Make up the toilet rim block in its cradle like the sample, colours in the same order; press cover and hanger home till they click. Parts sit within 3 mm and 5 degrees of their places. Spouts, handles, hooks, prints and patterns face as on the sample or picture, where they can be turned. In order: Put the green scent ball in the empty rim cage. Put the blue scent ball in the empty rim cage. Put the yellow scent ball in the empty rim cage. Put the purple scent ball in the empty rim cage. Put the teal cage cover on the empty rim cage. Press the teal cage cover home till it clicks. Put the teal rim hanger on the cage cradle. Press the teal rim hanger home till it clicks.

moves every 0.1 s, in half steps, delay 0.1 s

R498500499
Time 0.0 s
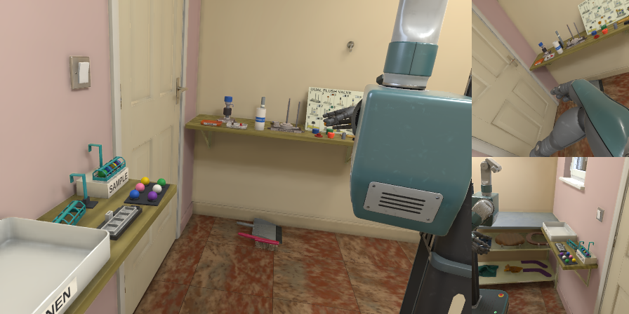C517 R582539521408536515517504598096t515488623i521606624m504606625r487607622l472604602e643584438

Rm500498500
Ri498500500m500481499r500489501l500498501
Ri496500500m500456485r500458494l502476507
Ri495500500m502444462r502436467l506446496
Rm502457456r503448447l507438468
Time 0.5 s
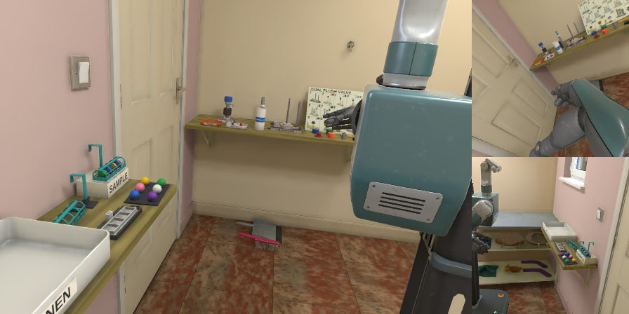C517 R582539521408536515517504598081t515488623i518606624m504563611r488564615l474579609e643584438

Ri498500500m502481468r502477454l504461454
Rr501496475l502488462
Rm500499494r500500493
Ri499499500m500500495r500500497l501500495
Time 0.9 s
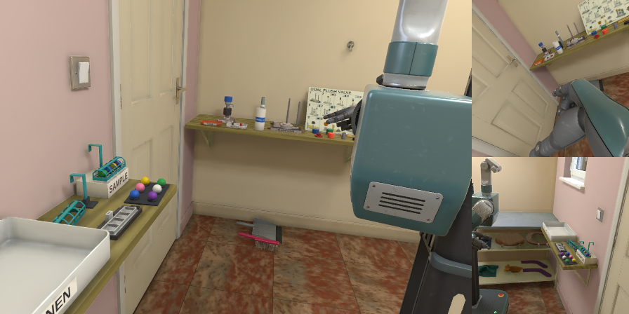C517 R582539521408536515517504598072t515488623i516605624m506544578r490540568l479539562e643584438

R487498498500496500500t500506501i499494501r500500498l500500498
R470496496501492504500t500511501i500489501
R470496496501492504500t500512501i500486501l500500499
R484496496t500513500i500487500
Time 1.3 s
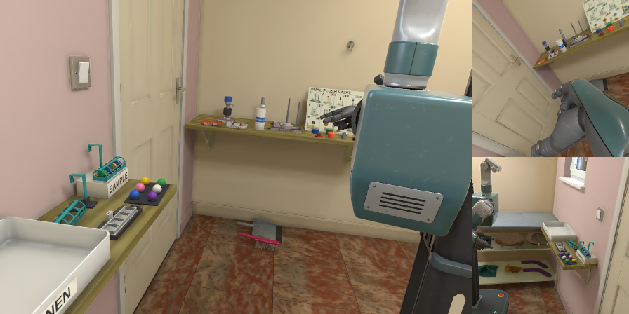C517 R578539521407535511513504599056t515498624i515594625m506544574r490540566l478539560e642585440

R495498497t500513500i500487500
Rt500513500i500488500
Rt500514500i500487500
Rt500512500i500489500
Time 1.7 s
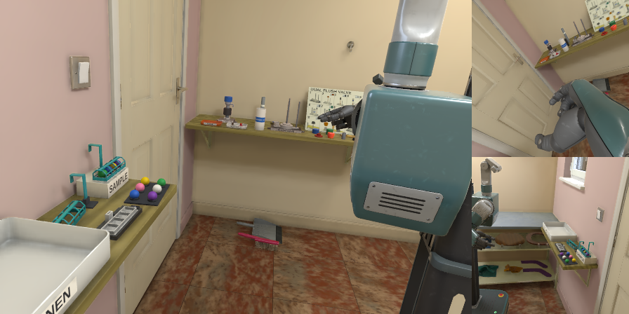C517 R578538521407535511513504599033t515513624i515578625m506544574r490540566l478539560e642585440

Rt500509500i500495500
R495500497t500501500i500497500
Rt500502500
Rt500500499i500497500
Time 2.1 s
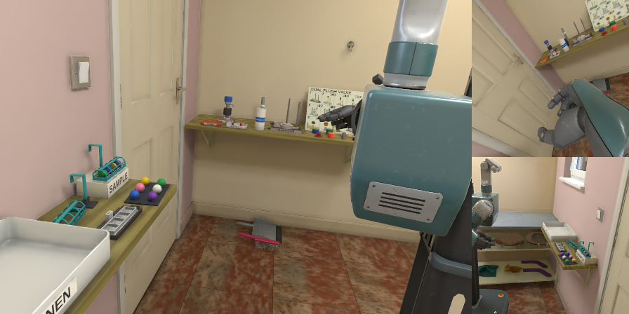C517 R578539521407535511513504599023t515520624i515572625m506544574r490540566l478539560e642585440

Rt500506499i500493499m500500498r500501498l501500498
Rt500501500i500499500m501500500r500501500l501500500
Rt500505500i500495499m500500499r500500499l500500499
R493498498500498500500t500499500i500501500m500500501r500500501l500500501
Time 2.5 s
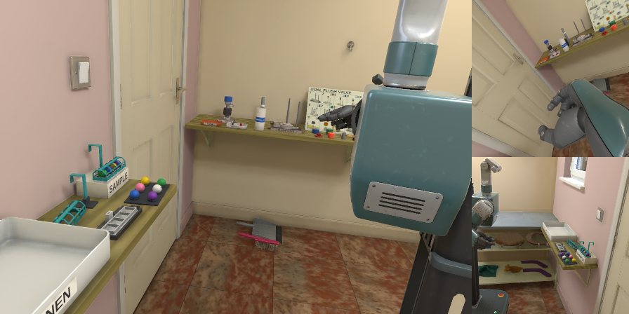C517 R578539521407535511513504599018t515523624i515569625m507543573r490541565l479539559e642585440

R483498499501494502500t500499500i500502500
R468498499499490504500m500500501
R453496497500486506500e480512531
R438492495500482508500e472514541
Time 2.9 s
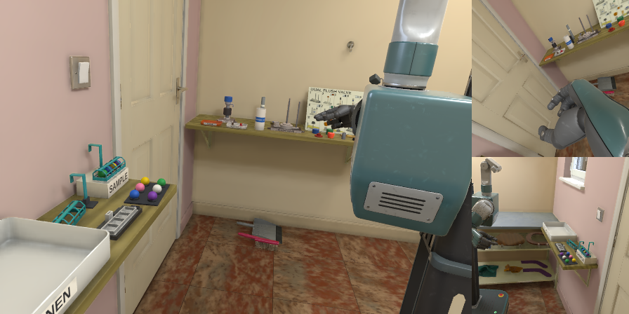C517 R570538520405531502504504600020t515523624i515571625m506543574r490540566l479539560e640586444

R426488490502478508500e468514549
R414484485503472510500e464512556
R405478480503468510500e458510564
R398472471505466509500e452506572
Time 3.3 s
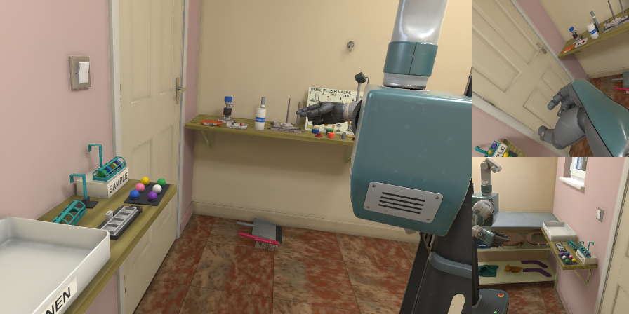C517 R554534517404525485485502599020t515522624i515571625m506543574r490540566l479539560e632588457

R393468462507464508500e447502576
R390462453509460508500e442496581
R392458442510458505500e439486584
R395456433511458503500e437476585
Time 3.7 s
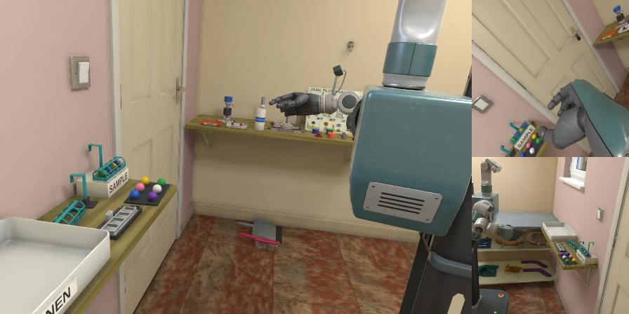C517 R531526506411522459457495590020t515522624i515571625m506543574r490540566l479539560e620587474

R402456427515460500500e437468585
R408460420518460497500e439458582
R417464416519462494500e442448579
R427470415522464491500e446440574
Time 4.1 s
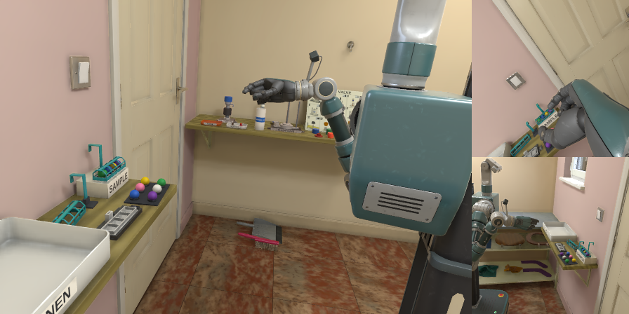C517 R509518487430533436430486570020t515522624i515571625m506543574r490540566l479539560e607578493

R439480420524468489500e453432568
R450488427525472485500e462426563
R458498435524478483500e469422557
R468506447524482483500e478420548
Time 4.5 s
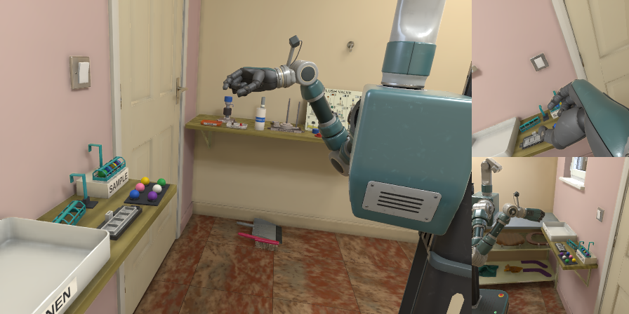C517 R500517474446550432417484554020t515522624i515571625m506543574r490540566l479539560e598562507

R476512461525486480500e489420541
R483518476524492481500e499420532
R488522487522496481500e507426525
R494524500520500482500e514430519
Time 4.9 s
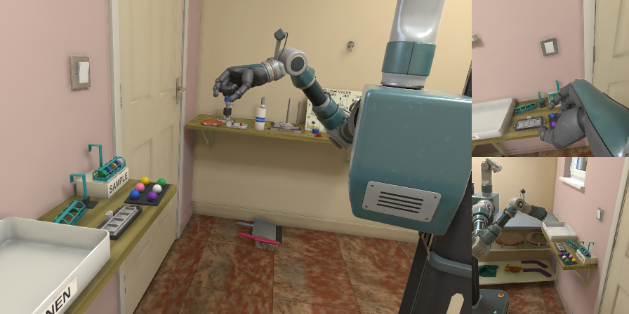C517 R496523469461570440411489545020t515522624i515571625m506543574r490540566l479539560e597544515

R499522511520504482500e517434514
R503522518516506483500e519440507
R507520523514506483500e526446505
R509520524512508484500e528448502
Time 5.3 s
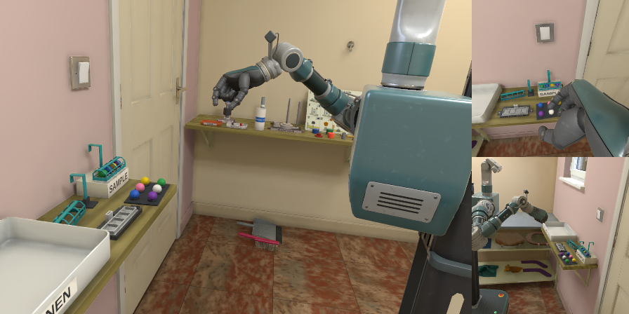C517 R497527474468580450412494547020t515522624i515571625m506543574r490540566l479539560e601531517

R512516526509510487500e527458499
R512514526507508490500e529462498
R511512522506506492500e526466497
R509508518505506494500e522474496
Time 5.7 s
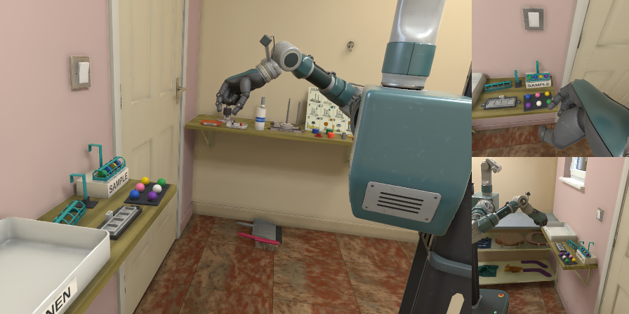C517 R500531480472585456415499553020t515522624i515571625m506543574r490540566l479539560e606523516

R508506512503506495500e518482497
R504502507503504497500e512486497
hold
hold
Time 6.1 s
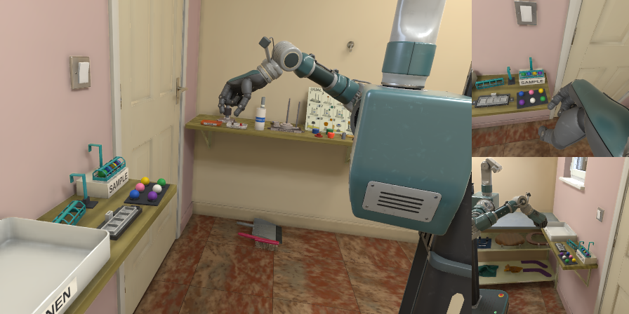C517 R501532483472587458416500555020t515522624i515571625m506543574r490540566l479539560e607521516

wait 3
R503498495
R504498493
hold
hold
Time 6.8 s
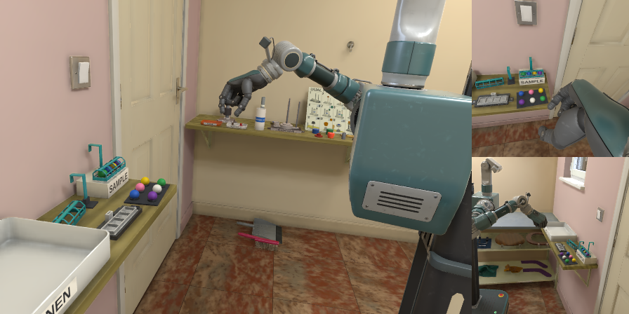C517 R501532482472587458416500555020t515522624i515571625m506543574r490540566l479539560e608521516

R498500499i500501500
R482514501
R464534506
R445552512
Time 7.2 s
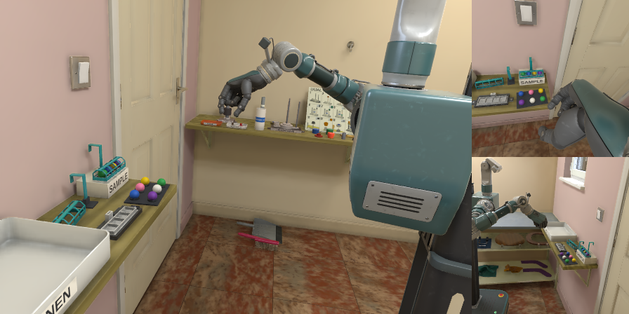C517 R497536483473587458416500555020t515522624i516572625m506543574r490540566l479539560e604525517

R433562513
R427570515502498499500
R425572515504498499500
R425574515
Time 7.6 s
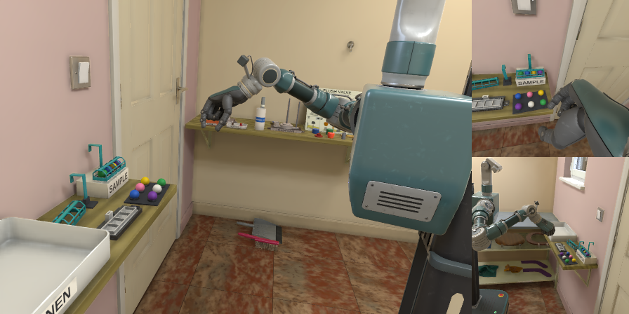C517 R484549487474587458416501554020t515522624i516572625m506543574r490540566l479539560e590539516

R425574515504500499500
R425574515
R425572515502498501500e447540482
R430570516
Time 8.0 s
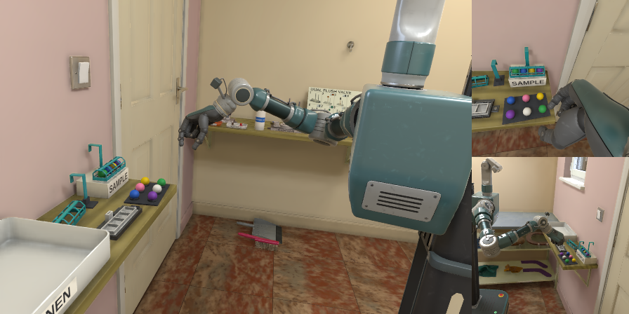C517 R465567491476588459415501553020t515522624i516572625m506543574r490540566l479539560e576550513

R437564514502500501500
R449556511
R463546509502502501500
R482526503
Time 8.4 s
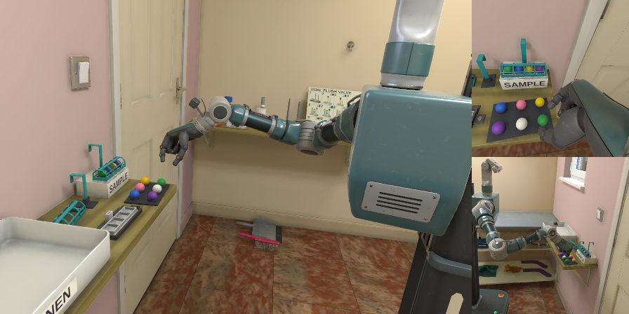C517 R454580494476588460415500552020t515522624i516572625m506543574r490540566l479539560e568556508

hold
hold
hold
hold
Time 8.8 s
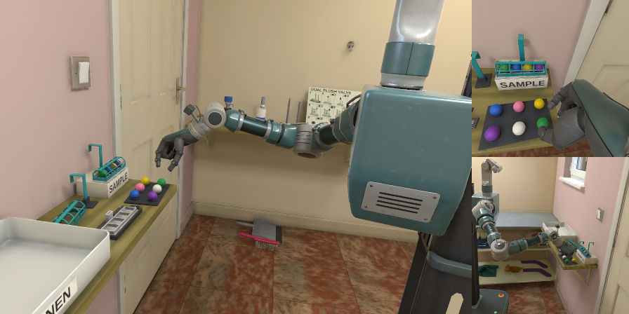C517 R453581495475588461415500553020t515522624i516572625m506543574r490540566l479539560e567557508

R500498500
hold
R502498499
hold
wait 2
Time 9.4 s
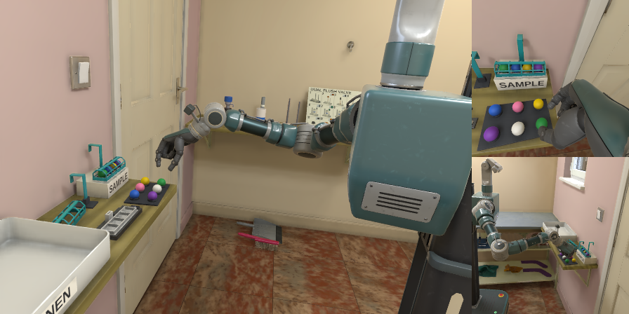C517 R453581495475588461415500553020t515522624i516572625m506543574r490540566l479539560e568557508

R494510495
R488524493
R490534493502500499500
R496534495
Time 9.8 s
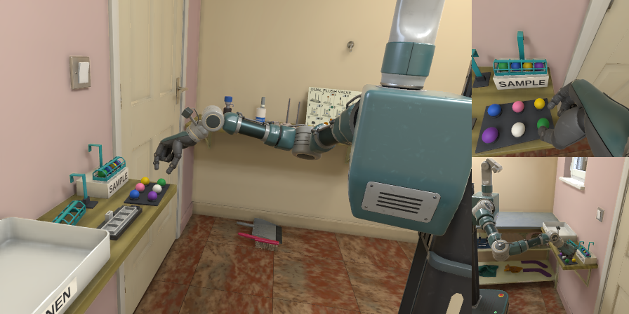C517 R451586494475589461415500553020t515522624i516572625m506543574r490540566l479539560e566559507

R501534498
R501532498
R501526498
R501520498
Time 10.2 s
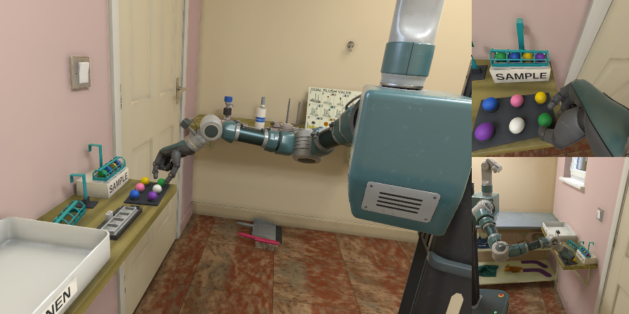C517 R451593494475589461415500553020t515522624i516572625m506543574r490540566l479539560e567561505

R501510498
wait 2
Rt500502500i500499500
Rt500504500i500497500
hold
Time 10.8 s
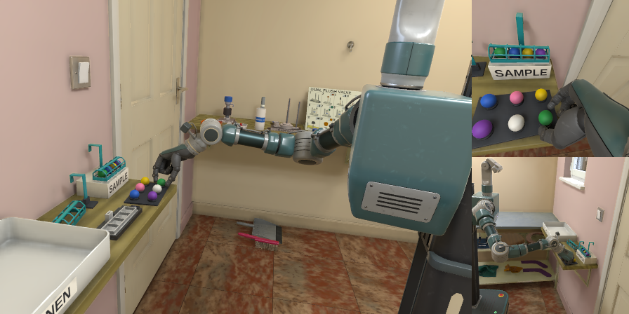C517 R451594494475589461415499553018t515524624i516571625m506543574r490540566l479539560e567562505

Rt500503500i500497500
Rt500498500i500497500
Ri500497500
Ri500497500
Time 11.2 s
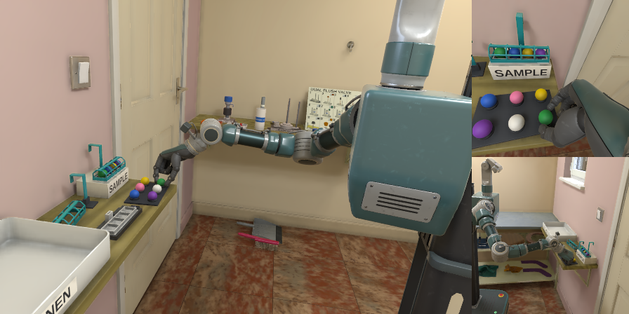C517 R451594494475589461415499553016t515524624i516567625m506543574r490540566l479539560e567562505

Ri499497500
Ri499497500
Ri500496500
Ri500499500
Rt500504500i500496499m500500499l500500499
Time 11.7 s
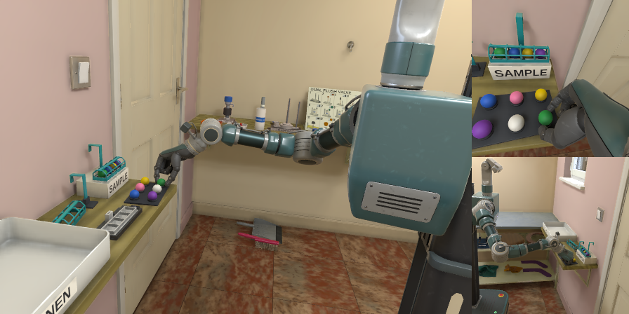C517 R451594494475589461415499553016t515523624i515564625m506543574r490540566l479539560e567562505

Rt501509499i501492498m500500497r500500497l500500498
Rt501515497i502487496l501500497
R501496496m500500497r500500497
R499478490t501514497i502487496m500500497r500500497l501501497
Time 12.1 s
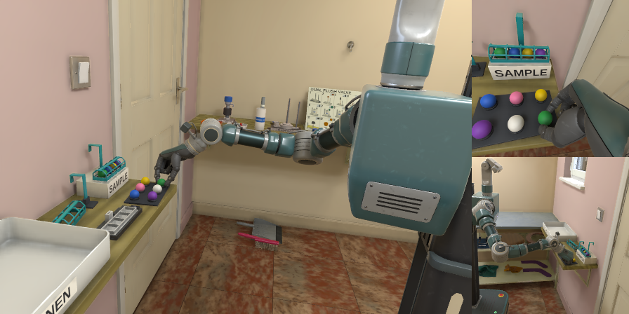C517 R451594494475589461415499553012t515526624i515562625m506543571r490540563l479539557e567562505

R496458478m500500497r500500497
R492452452500498500500m500500497l500500498
R486460425500496500500m500500497r500500497l500500498
R483474407500494500500e462504484
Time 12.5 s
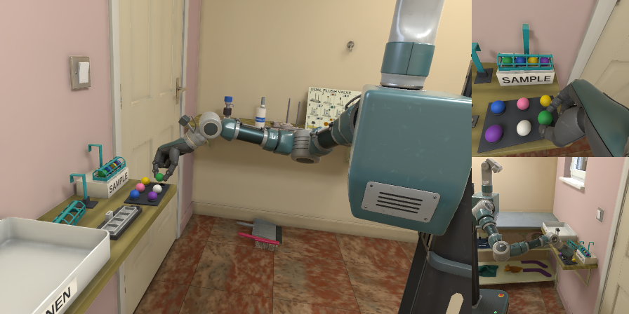C517 R450586487476589461415500552012t515526624i515562625m507544568r490540560l479540555e563561504

R481488397500492500500m500500497r500501497l500501498e460510478
R482496395500490500500e456516471
R482498395500490500500e455518467
R482498395500490500500m500501498r500501499l500501498e455516465
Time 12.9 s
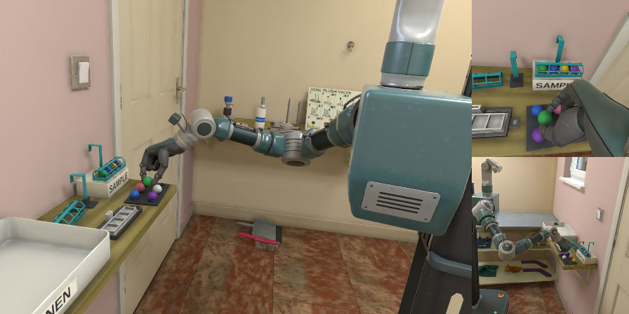C517 R445584466478589459412500547012t515526624i515562625m507544565r490541557l479541552e553564498

R482500395500490500500
R482498395501490502500
R483500397500492500500r499501499
R484504403500494500500
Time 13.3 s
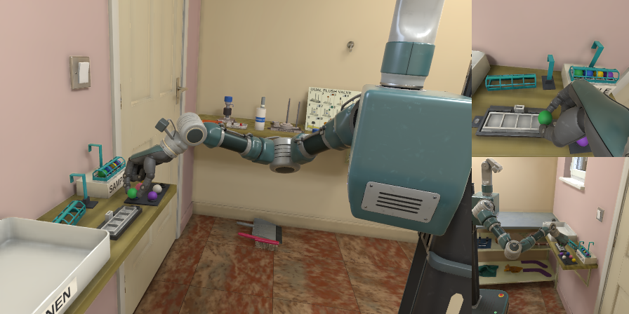C517 R441584443481589458408499540013t515526624i515562625m507545563r490542557l478541551e542567489

R485512411500496500500
R488522429
R493530446
R497534468e495510483
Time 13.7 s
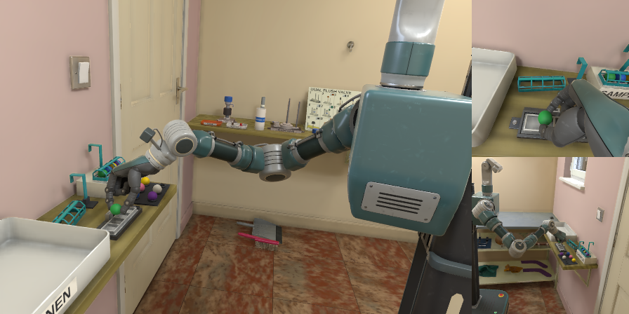C517 R437589425482589458408499538013t515526624i515562625m507545563r490542556l478542551e536571480

R499530484
R500518494
hold
hold
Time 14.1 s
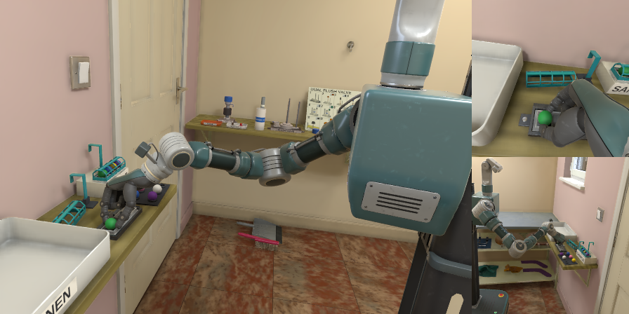C517 R437593423482589458408499538013t515526624i515562625m507545563r490542556l478542551e536572479

R501500498t501511497i502490497
R501498498t500504499i500497499
Rt500499500i500501500
R502494499t500499500i500501500
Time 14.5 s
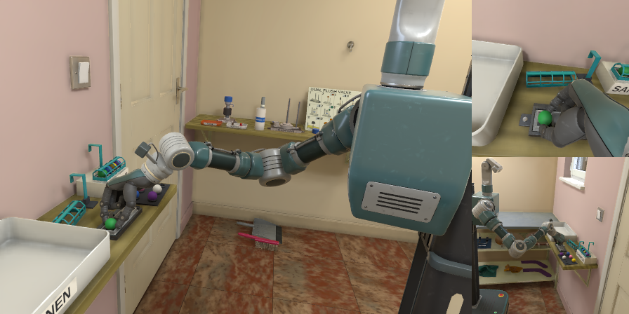C517 R437593423482589458408499538014t515525624i515563625m507545563r490542556l478542551e536572479

R502480508t500498500i500502500
R500466523500496500500t500498500i500502500
R499466548500488500500t500495500i500506500m500500502r500499501l500499501
R498476571500478500500t500497500i500506500m500499506r500497503
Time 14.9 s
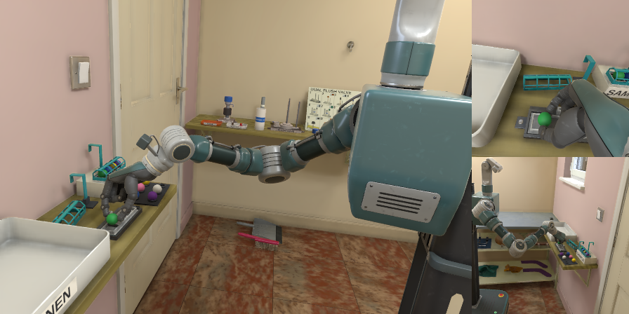C517 R437587431485589457405500532020t515521624i515568625m507545564r490542557l478541551e537569483

R498486586501470502500t500499500i500505500m500500506r500498506l500499504
R498494588502466501500i500503500m500500506
R498496588502466499500m500500505l501499506
R498498586500466500500m500499505r500500502l501500503
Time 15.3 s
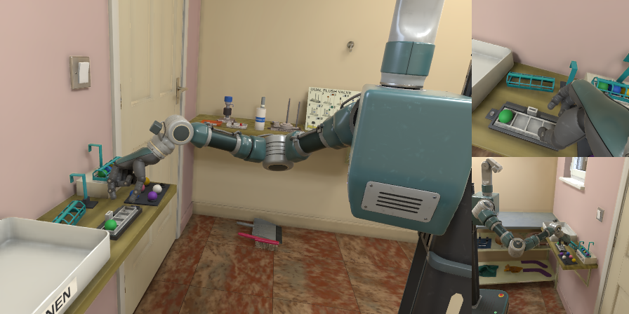C517 R437586448495589455401500511022t515521624i515572625m507544571r490540562l478540555e541562492

R499496584500472500500r500500502l500500503
R499500577502480499500r500500502l500500502
R500504565502488501500r500500502
R499510548r500500502
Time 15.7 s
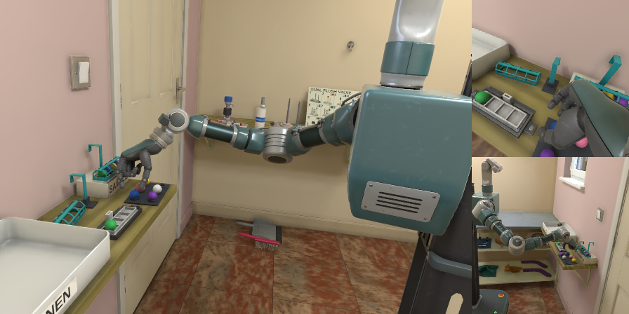C517 R437586466502589455400499495022t515521624i515572625m507543574r490540565l478540559e541558495

R501508527500500500500
Rr500500501l501499501
hold
hold
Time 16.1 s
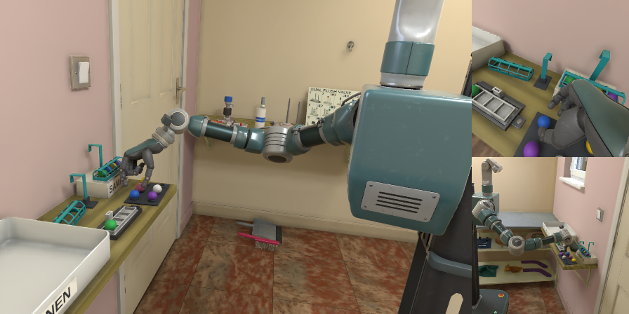C517 R437587469502589455400500495022t515521624i515572625m507543574r490540566l479539560e542558495

hold
R501516496
R500530494
R501532496
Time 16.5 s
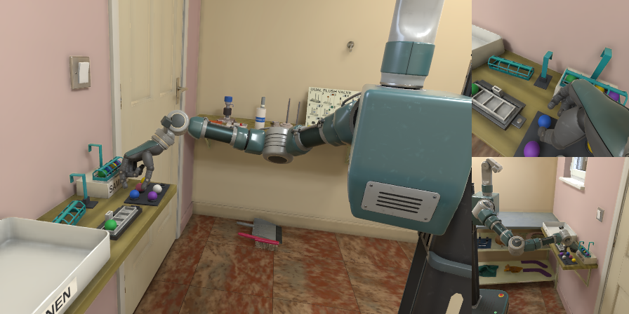C517 R437591468502589455400500495022t515521624i515572625m507543574r490540566l479539560e542560494

R501524498
R501514498
hold
hold
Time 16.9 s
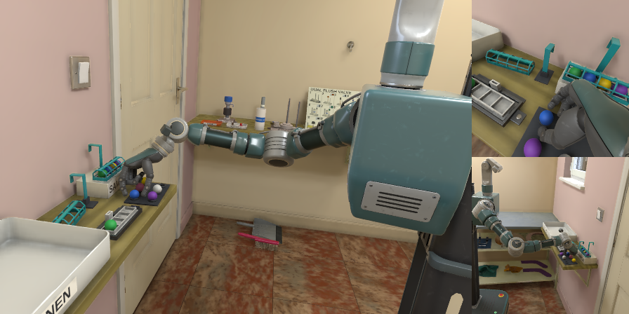C517 R437594468502589455400500495022t515521624i515572625m507543574r490540566l479539560e542561493

hold
Rt500505500i500496500
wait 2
Rt500504500i500496500
Rt500504500i500496500
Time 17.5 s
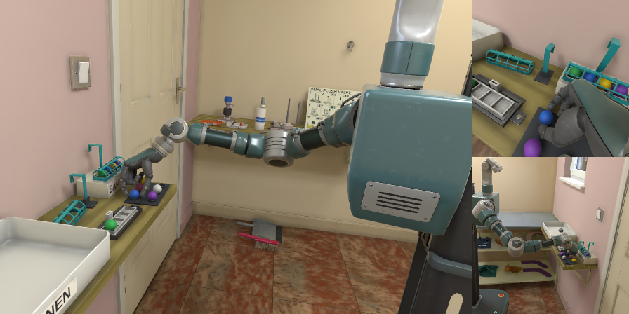C517 R437594468502589455400500495015t515526624i515569625m507543574r490540566l479539560e542561493

Rt500499500
Rt500501500i499500500
Rt500506499i500495499m499500499r500500499l500500499
Rt501512497i501490497m500500497r500500497l500500497
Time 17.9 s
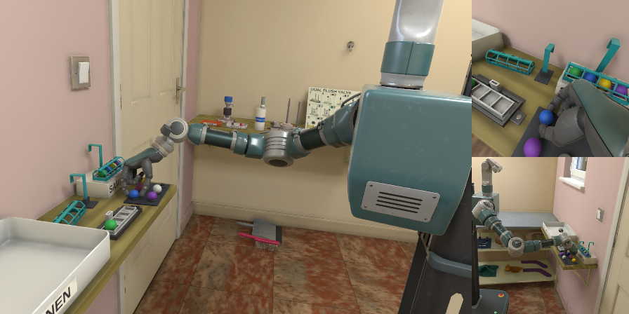C517 R437594468502589455400500495013t515527625i515567625m507543574r490540566l479539560e542561493

Rt501515496i502486496l501500497
R502488493m500500497r500500497
R501468483t501514496i502486496m500500497r500500497l501501497
R501458462500498500500m500500497
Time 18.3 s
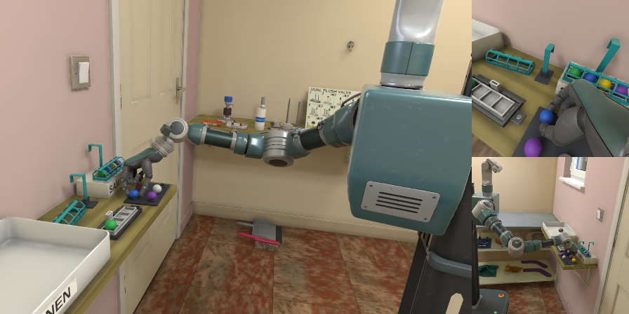C517 R437592468502589455400500495011t515529624i515565625m507543571r490540563l479539557e542560494

R501466433500496500500m500500497r500500497e486492496
R502478408500494500500m500500497r500501497l500500498e482498489
R503486397500492500500
R503492397500492500500m500500497r500501497l500500498
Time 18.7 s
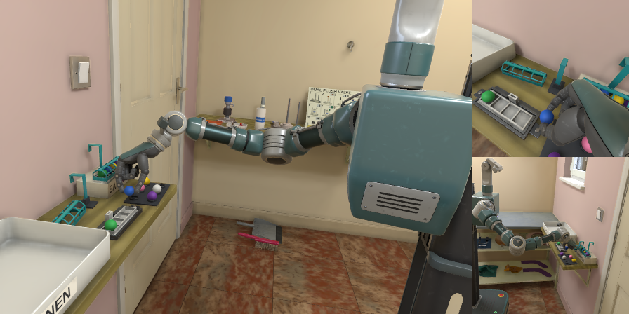C517 R437586450504589455400500491011t515529624i515565625m507543567r490540559l479540553e538560491

R503496403501492502500
R503508418
R503526439500498500500m500501498r500501499l500501499
R503536462
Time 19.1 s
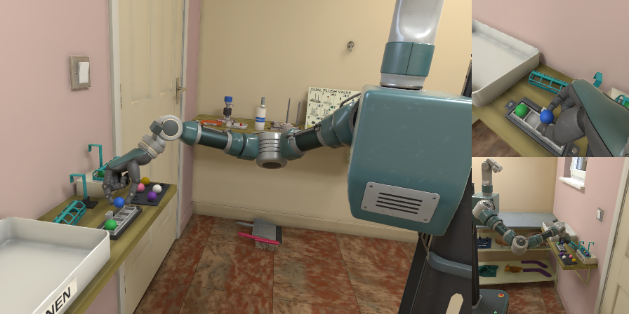C517 R437587433505589456401499487011t515529624i515565625m507543565r490541557l479540552e535563486

R503536480
R500524494m500501499r499502499l500501499
R501510498
hold
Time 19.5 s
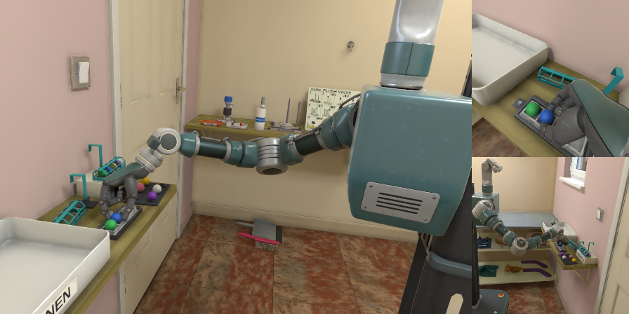C517 R437593430505589455401499487012t516529624i515565625m507545563r490542556l478541551e535565484

hold
Rt500510497i502489497
R501500498t500503499i501496499
R503498497t500499500i500501500
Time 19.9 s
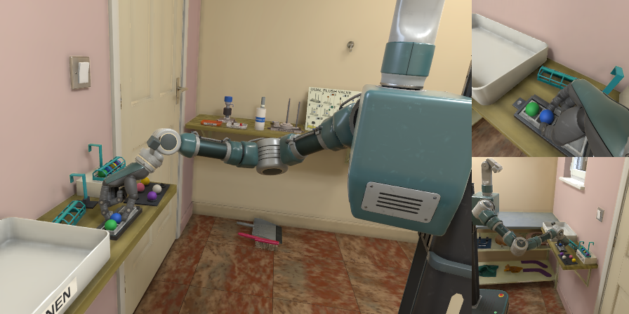C517 R437593430505589455401499487012t516528624i515566625m507545562r489543556l478542551e535565484

R502496499t500499500i500501500
R501482512t500498500i500502500
R503466530500502500500t500498500i500502500
R502464558500508500500t500496500i500504500
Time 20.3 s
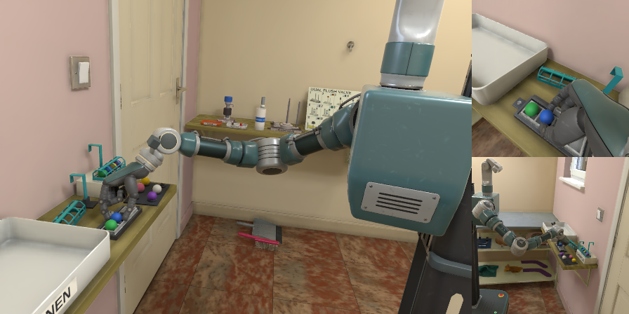C517 R437591432505589455401499487015t516526624i515568625m507545562r489543556l478542551e535564486

R503474582498518501500t500496500i500503500m500499502r500499502l500499501
R504484599498526501500m500498507r500498504l500499504e536488539
R505494603498532499500t500498500i500501500m500498507r501497505l500499503e538488539
R503496603496534499500m500499507r500499506l501499505
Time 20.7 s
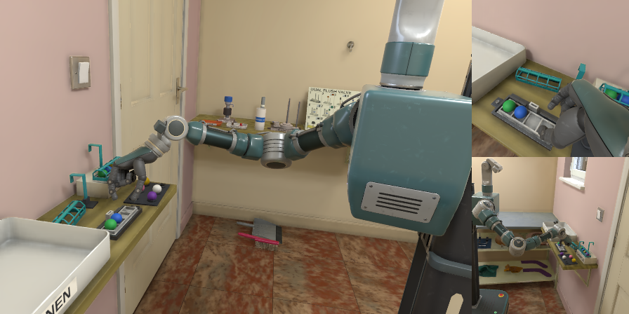C517 R438586451498589454400499503020t515523624i515571625m507543567r490541558l478541553e543561494

R503496603496536501500m500500505r500500504l501500503
R503496603499534502500m499501504r500500504l500500503
R505496603498532501500l500500502
R503498597498524501500r500500502
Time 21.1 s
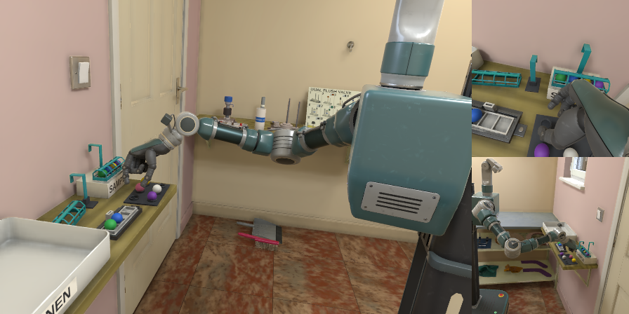C517 R438585477484587454405499531021t515522624i515572625m506544573r490540564l478540557e550560500

R502500587500514500500m500500501r500500502
R500506573500508500500r500500501l501500501
R500510556
R503506530
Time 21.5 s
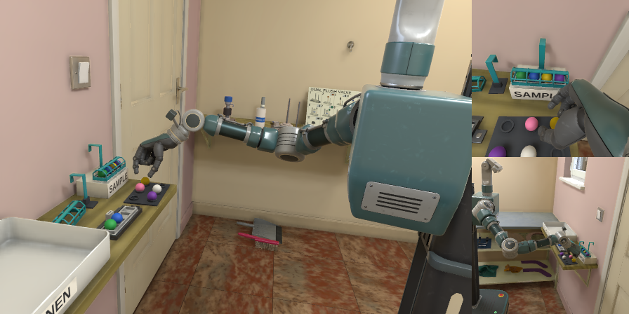C517 R438586492481587454407499538021t515522624i515572625m506543574r490540566l478540558e552558501

R502500508l500499501
hold
hold
hold
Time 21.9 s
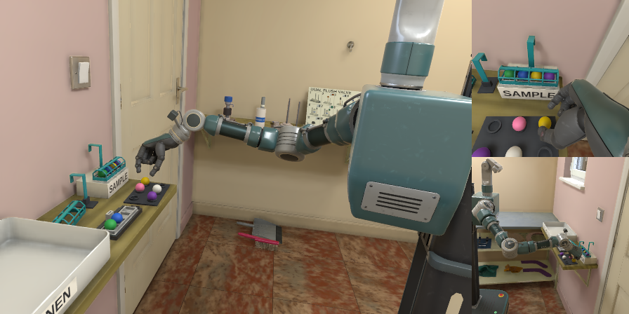C517 R438587495481587454407499538021t515522624i515572625m506543574r490540566l478539559e552558502

R501516496
R501532496
R501534496
R501524498501500502500
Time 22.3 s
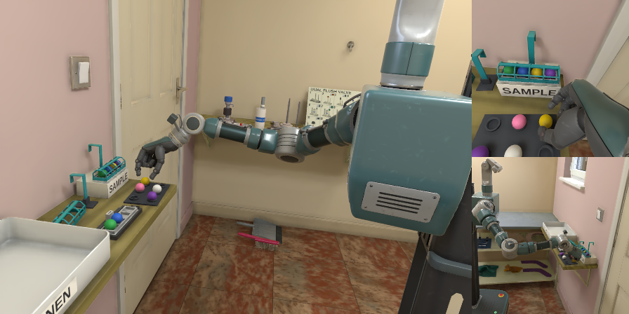C517 R438591494481587454407499538021t515522624i515572625m506543574r490540566l478539560e552560500

R501512498
hold
hold
hold
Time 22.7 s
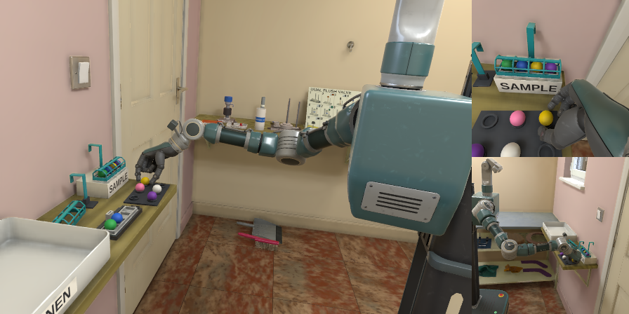C517 R438594494480587454407499538021t515522624i515572625m506543574r490540566l478539560e553561500

Rt500502500i500498500
Rt500504500i500496500
Ri500495500
Rt500503500i500495500
Rt500503500i500495500
R501500498t500498500i500495500
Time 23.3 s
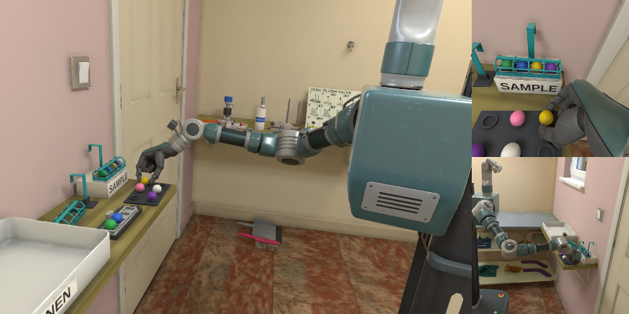C517 R438594494480587454407499538014t516526624i515567625m506543574r490540566l478539560e553561500

Rt499498500i500495500
Rt500503499i500497499
Rt500509498i501493497m500500498r500500498l501500498
Rt501515497i502488496m500500497r500500497
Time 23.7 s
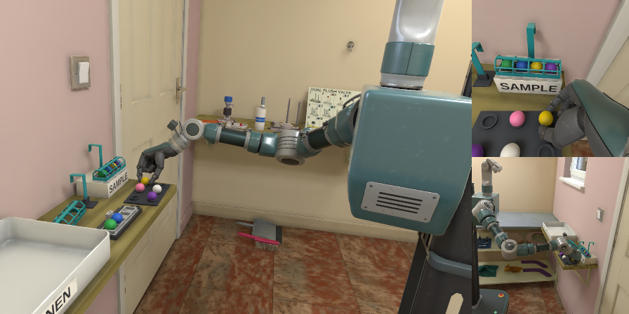C517 R438594494480587454407499538013t515526624i516564625m506544573r490540565l479539559e553561500

R501494496i502487496l501501497e499492502
R502476491m500500497r500500497
R501458483m500500497r500500497l501500497
R502454458m500500497l500500498
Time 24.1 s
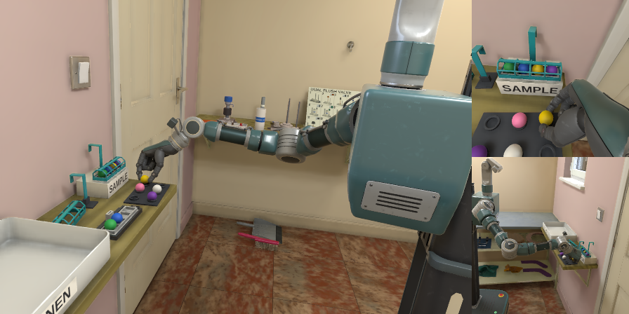C517 R438588492480587454407499538012t515527624i516563625m506544569r490540561l479540555e553559501

R501460431502500501500m500500497r500500497l500500498
R503476410m500500497l500500498
R503490401502498499500
R503498397503500497500m500500497r500501497l500501498
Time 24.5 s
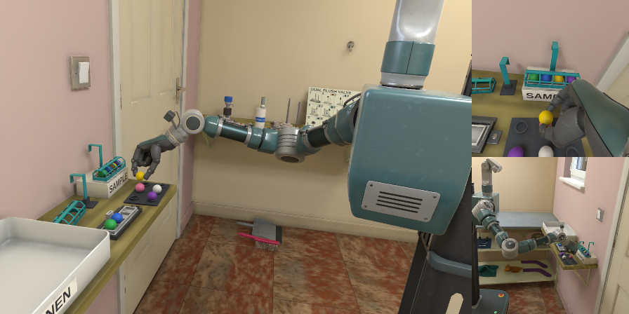C517 R438584476480587456407498537012t515527624i516563625m506544566r490540559l479540553e551560500

R503498397503500497500
R503498397
R504500399502500499500m500501498r499501499l500501499e472512475
R504506405504500499500
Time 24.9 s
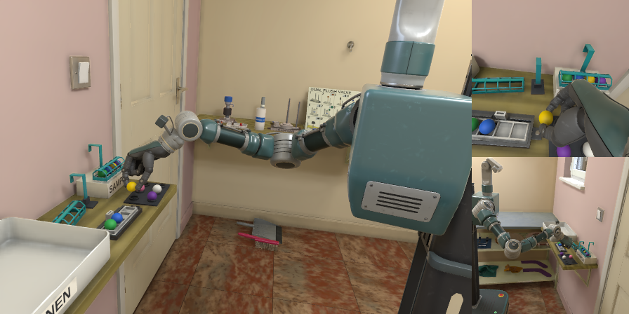C517 R438585454481589458407498538012t515527624i516563625m506544564r490541557l478541552e546564494

R503510416
R503522432i501488497r500502499
R503532451
R503534474
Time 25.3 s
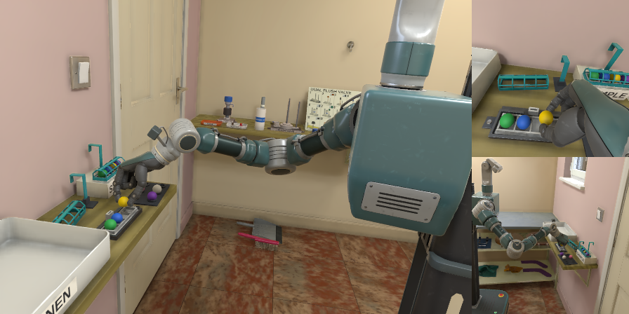C517 R439590439481589459407498538012t515527624i515564625m506545563r490543556l478541551e542568488

R502530487
R501518496
hold
R501500498
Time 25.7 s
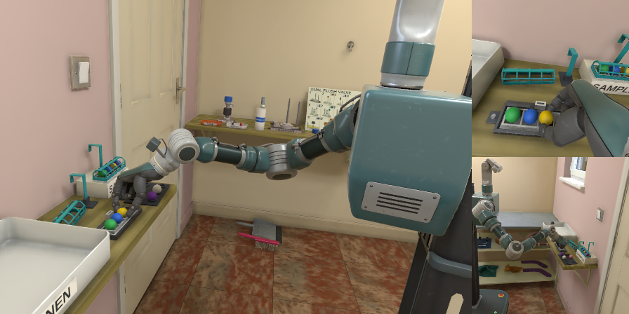C517 R439593438481589459407498538012t515527624i515564625m506545563r490543556l478541551e543570487

hold
Rt501510498i502491497
Rt500503499i500497499
Rt500499500i500501500
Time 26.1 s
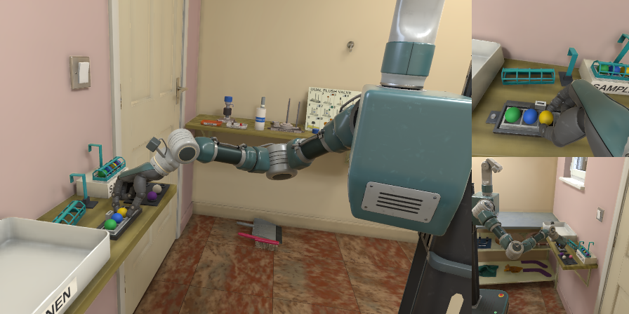C517 R439593438481589459407498538013t515527624i515564625m506545563r490543556l478541551e543570487

Rt500499500i500501500
R502496499t500498500i500502500
R503482503t500497500i500502500
R506466513501498502500t500495500i500506500m500500502r500499501l500499501
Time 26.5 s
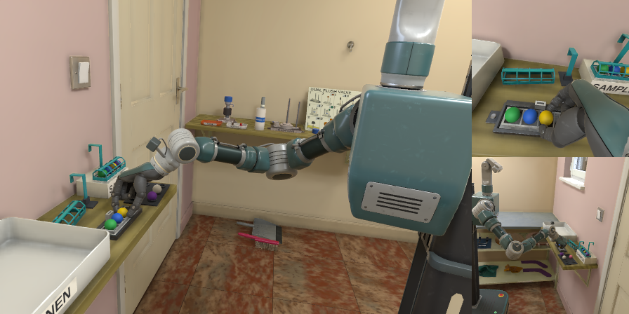C517 R439591439481589459407498537017t515524624i515567625m506545563r490543556l478541551e543569488

R514464535502496499500m500499506r500500503l500499504
R523474558504494499500t500499500r500499504l500499503
R528482573506494498500m500500506r500497505l501499506
R531490577505492496500m500500506r500498506l501499504e541470547
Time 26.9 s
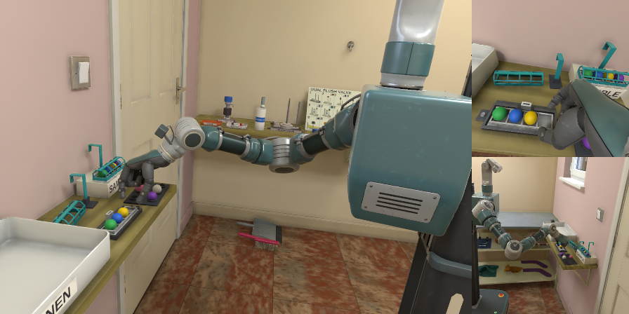C517 R443586450483590460406498534021t515521624i515572625m506544569r490542560l478540555e548565495

R528492573505492496500m500500505r500500504l501499504
R525496566r500501503
R522504554502498499500r500500502
R516510541m500500501l500500501
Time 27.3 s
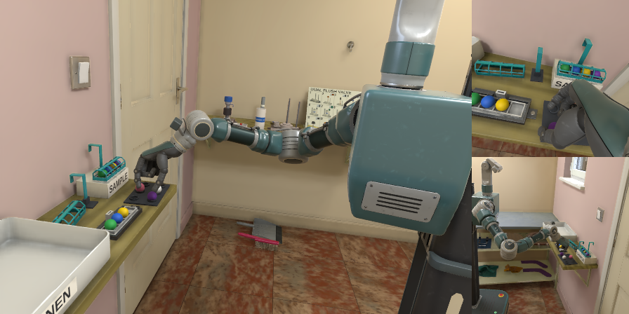C517 R449586465486591462405499531021t515522624i515572625m506544573r490541565l479539559e556560502

R509506522
hold
R501500498
hold
hold
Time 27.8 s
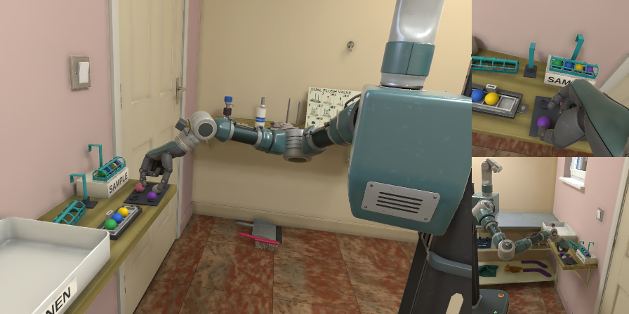C517 R450587468487591462405499530021t515522624i515572625m506543574r490541566l478539560e558560503

hold
R501516498
R501530498
R503532497
R501524498
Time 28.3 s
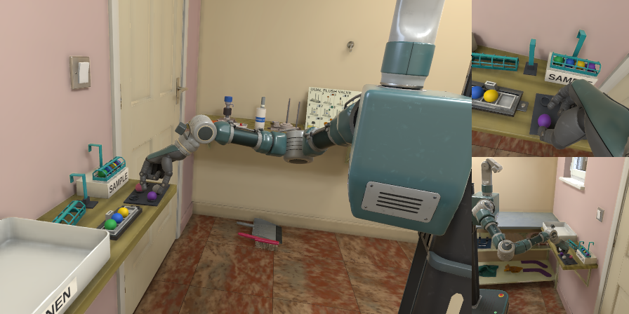C517 R450592468487591462405499530021t515522624i515572625m506543574r490541566l478539560e559562502

R501516496
hold
hold
hold
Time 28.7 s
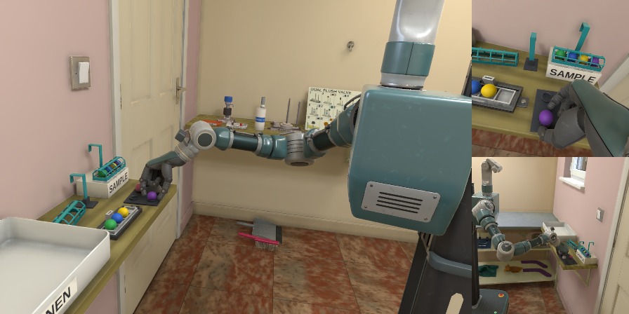C517 R450594468487591462405499530021t515522624i515572625m506543574r490541566l478539560e559563502

Rt500504500i500495500
hold
hold
Rt500503500i500495500
Rt500503500i500495500
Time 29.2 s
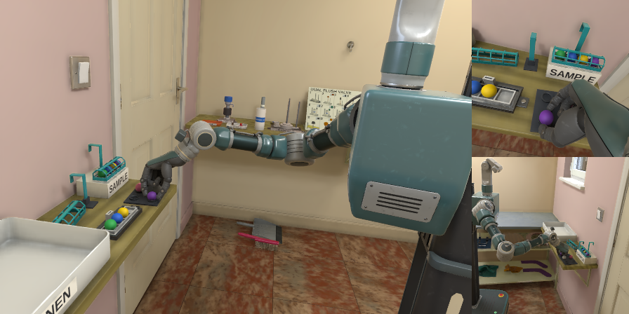C517 R450594468487591462405499530015t516526624i515567625m506543574r490541566l478539560e559563502

Ri500495500
Ri500497499
Rt500507498i501492497m500500498r500500499l501500498
Rt501513497i502487496m500500497r500500497
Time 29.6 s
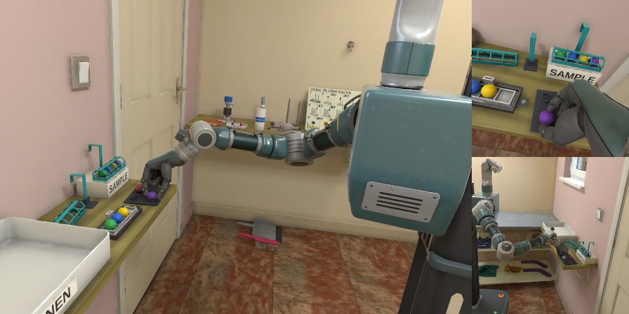C517 R450594468487591462405499530013t515526624i515565625m506544574r490541565l479539559e559563502

Rt501514496i502487496l501500497
R500488494t501514496m500500497r500500497
R496470487t501514496m500500497r500500497l501500497
R487460468i502487496m500500497
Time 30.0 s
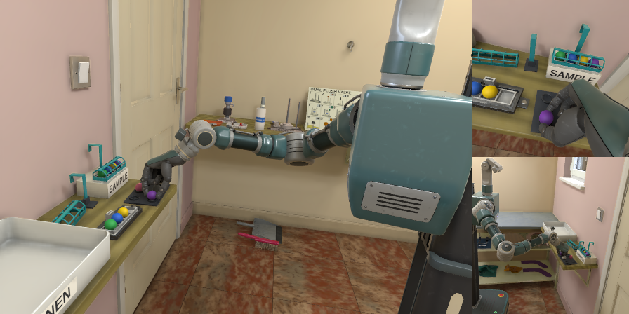C517 R450591467487591462405499530012t516527624i515564625m507544570r490540562l479539556e558562502

R476464447496500501500m500500497r500500497l500500498
R472476431494500502500m500500497l500500498
R470490425494500502500m500500497r500501497l500500498
R473506435e462510469
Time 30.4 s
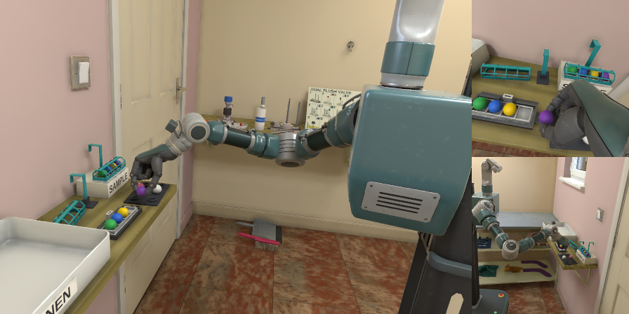C517 R443586453486590459405499530012t516527624i516564625m507544566r490540559l479539553e549564496

R479524450498500501500m500500497r500501498l500501498e474512476
R487532468
R496532485
R500522494m500501499r499501499l500501499
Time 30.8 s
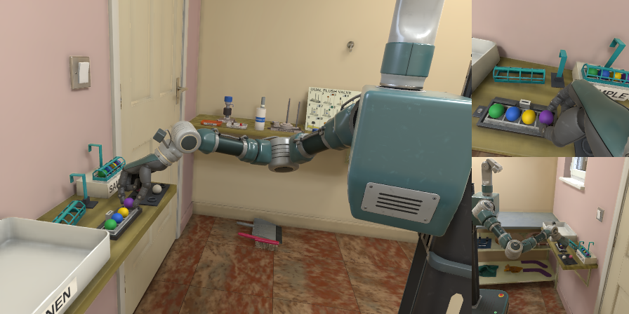C517 R440593446486590458405499530012t516527624i516564625m507544563r490541557l479540552e545566492

hold
hold
R501500498
hold
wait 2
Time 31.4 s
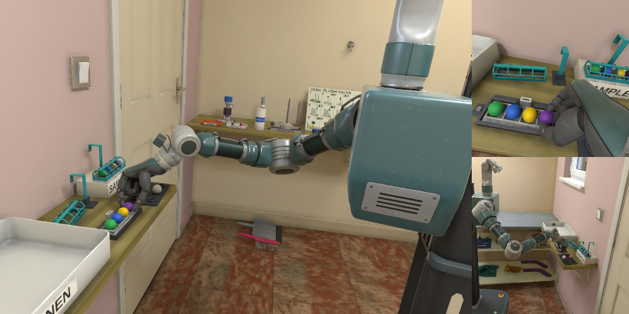C517 R440593446485590458405499530012t516527624i516564625m507545563r490542556l478541551e545567492

R501502498
hold
hold
Rt501507499i501494499
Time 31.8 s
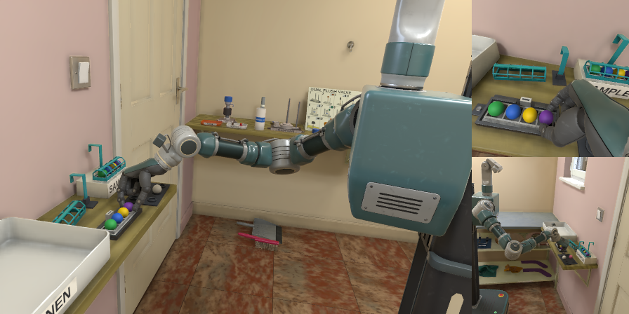C517 R440593446485589458405499530012t516527624i516564625m507545563r490542556l478541551e546567492

R501500498t500501500i500499500
Rt500499500i500501500
R501496498t500499500i500502500
R499480496502498499500t500499500i500503500
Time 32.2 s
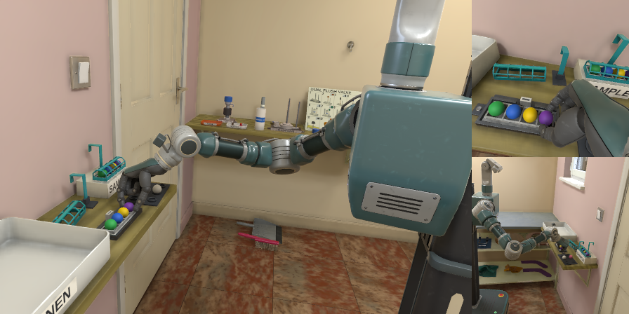C517 R440593446486590458405499530015t515525624i516565625m507545563r490542556l478541551e545567492

R492458494504496501500t500498500i500503500
R473446485511490501500t500492500i500509500m500499504r500500503l500500502
R455450475516482497500t500489500i500513500m500498507r500499504l500499503
R441468469520476496500m500499509r501497505l501498506
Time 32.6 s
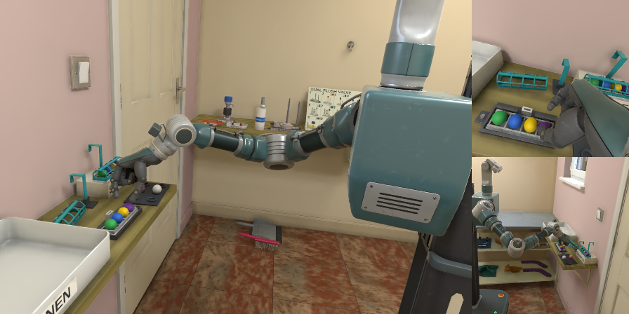C517 R433583443491593465402498521028t515517624i516576625m507543568r490541559l478540553e537561490

R437486468522474498500r500499506
R434496467523474500500m499501504l500500503
R434496467523474500500m499500502r500501503l500500503
R432500466520478498500m500500502r500500502
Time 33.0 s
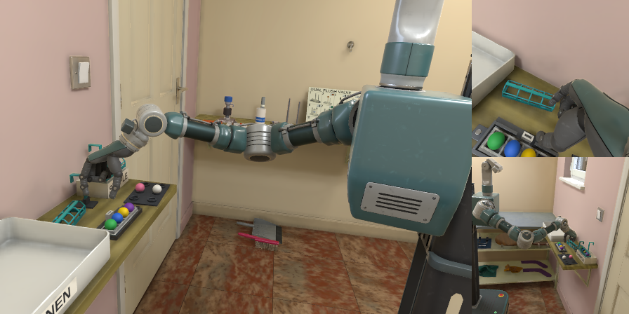C517 R420583438497597478400498503033t515514624i516580625m506544573r490541564l478539558e522552478

R432506466516482499500m500500501
R447520474511490501500r500500501
R466530485r500500501
R486522494
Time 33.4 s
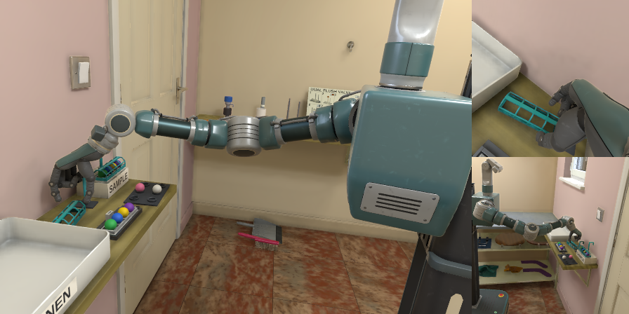C517 R408586433500599486400499494033t515513624i516580625m506544574r490540566l478539559e512547465

hold
hold
R503500497500500500500
hold
R501502498
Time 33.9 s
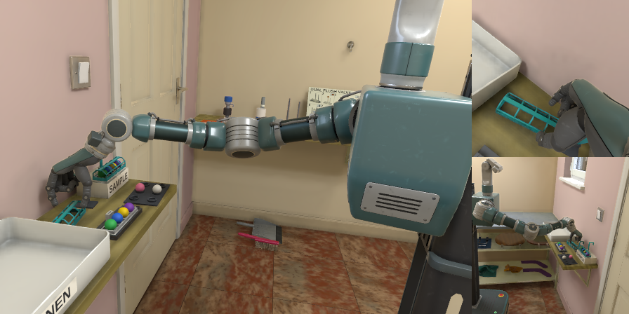C517 R408587433500599485400499494033t515513624i516580625m506544574r490540566l478539559e512547464

R500516500
R500532500
R500536500
R502528499
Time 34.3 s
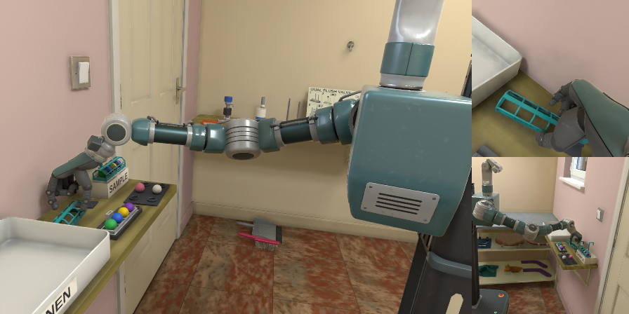C517 R407593434500599485400499494033t515513624i516580625m506544574r490540566l478539559e512550462

R504514499
R503504497
hold
hold
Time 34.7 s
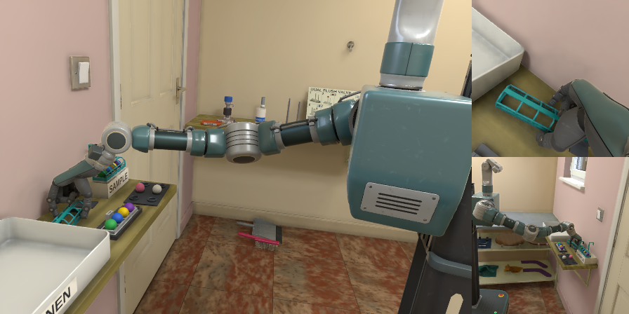C517 R407595434500599485400499494033t515513624i516580625m506544574r490540566l478539559e512551462

Rt500503500i500498500
Rt500505500i500495500
hold
Rt500504500i500495500
Rt500504500i500496500
Rt500504500i500496500
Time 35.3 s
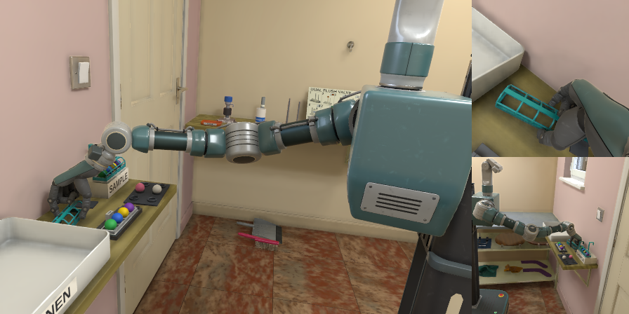C517 R407595434500599485400499494025t515519624i516574625m506544574r490540566l478539559e512551462

Rt499504500i499496500
Rt499504500i499496500
Rt500503499i500497499
Rt501507499i501493499m500500498r500500498l501500498
R504496499t502511498i502489498m500500497r500500497
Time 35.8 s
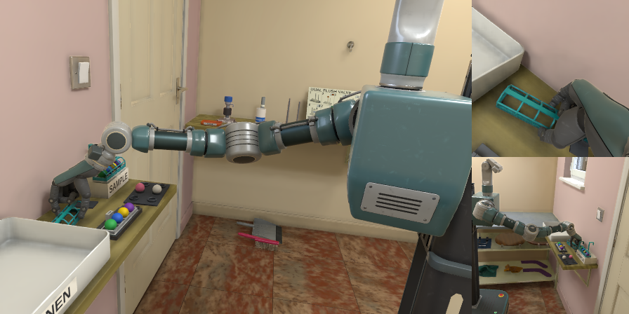C517 R407595434500599485400499494022t515521624i515572625m506543574r490540566l478539559e512551462

R508480500t501510498m500500497l501501497
R517464501500502500500t501512498i501489498m500500497r500500497
R539460505500508500500m500500497r500500497l501500498e524500547
R565468510500514500500m500500497l500500498e538510568
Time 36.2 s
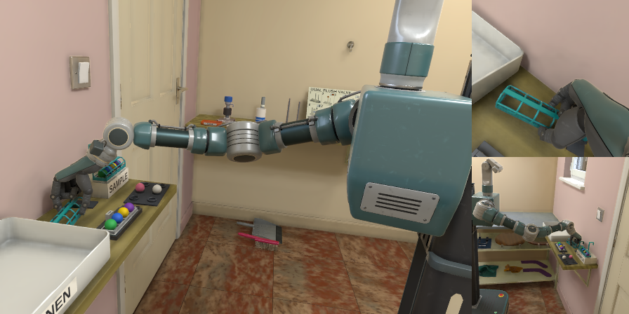C517 R410590434499599485400499495020t515522624i516571625m506544570r490540562l479540556e515550468

R582478516500518500500i501489498m500500497r500500497l500500498
R586484515500520500500
R579486513499516498500m500500497r500501497l500501498
R567490510499512498500
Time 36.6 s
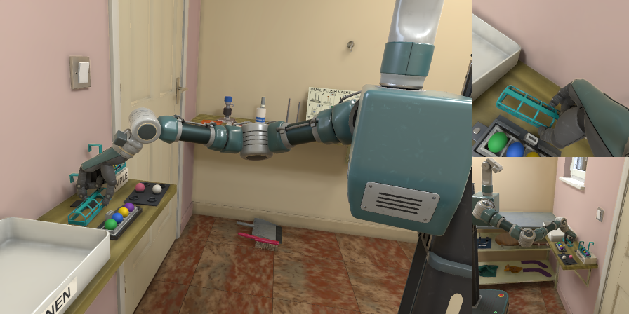C517 R427586437496599486400498509019t515523624i515571625m506544567r490540560l479540554e526555482

R555496509m500500497r500501498l500501498
R543502506
R526502503m500501498r499501498
hold
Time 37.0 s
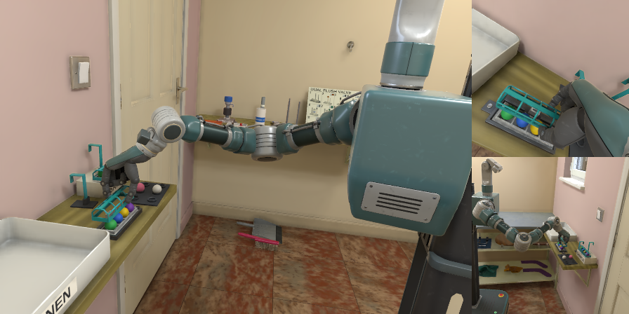C517 R438585439496599486401498513019t515523624i515571625m506544564r490541557l478541552e532557488

hold
hold
R508504493502500506500
R514512492503500512500
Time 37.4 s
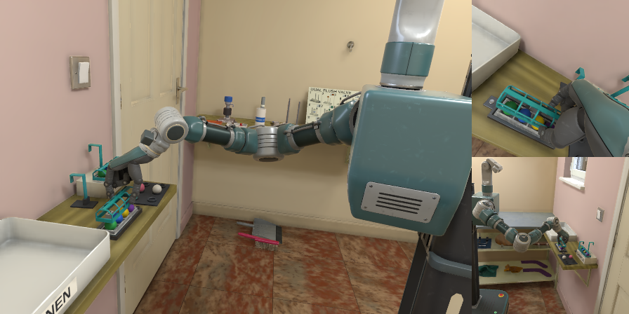C517 R438586439495599486401497513020t515523624i515571625m506545563r490542556l478541551e533557488

R513518494503500510500
R505520496502500506500
R501520496
R501516496
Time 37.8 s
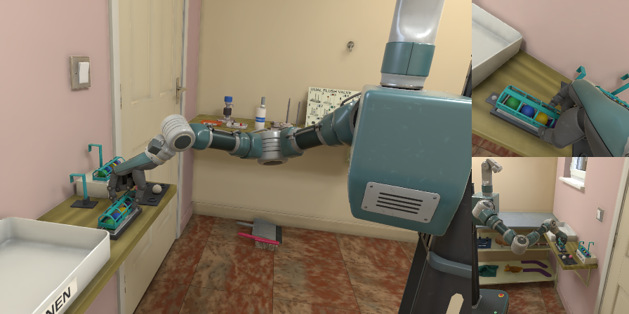C517 R440589439490599487401492513020t515523624i515571625m506545563r490542556l478541551e536561489

R501508498
R502504499
R499502502
R495500506
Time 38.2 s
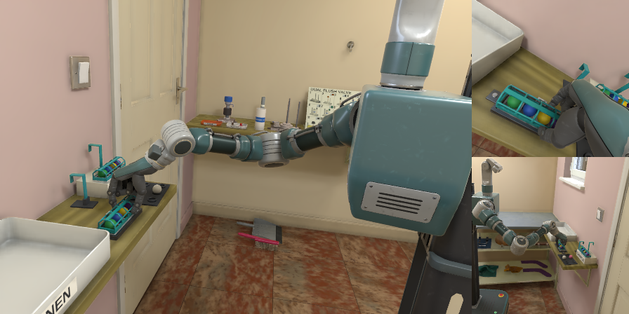C517 R439591439490599487401492513020t515523624i515571625m506545563r490542556l478541551e536561488

R495500504
R496502501498500499500
R500504500497500497500
R501504498497500497500
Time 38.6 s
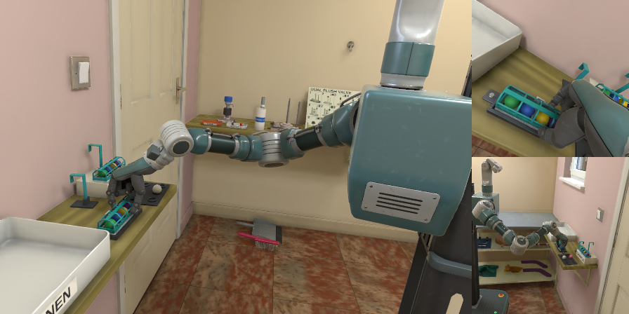C517 R438592440491599486401493513020t515522624i515571625m506545563r490542556l478541551e536561488

R503502495
R502500493499500498500
R502502493499500496500
R499504496496500493500e494492500
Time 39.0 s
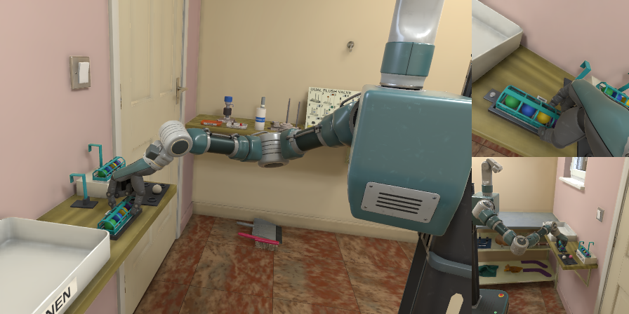C517 R439593439494599485401496513020t515522624i515571625m506545563r490542556l478541551e535561488

hold
hold
hold
Rt500508498i501491498r500501499l500501499
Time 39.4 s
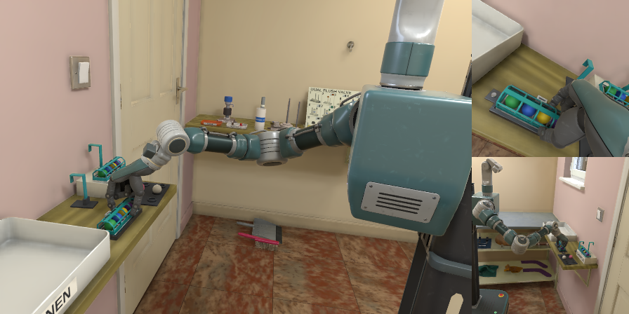C517 R439593439496598483401498513021t515522624i515571625m506545563r490542556l478541551e535560488

R499498498t500503500i500497500r500501500l500501500
Rt500499500i500501500r500499500l500500501
Rt500499500i500502500r500499500l500499501
R501498498t500499500i500502500
R501494498t500498500i500502500
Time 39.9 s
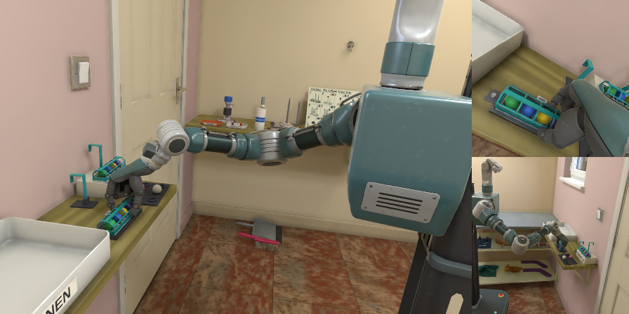C517 R438593439496598483401498513023t515520625i515573626m506545563r490541556l478541552e534560488

R503482497t500495500i500506500m500500502r500500501l501500501
R501468496t500490500i500509500m500499506r500500504l501499504
R483462490499500498500t500492500r500499504l501499503
R466464483498502494500t500495500m500500506r500499506
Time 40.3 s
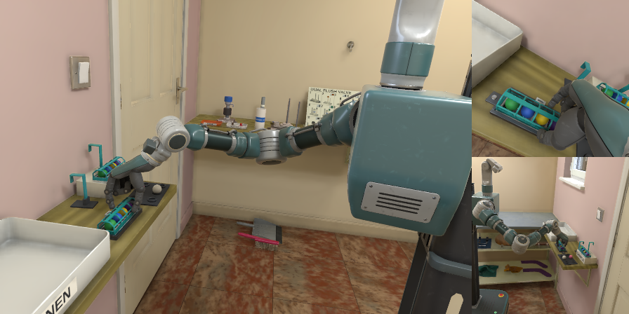C517 R438588439496598483401498513033t515514625i515580626m506544566r490541559l478540554e532558487

R457478481498502494500t500499500m500500506l501498503
R459490481499500496500m500500505r500500504
R476498488r500500502l501499503
Rr500500502
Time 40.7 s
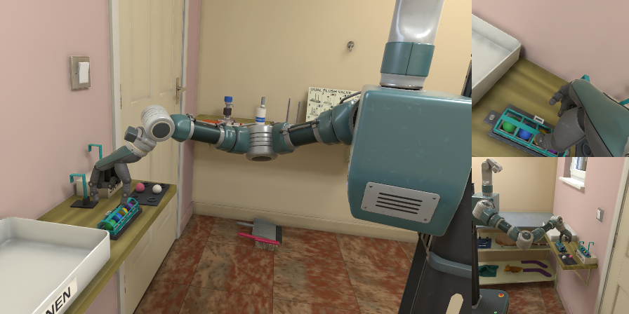C517 R429585435500598482401502513037t515511625i515582626m506544573r490540564l479538557e525554481

Rm500500501
Rr500500501l500501501
R501500496
R499506496
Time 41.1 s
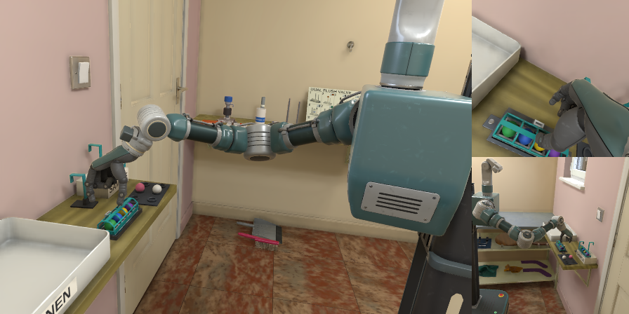C517 R429585435500598482401502513037t515511625i515582626m506544574r490540566l479539559e525554481

R499514496l500500501
R499516498
R501516498
R501522498
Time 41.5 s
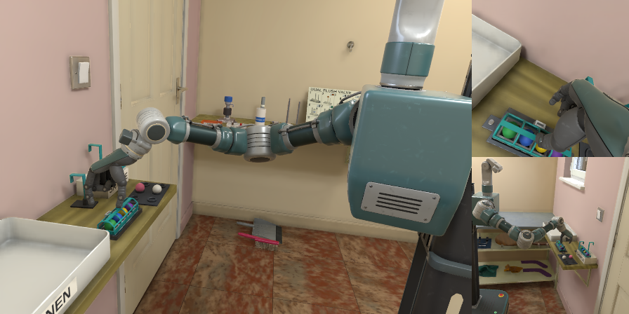C517 R429586435499598482401502513037t515510625i515582626m506544574r490540566l479539560e525555480

R501528498499500498500
R502536499
R504540499t500502500
R506540498t500503500
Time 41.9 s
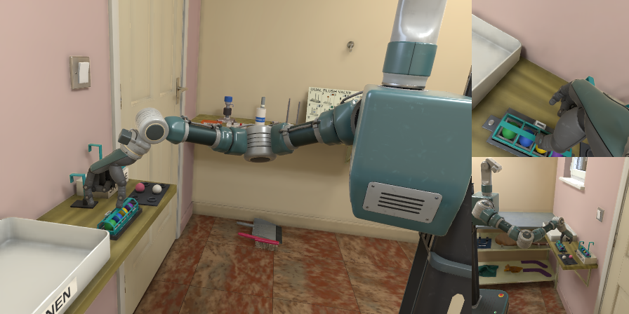C517 R428587435501598481401503513039t515509624i515582626m506544574r490540566l479539560e524555479

R505540496
R503538497501500504500t499504501
hold
Rt499505501
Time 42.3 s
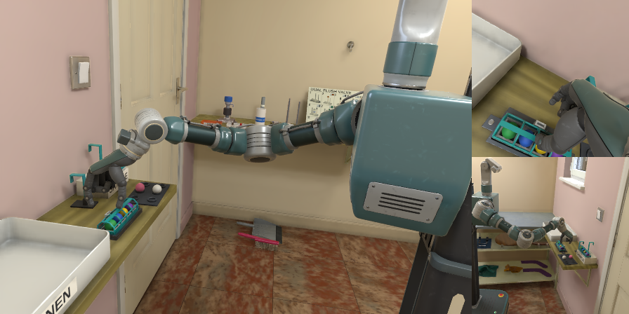C517 R428587435501598480401504513039t515509624i515582626m506544574r490540566l479539560e524555479

R504532499i500498500
R495502504501500504500t500506501i500495500
R481470514500498506500
R465450529499496519500t499505500e500478515
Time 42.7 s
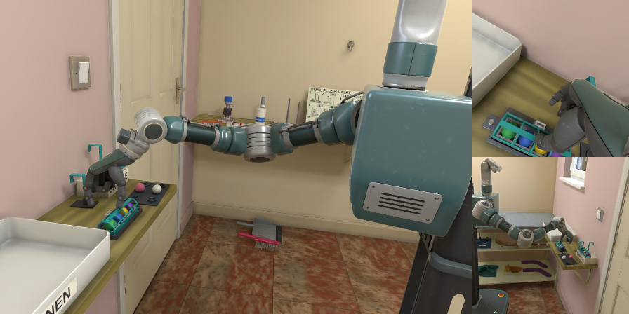C517 R427586436502598480401505512035t516512625i515579626m506544574r490540566l479539560e523554479

R457448539500492527500t500503500
R455460544499488532500i500495499m500500499l500500499
R450468544499488534500t500501500i500499500m501500500l501500500
R450472542498488530500t500502500i500497500m500500499
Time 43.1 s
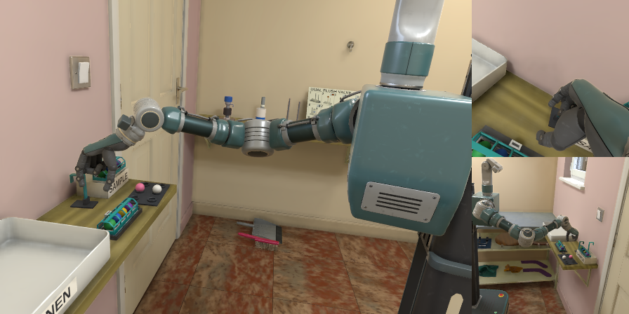C517 R417577445485597479401486505029t515516625i515575625m506544574r490540566l478539559e524551482

R450472542499490525500t500501499i500502500m500500501
R455482538501494516500t500501500
R463492530
R479498514
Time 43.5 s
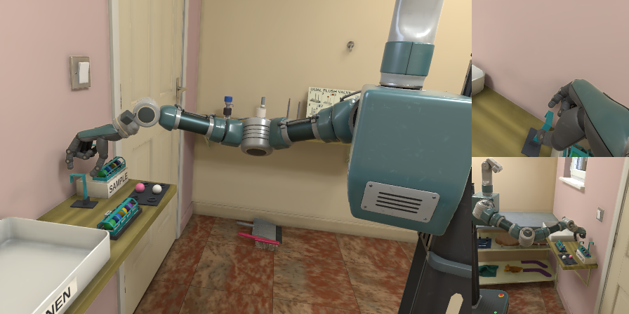C517 R405572455472593477404471499028t515517624i515576625m506544575r490540566l479539560e522549480

hold
hold
hold
R501514498499502502500
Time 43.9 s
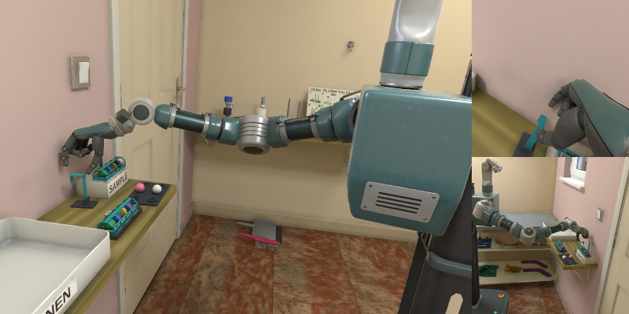C517 R404572455472593478404471499028t515517625i515577625m506544575r490540566l479539560e521548480

R501528496
R501532498
R503528497501500502500
R503524497
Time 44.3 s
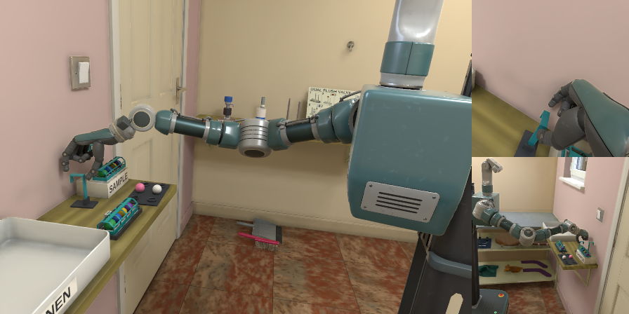C517 R404578455471593477405470500028t515517625i515577625m506544575r490540566l479539560e522552479

R501518498
R501510498
hold
hold
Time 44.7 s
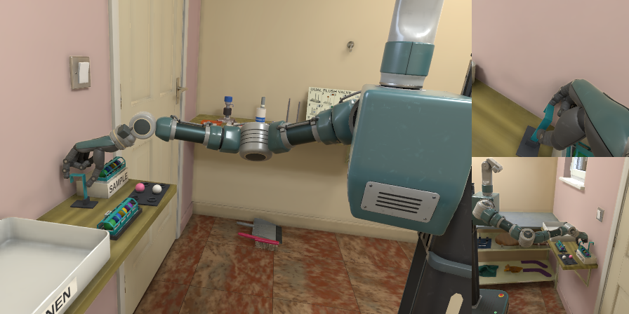C517 R404581455470593477405469500028t515517625i515577625m506544575r490540566l479539560e522553479

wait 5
Rt500506500i500496500
hold
Ri500496500
Rt500505499i500496500
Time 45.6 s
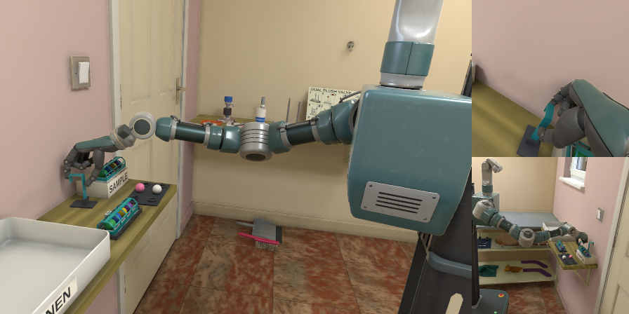C517 R404581455470593477405469500022t516522625i515574625m506544575r490540566l479539560e522553479

Rt500501499i500499500
Rt500505499i500495500m500500498r500500499l500500499
Rt500508499i501492499m500500497r500500497l500500497
Rm500500497
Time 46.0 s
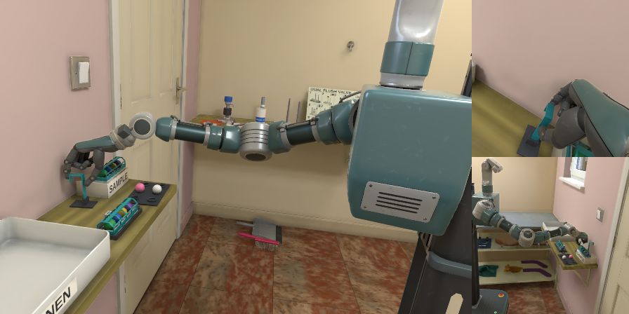C517 R404581455470593477405469500020t515523624i515572626m506544573r490540565l479539559e522553479

R501488498t500510498i501491498m500500497r500500497l501500497
R501474498m500500497r500500497l501501497
R506460492t501510498m500500497
R518454482501502502500m500500497r500500497l500500498e507486519
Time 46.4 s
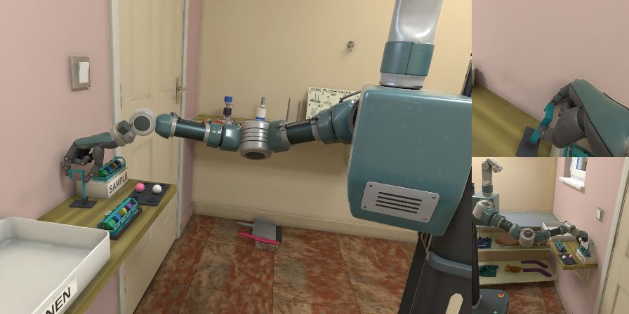C517 R404576455470593477405469500019t515523624i515572625m506544569r490540561l479540555e522552479

R537458469499504502500m500500497r500501497l500500498
R557472452501510502500
R567484443501512502500m500500497r500501498l500501498
R567490443501514504500
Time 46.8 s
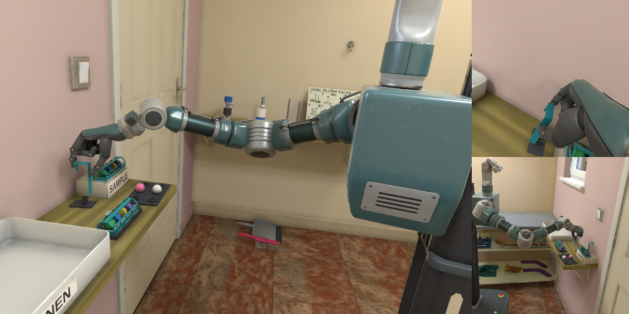C517 R414570446467592479406467506019t515523624i515572625m506544566r490541558l479540553e528554485

R558494450499512502500m500500497r500501498
R551498454499508502500
R540508465500504500500m500501498r499501499l500501499
R528520475
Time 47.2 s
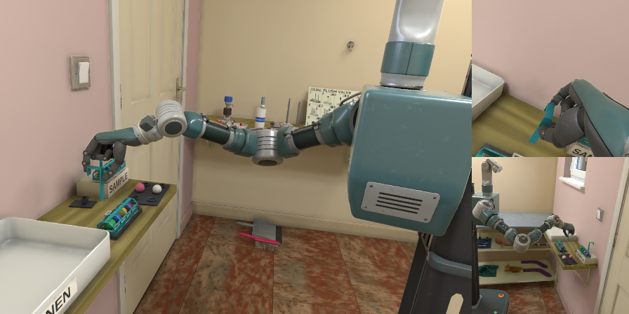C517 R426570436463591482407465513020t515523624i515572625m506544563r490542556l478541551e532560486

R514520485
Rr500502499
hold
hold
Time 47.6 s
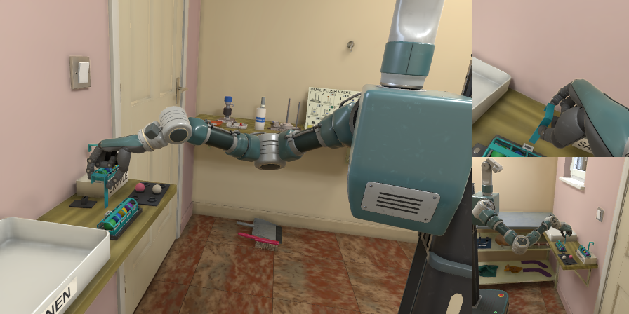C517 R427572435464591482407466512020t515523624i515572625m506545563r490543556l478542551e533562485

R503504497499500496500
R505510494498502492500
R503514495498502494500
R501514498499500496500
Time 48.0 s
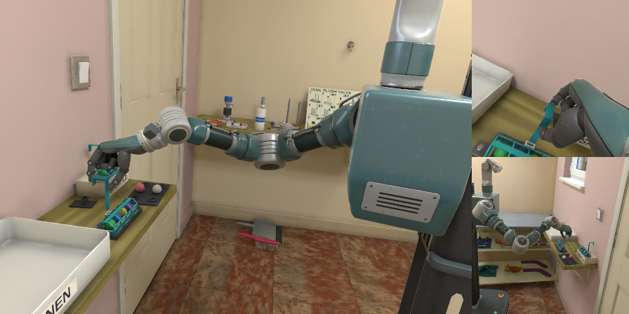C517 R427574435467592481406469514020t515523624i515572625m506545563r490543556l478542551e533562485

R501516498
R501514498
R501508498
hold
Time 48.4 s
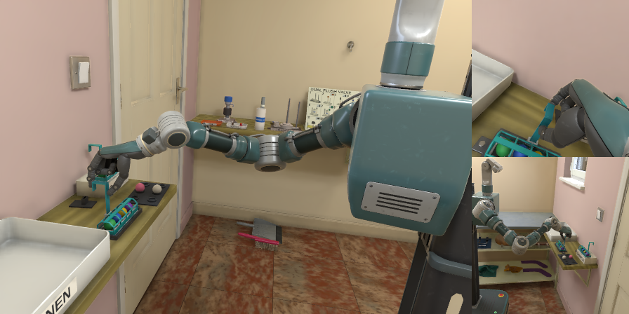C517 R427577435468593480406470513020t515523624i515572625m506545563r490543556l478542551e534563485

hold
R501504498
R501510496
R501512496
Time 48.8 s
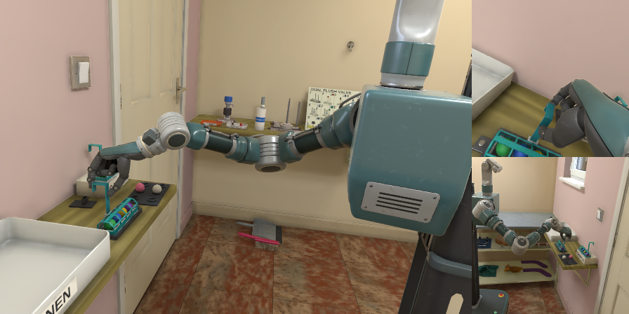C517 R427579435468593480406470513020t515523624i515572625m506545563r490543556l478542551e534564484

R501510498
R501506498
hold
R501500498
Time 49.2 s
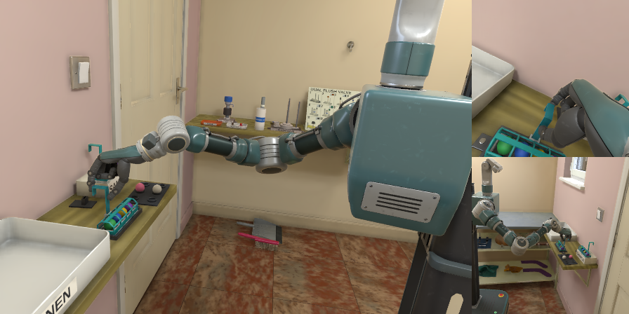C517 R427580435468593480406470513020t515523624i515572625m506545563r490543556l478542551e534564484

hold
hold
hold
hold
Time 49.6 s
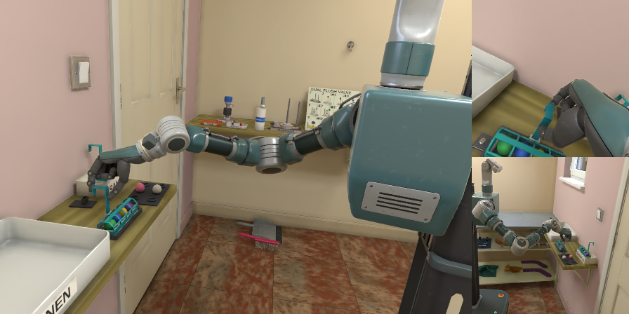C517 R427580435468593480406470513020t515523624i515572625m506545563r490543556l478542551e534564484

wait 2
Rt501505499i500496499
Rt499500500i500499500
Rt500499500i500501500
R501498498t500498500i500501500
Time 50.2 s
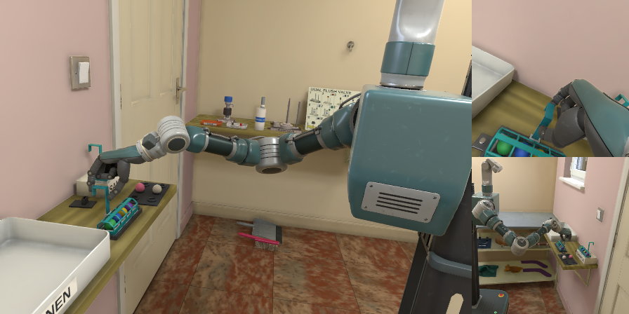C517 R427580435468593480406470513022t515522624i515573625m506545563r490543556l478542551e534564484

Rt500498500i500502500
R501496498t500497500i500503500
R501484498t500497500i500503500
R505468496t500496500i500502500m500499505r500499502l500499501
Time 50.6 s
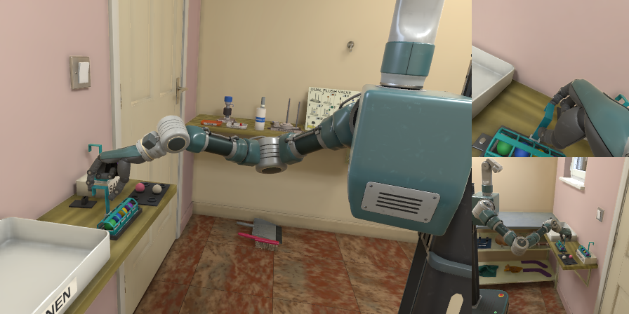C517 R427579435468593480406470513026t515520624i515576625m506545563r490543556l478542551e534564484

R512458497500500492500m500499506r500498506l501498505e484470509
R520458496501500481500m500500506r500498504l500499504
R528472496500498473500m500500506r500498506l500499503
R533490492499498473500m500500506r500499505l501498503
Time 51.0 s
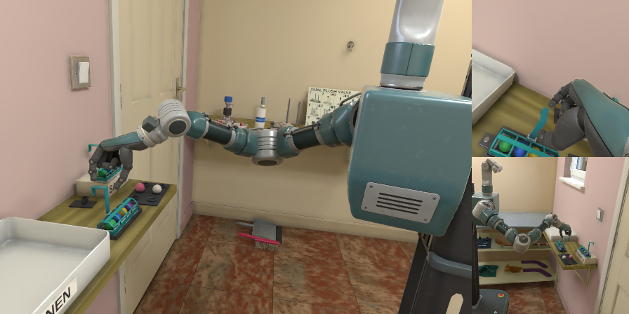C517 R433571434482596480402484513028t515517624i515577625m506544571r490541562l478540555e530557486

R532504495498498480500r500499505
R526510495500500487500r500500502l501499503
R514508498501500496500r500500501
R505504496r500500501
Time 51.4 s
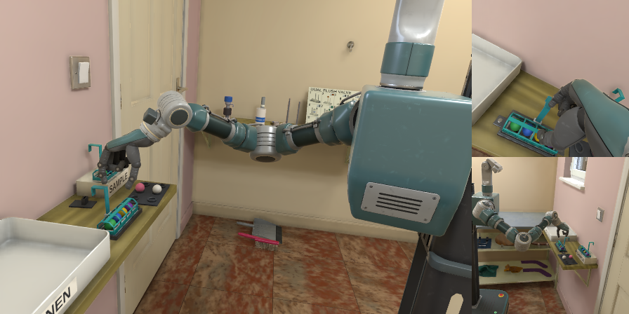C517 R437573434489597479401492513028t515517624i515577625m506544574r490540565l479538558e530556486

R501500498l500501501
hold
R501500498
R503504495
R505510494
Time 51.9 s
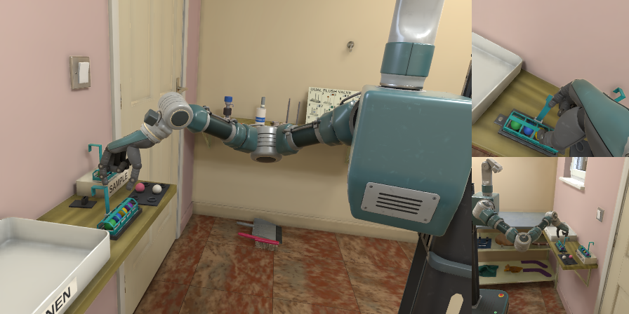C517 R437574434489597479401492513028t515517624i515577625m506544574r490540566l479539559e531557486

R507516496
R512520497
R512528497
R509536495
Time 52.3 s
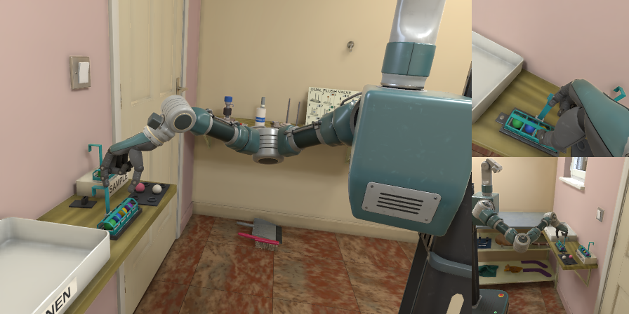C517 R439574433486597479401488513031t515517624i515581625m506544574r490540566l479539559e532558487

R507538496
R505534496i500494501
R501522496i500492501
R497508497i501491501
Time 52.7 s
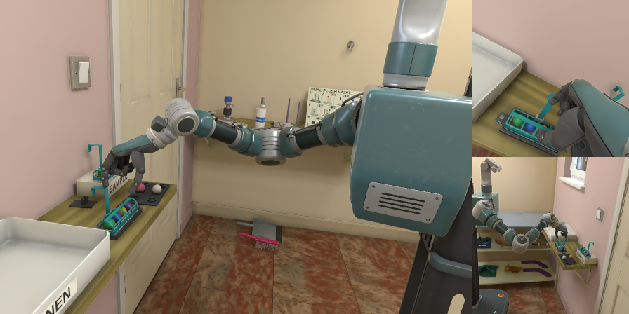C517 R438575433485597479402488513031t515517624i514581626m506544574r490540566l479539559e533559487

R495494497i501490500
R498478499i501493500
R507456510497498497500
R517440529492498502500i500502500
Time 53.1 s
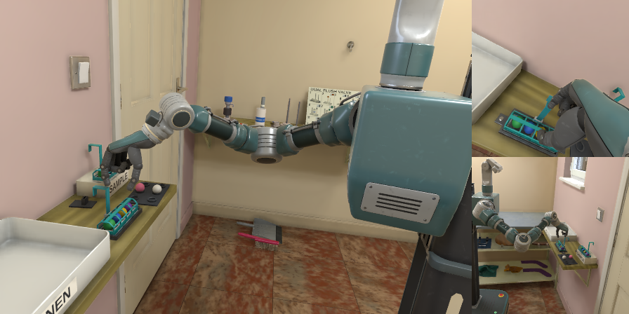C517 R438568435488597478401491512026t515517624i516572626m506544574r490540566l479539559e531556487

R522444548486498510500i499504500e538486543
R526456559481498514500
R525470557481498514500i500503500
R521480544486498510500
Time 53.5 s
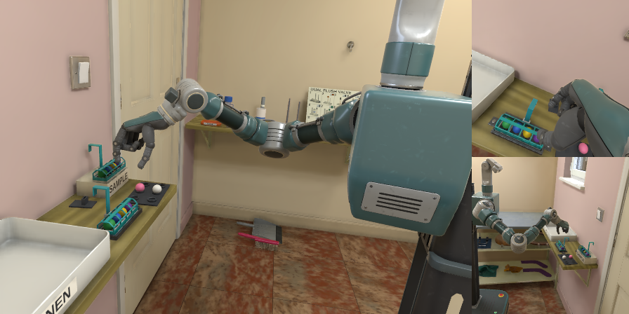C517 R444560447480592466402483513028t515517624i515577626m506544574r490540566l479539559e542555497

R511490524493498506500
R504496505
hold
hold
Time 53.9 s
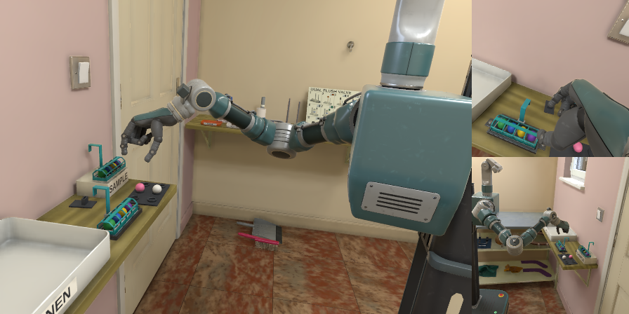C517 R444559449478591464402481512029t515517624i515577626m506544574r490540566l479539559e545556499

hold
hold
hold
hold
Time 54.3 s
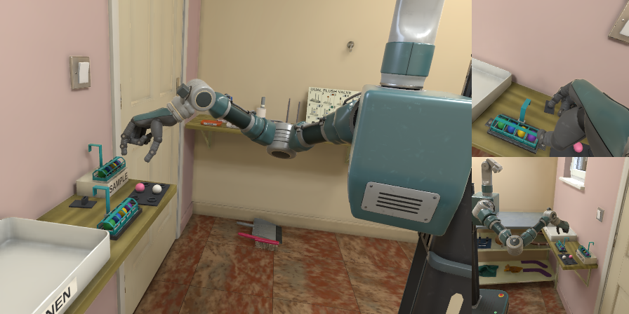C517 R444559449478591464402482512029t515517624i515577626m506544574r490540566l479539559e545556499

hold
hold
hold
hold
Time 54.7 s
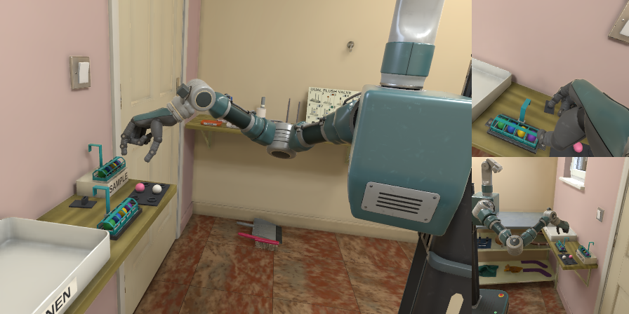C517 R444559449478591464402482512029t515517624i515577626m506544574r490540566l479539559e545556499

done
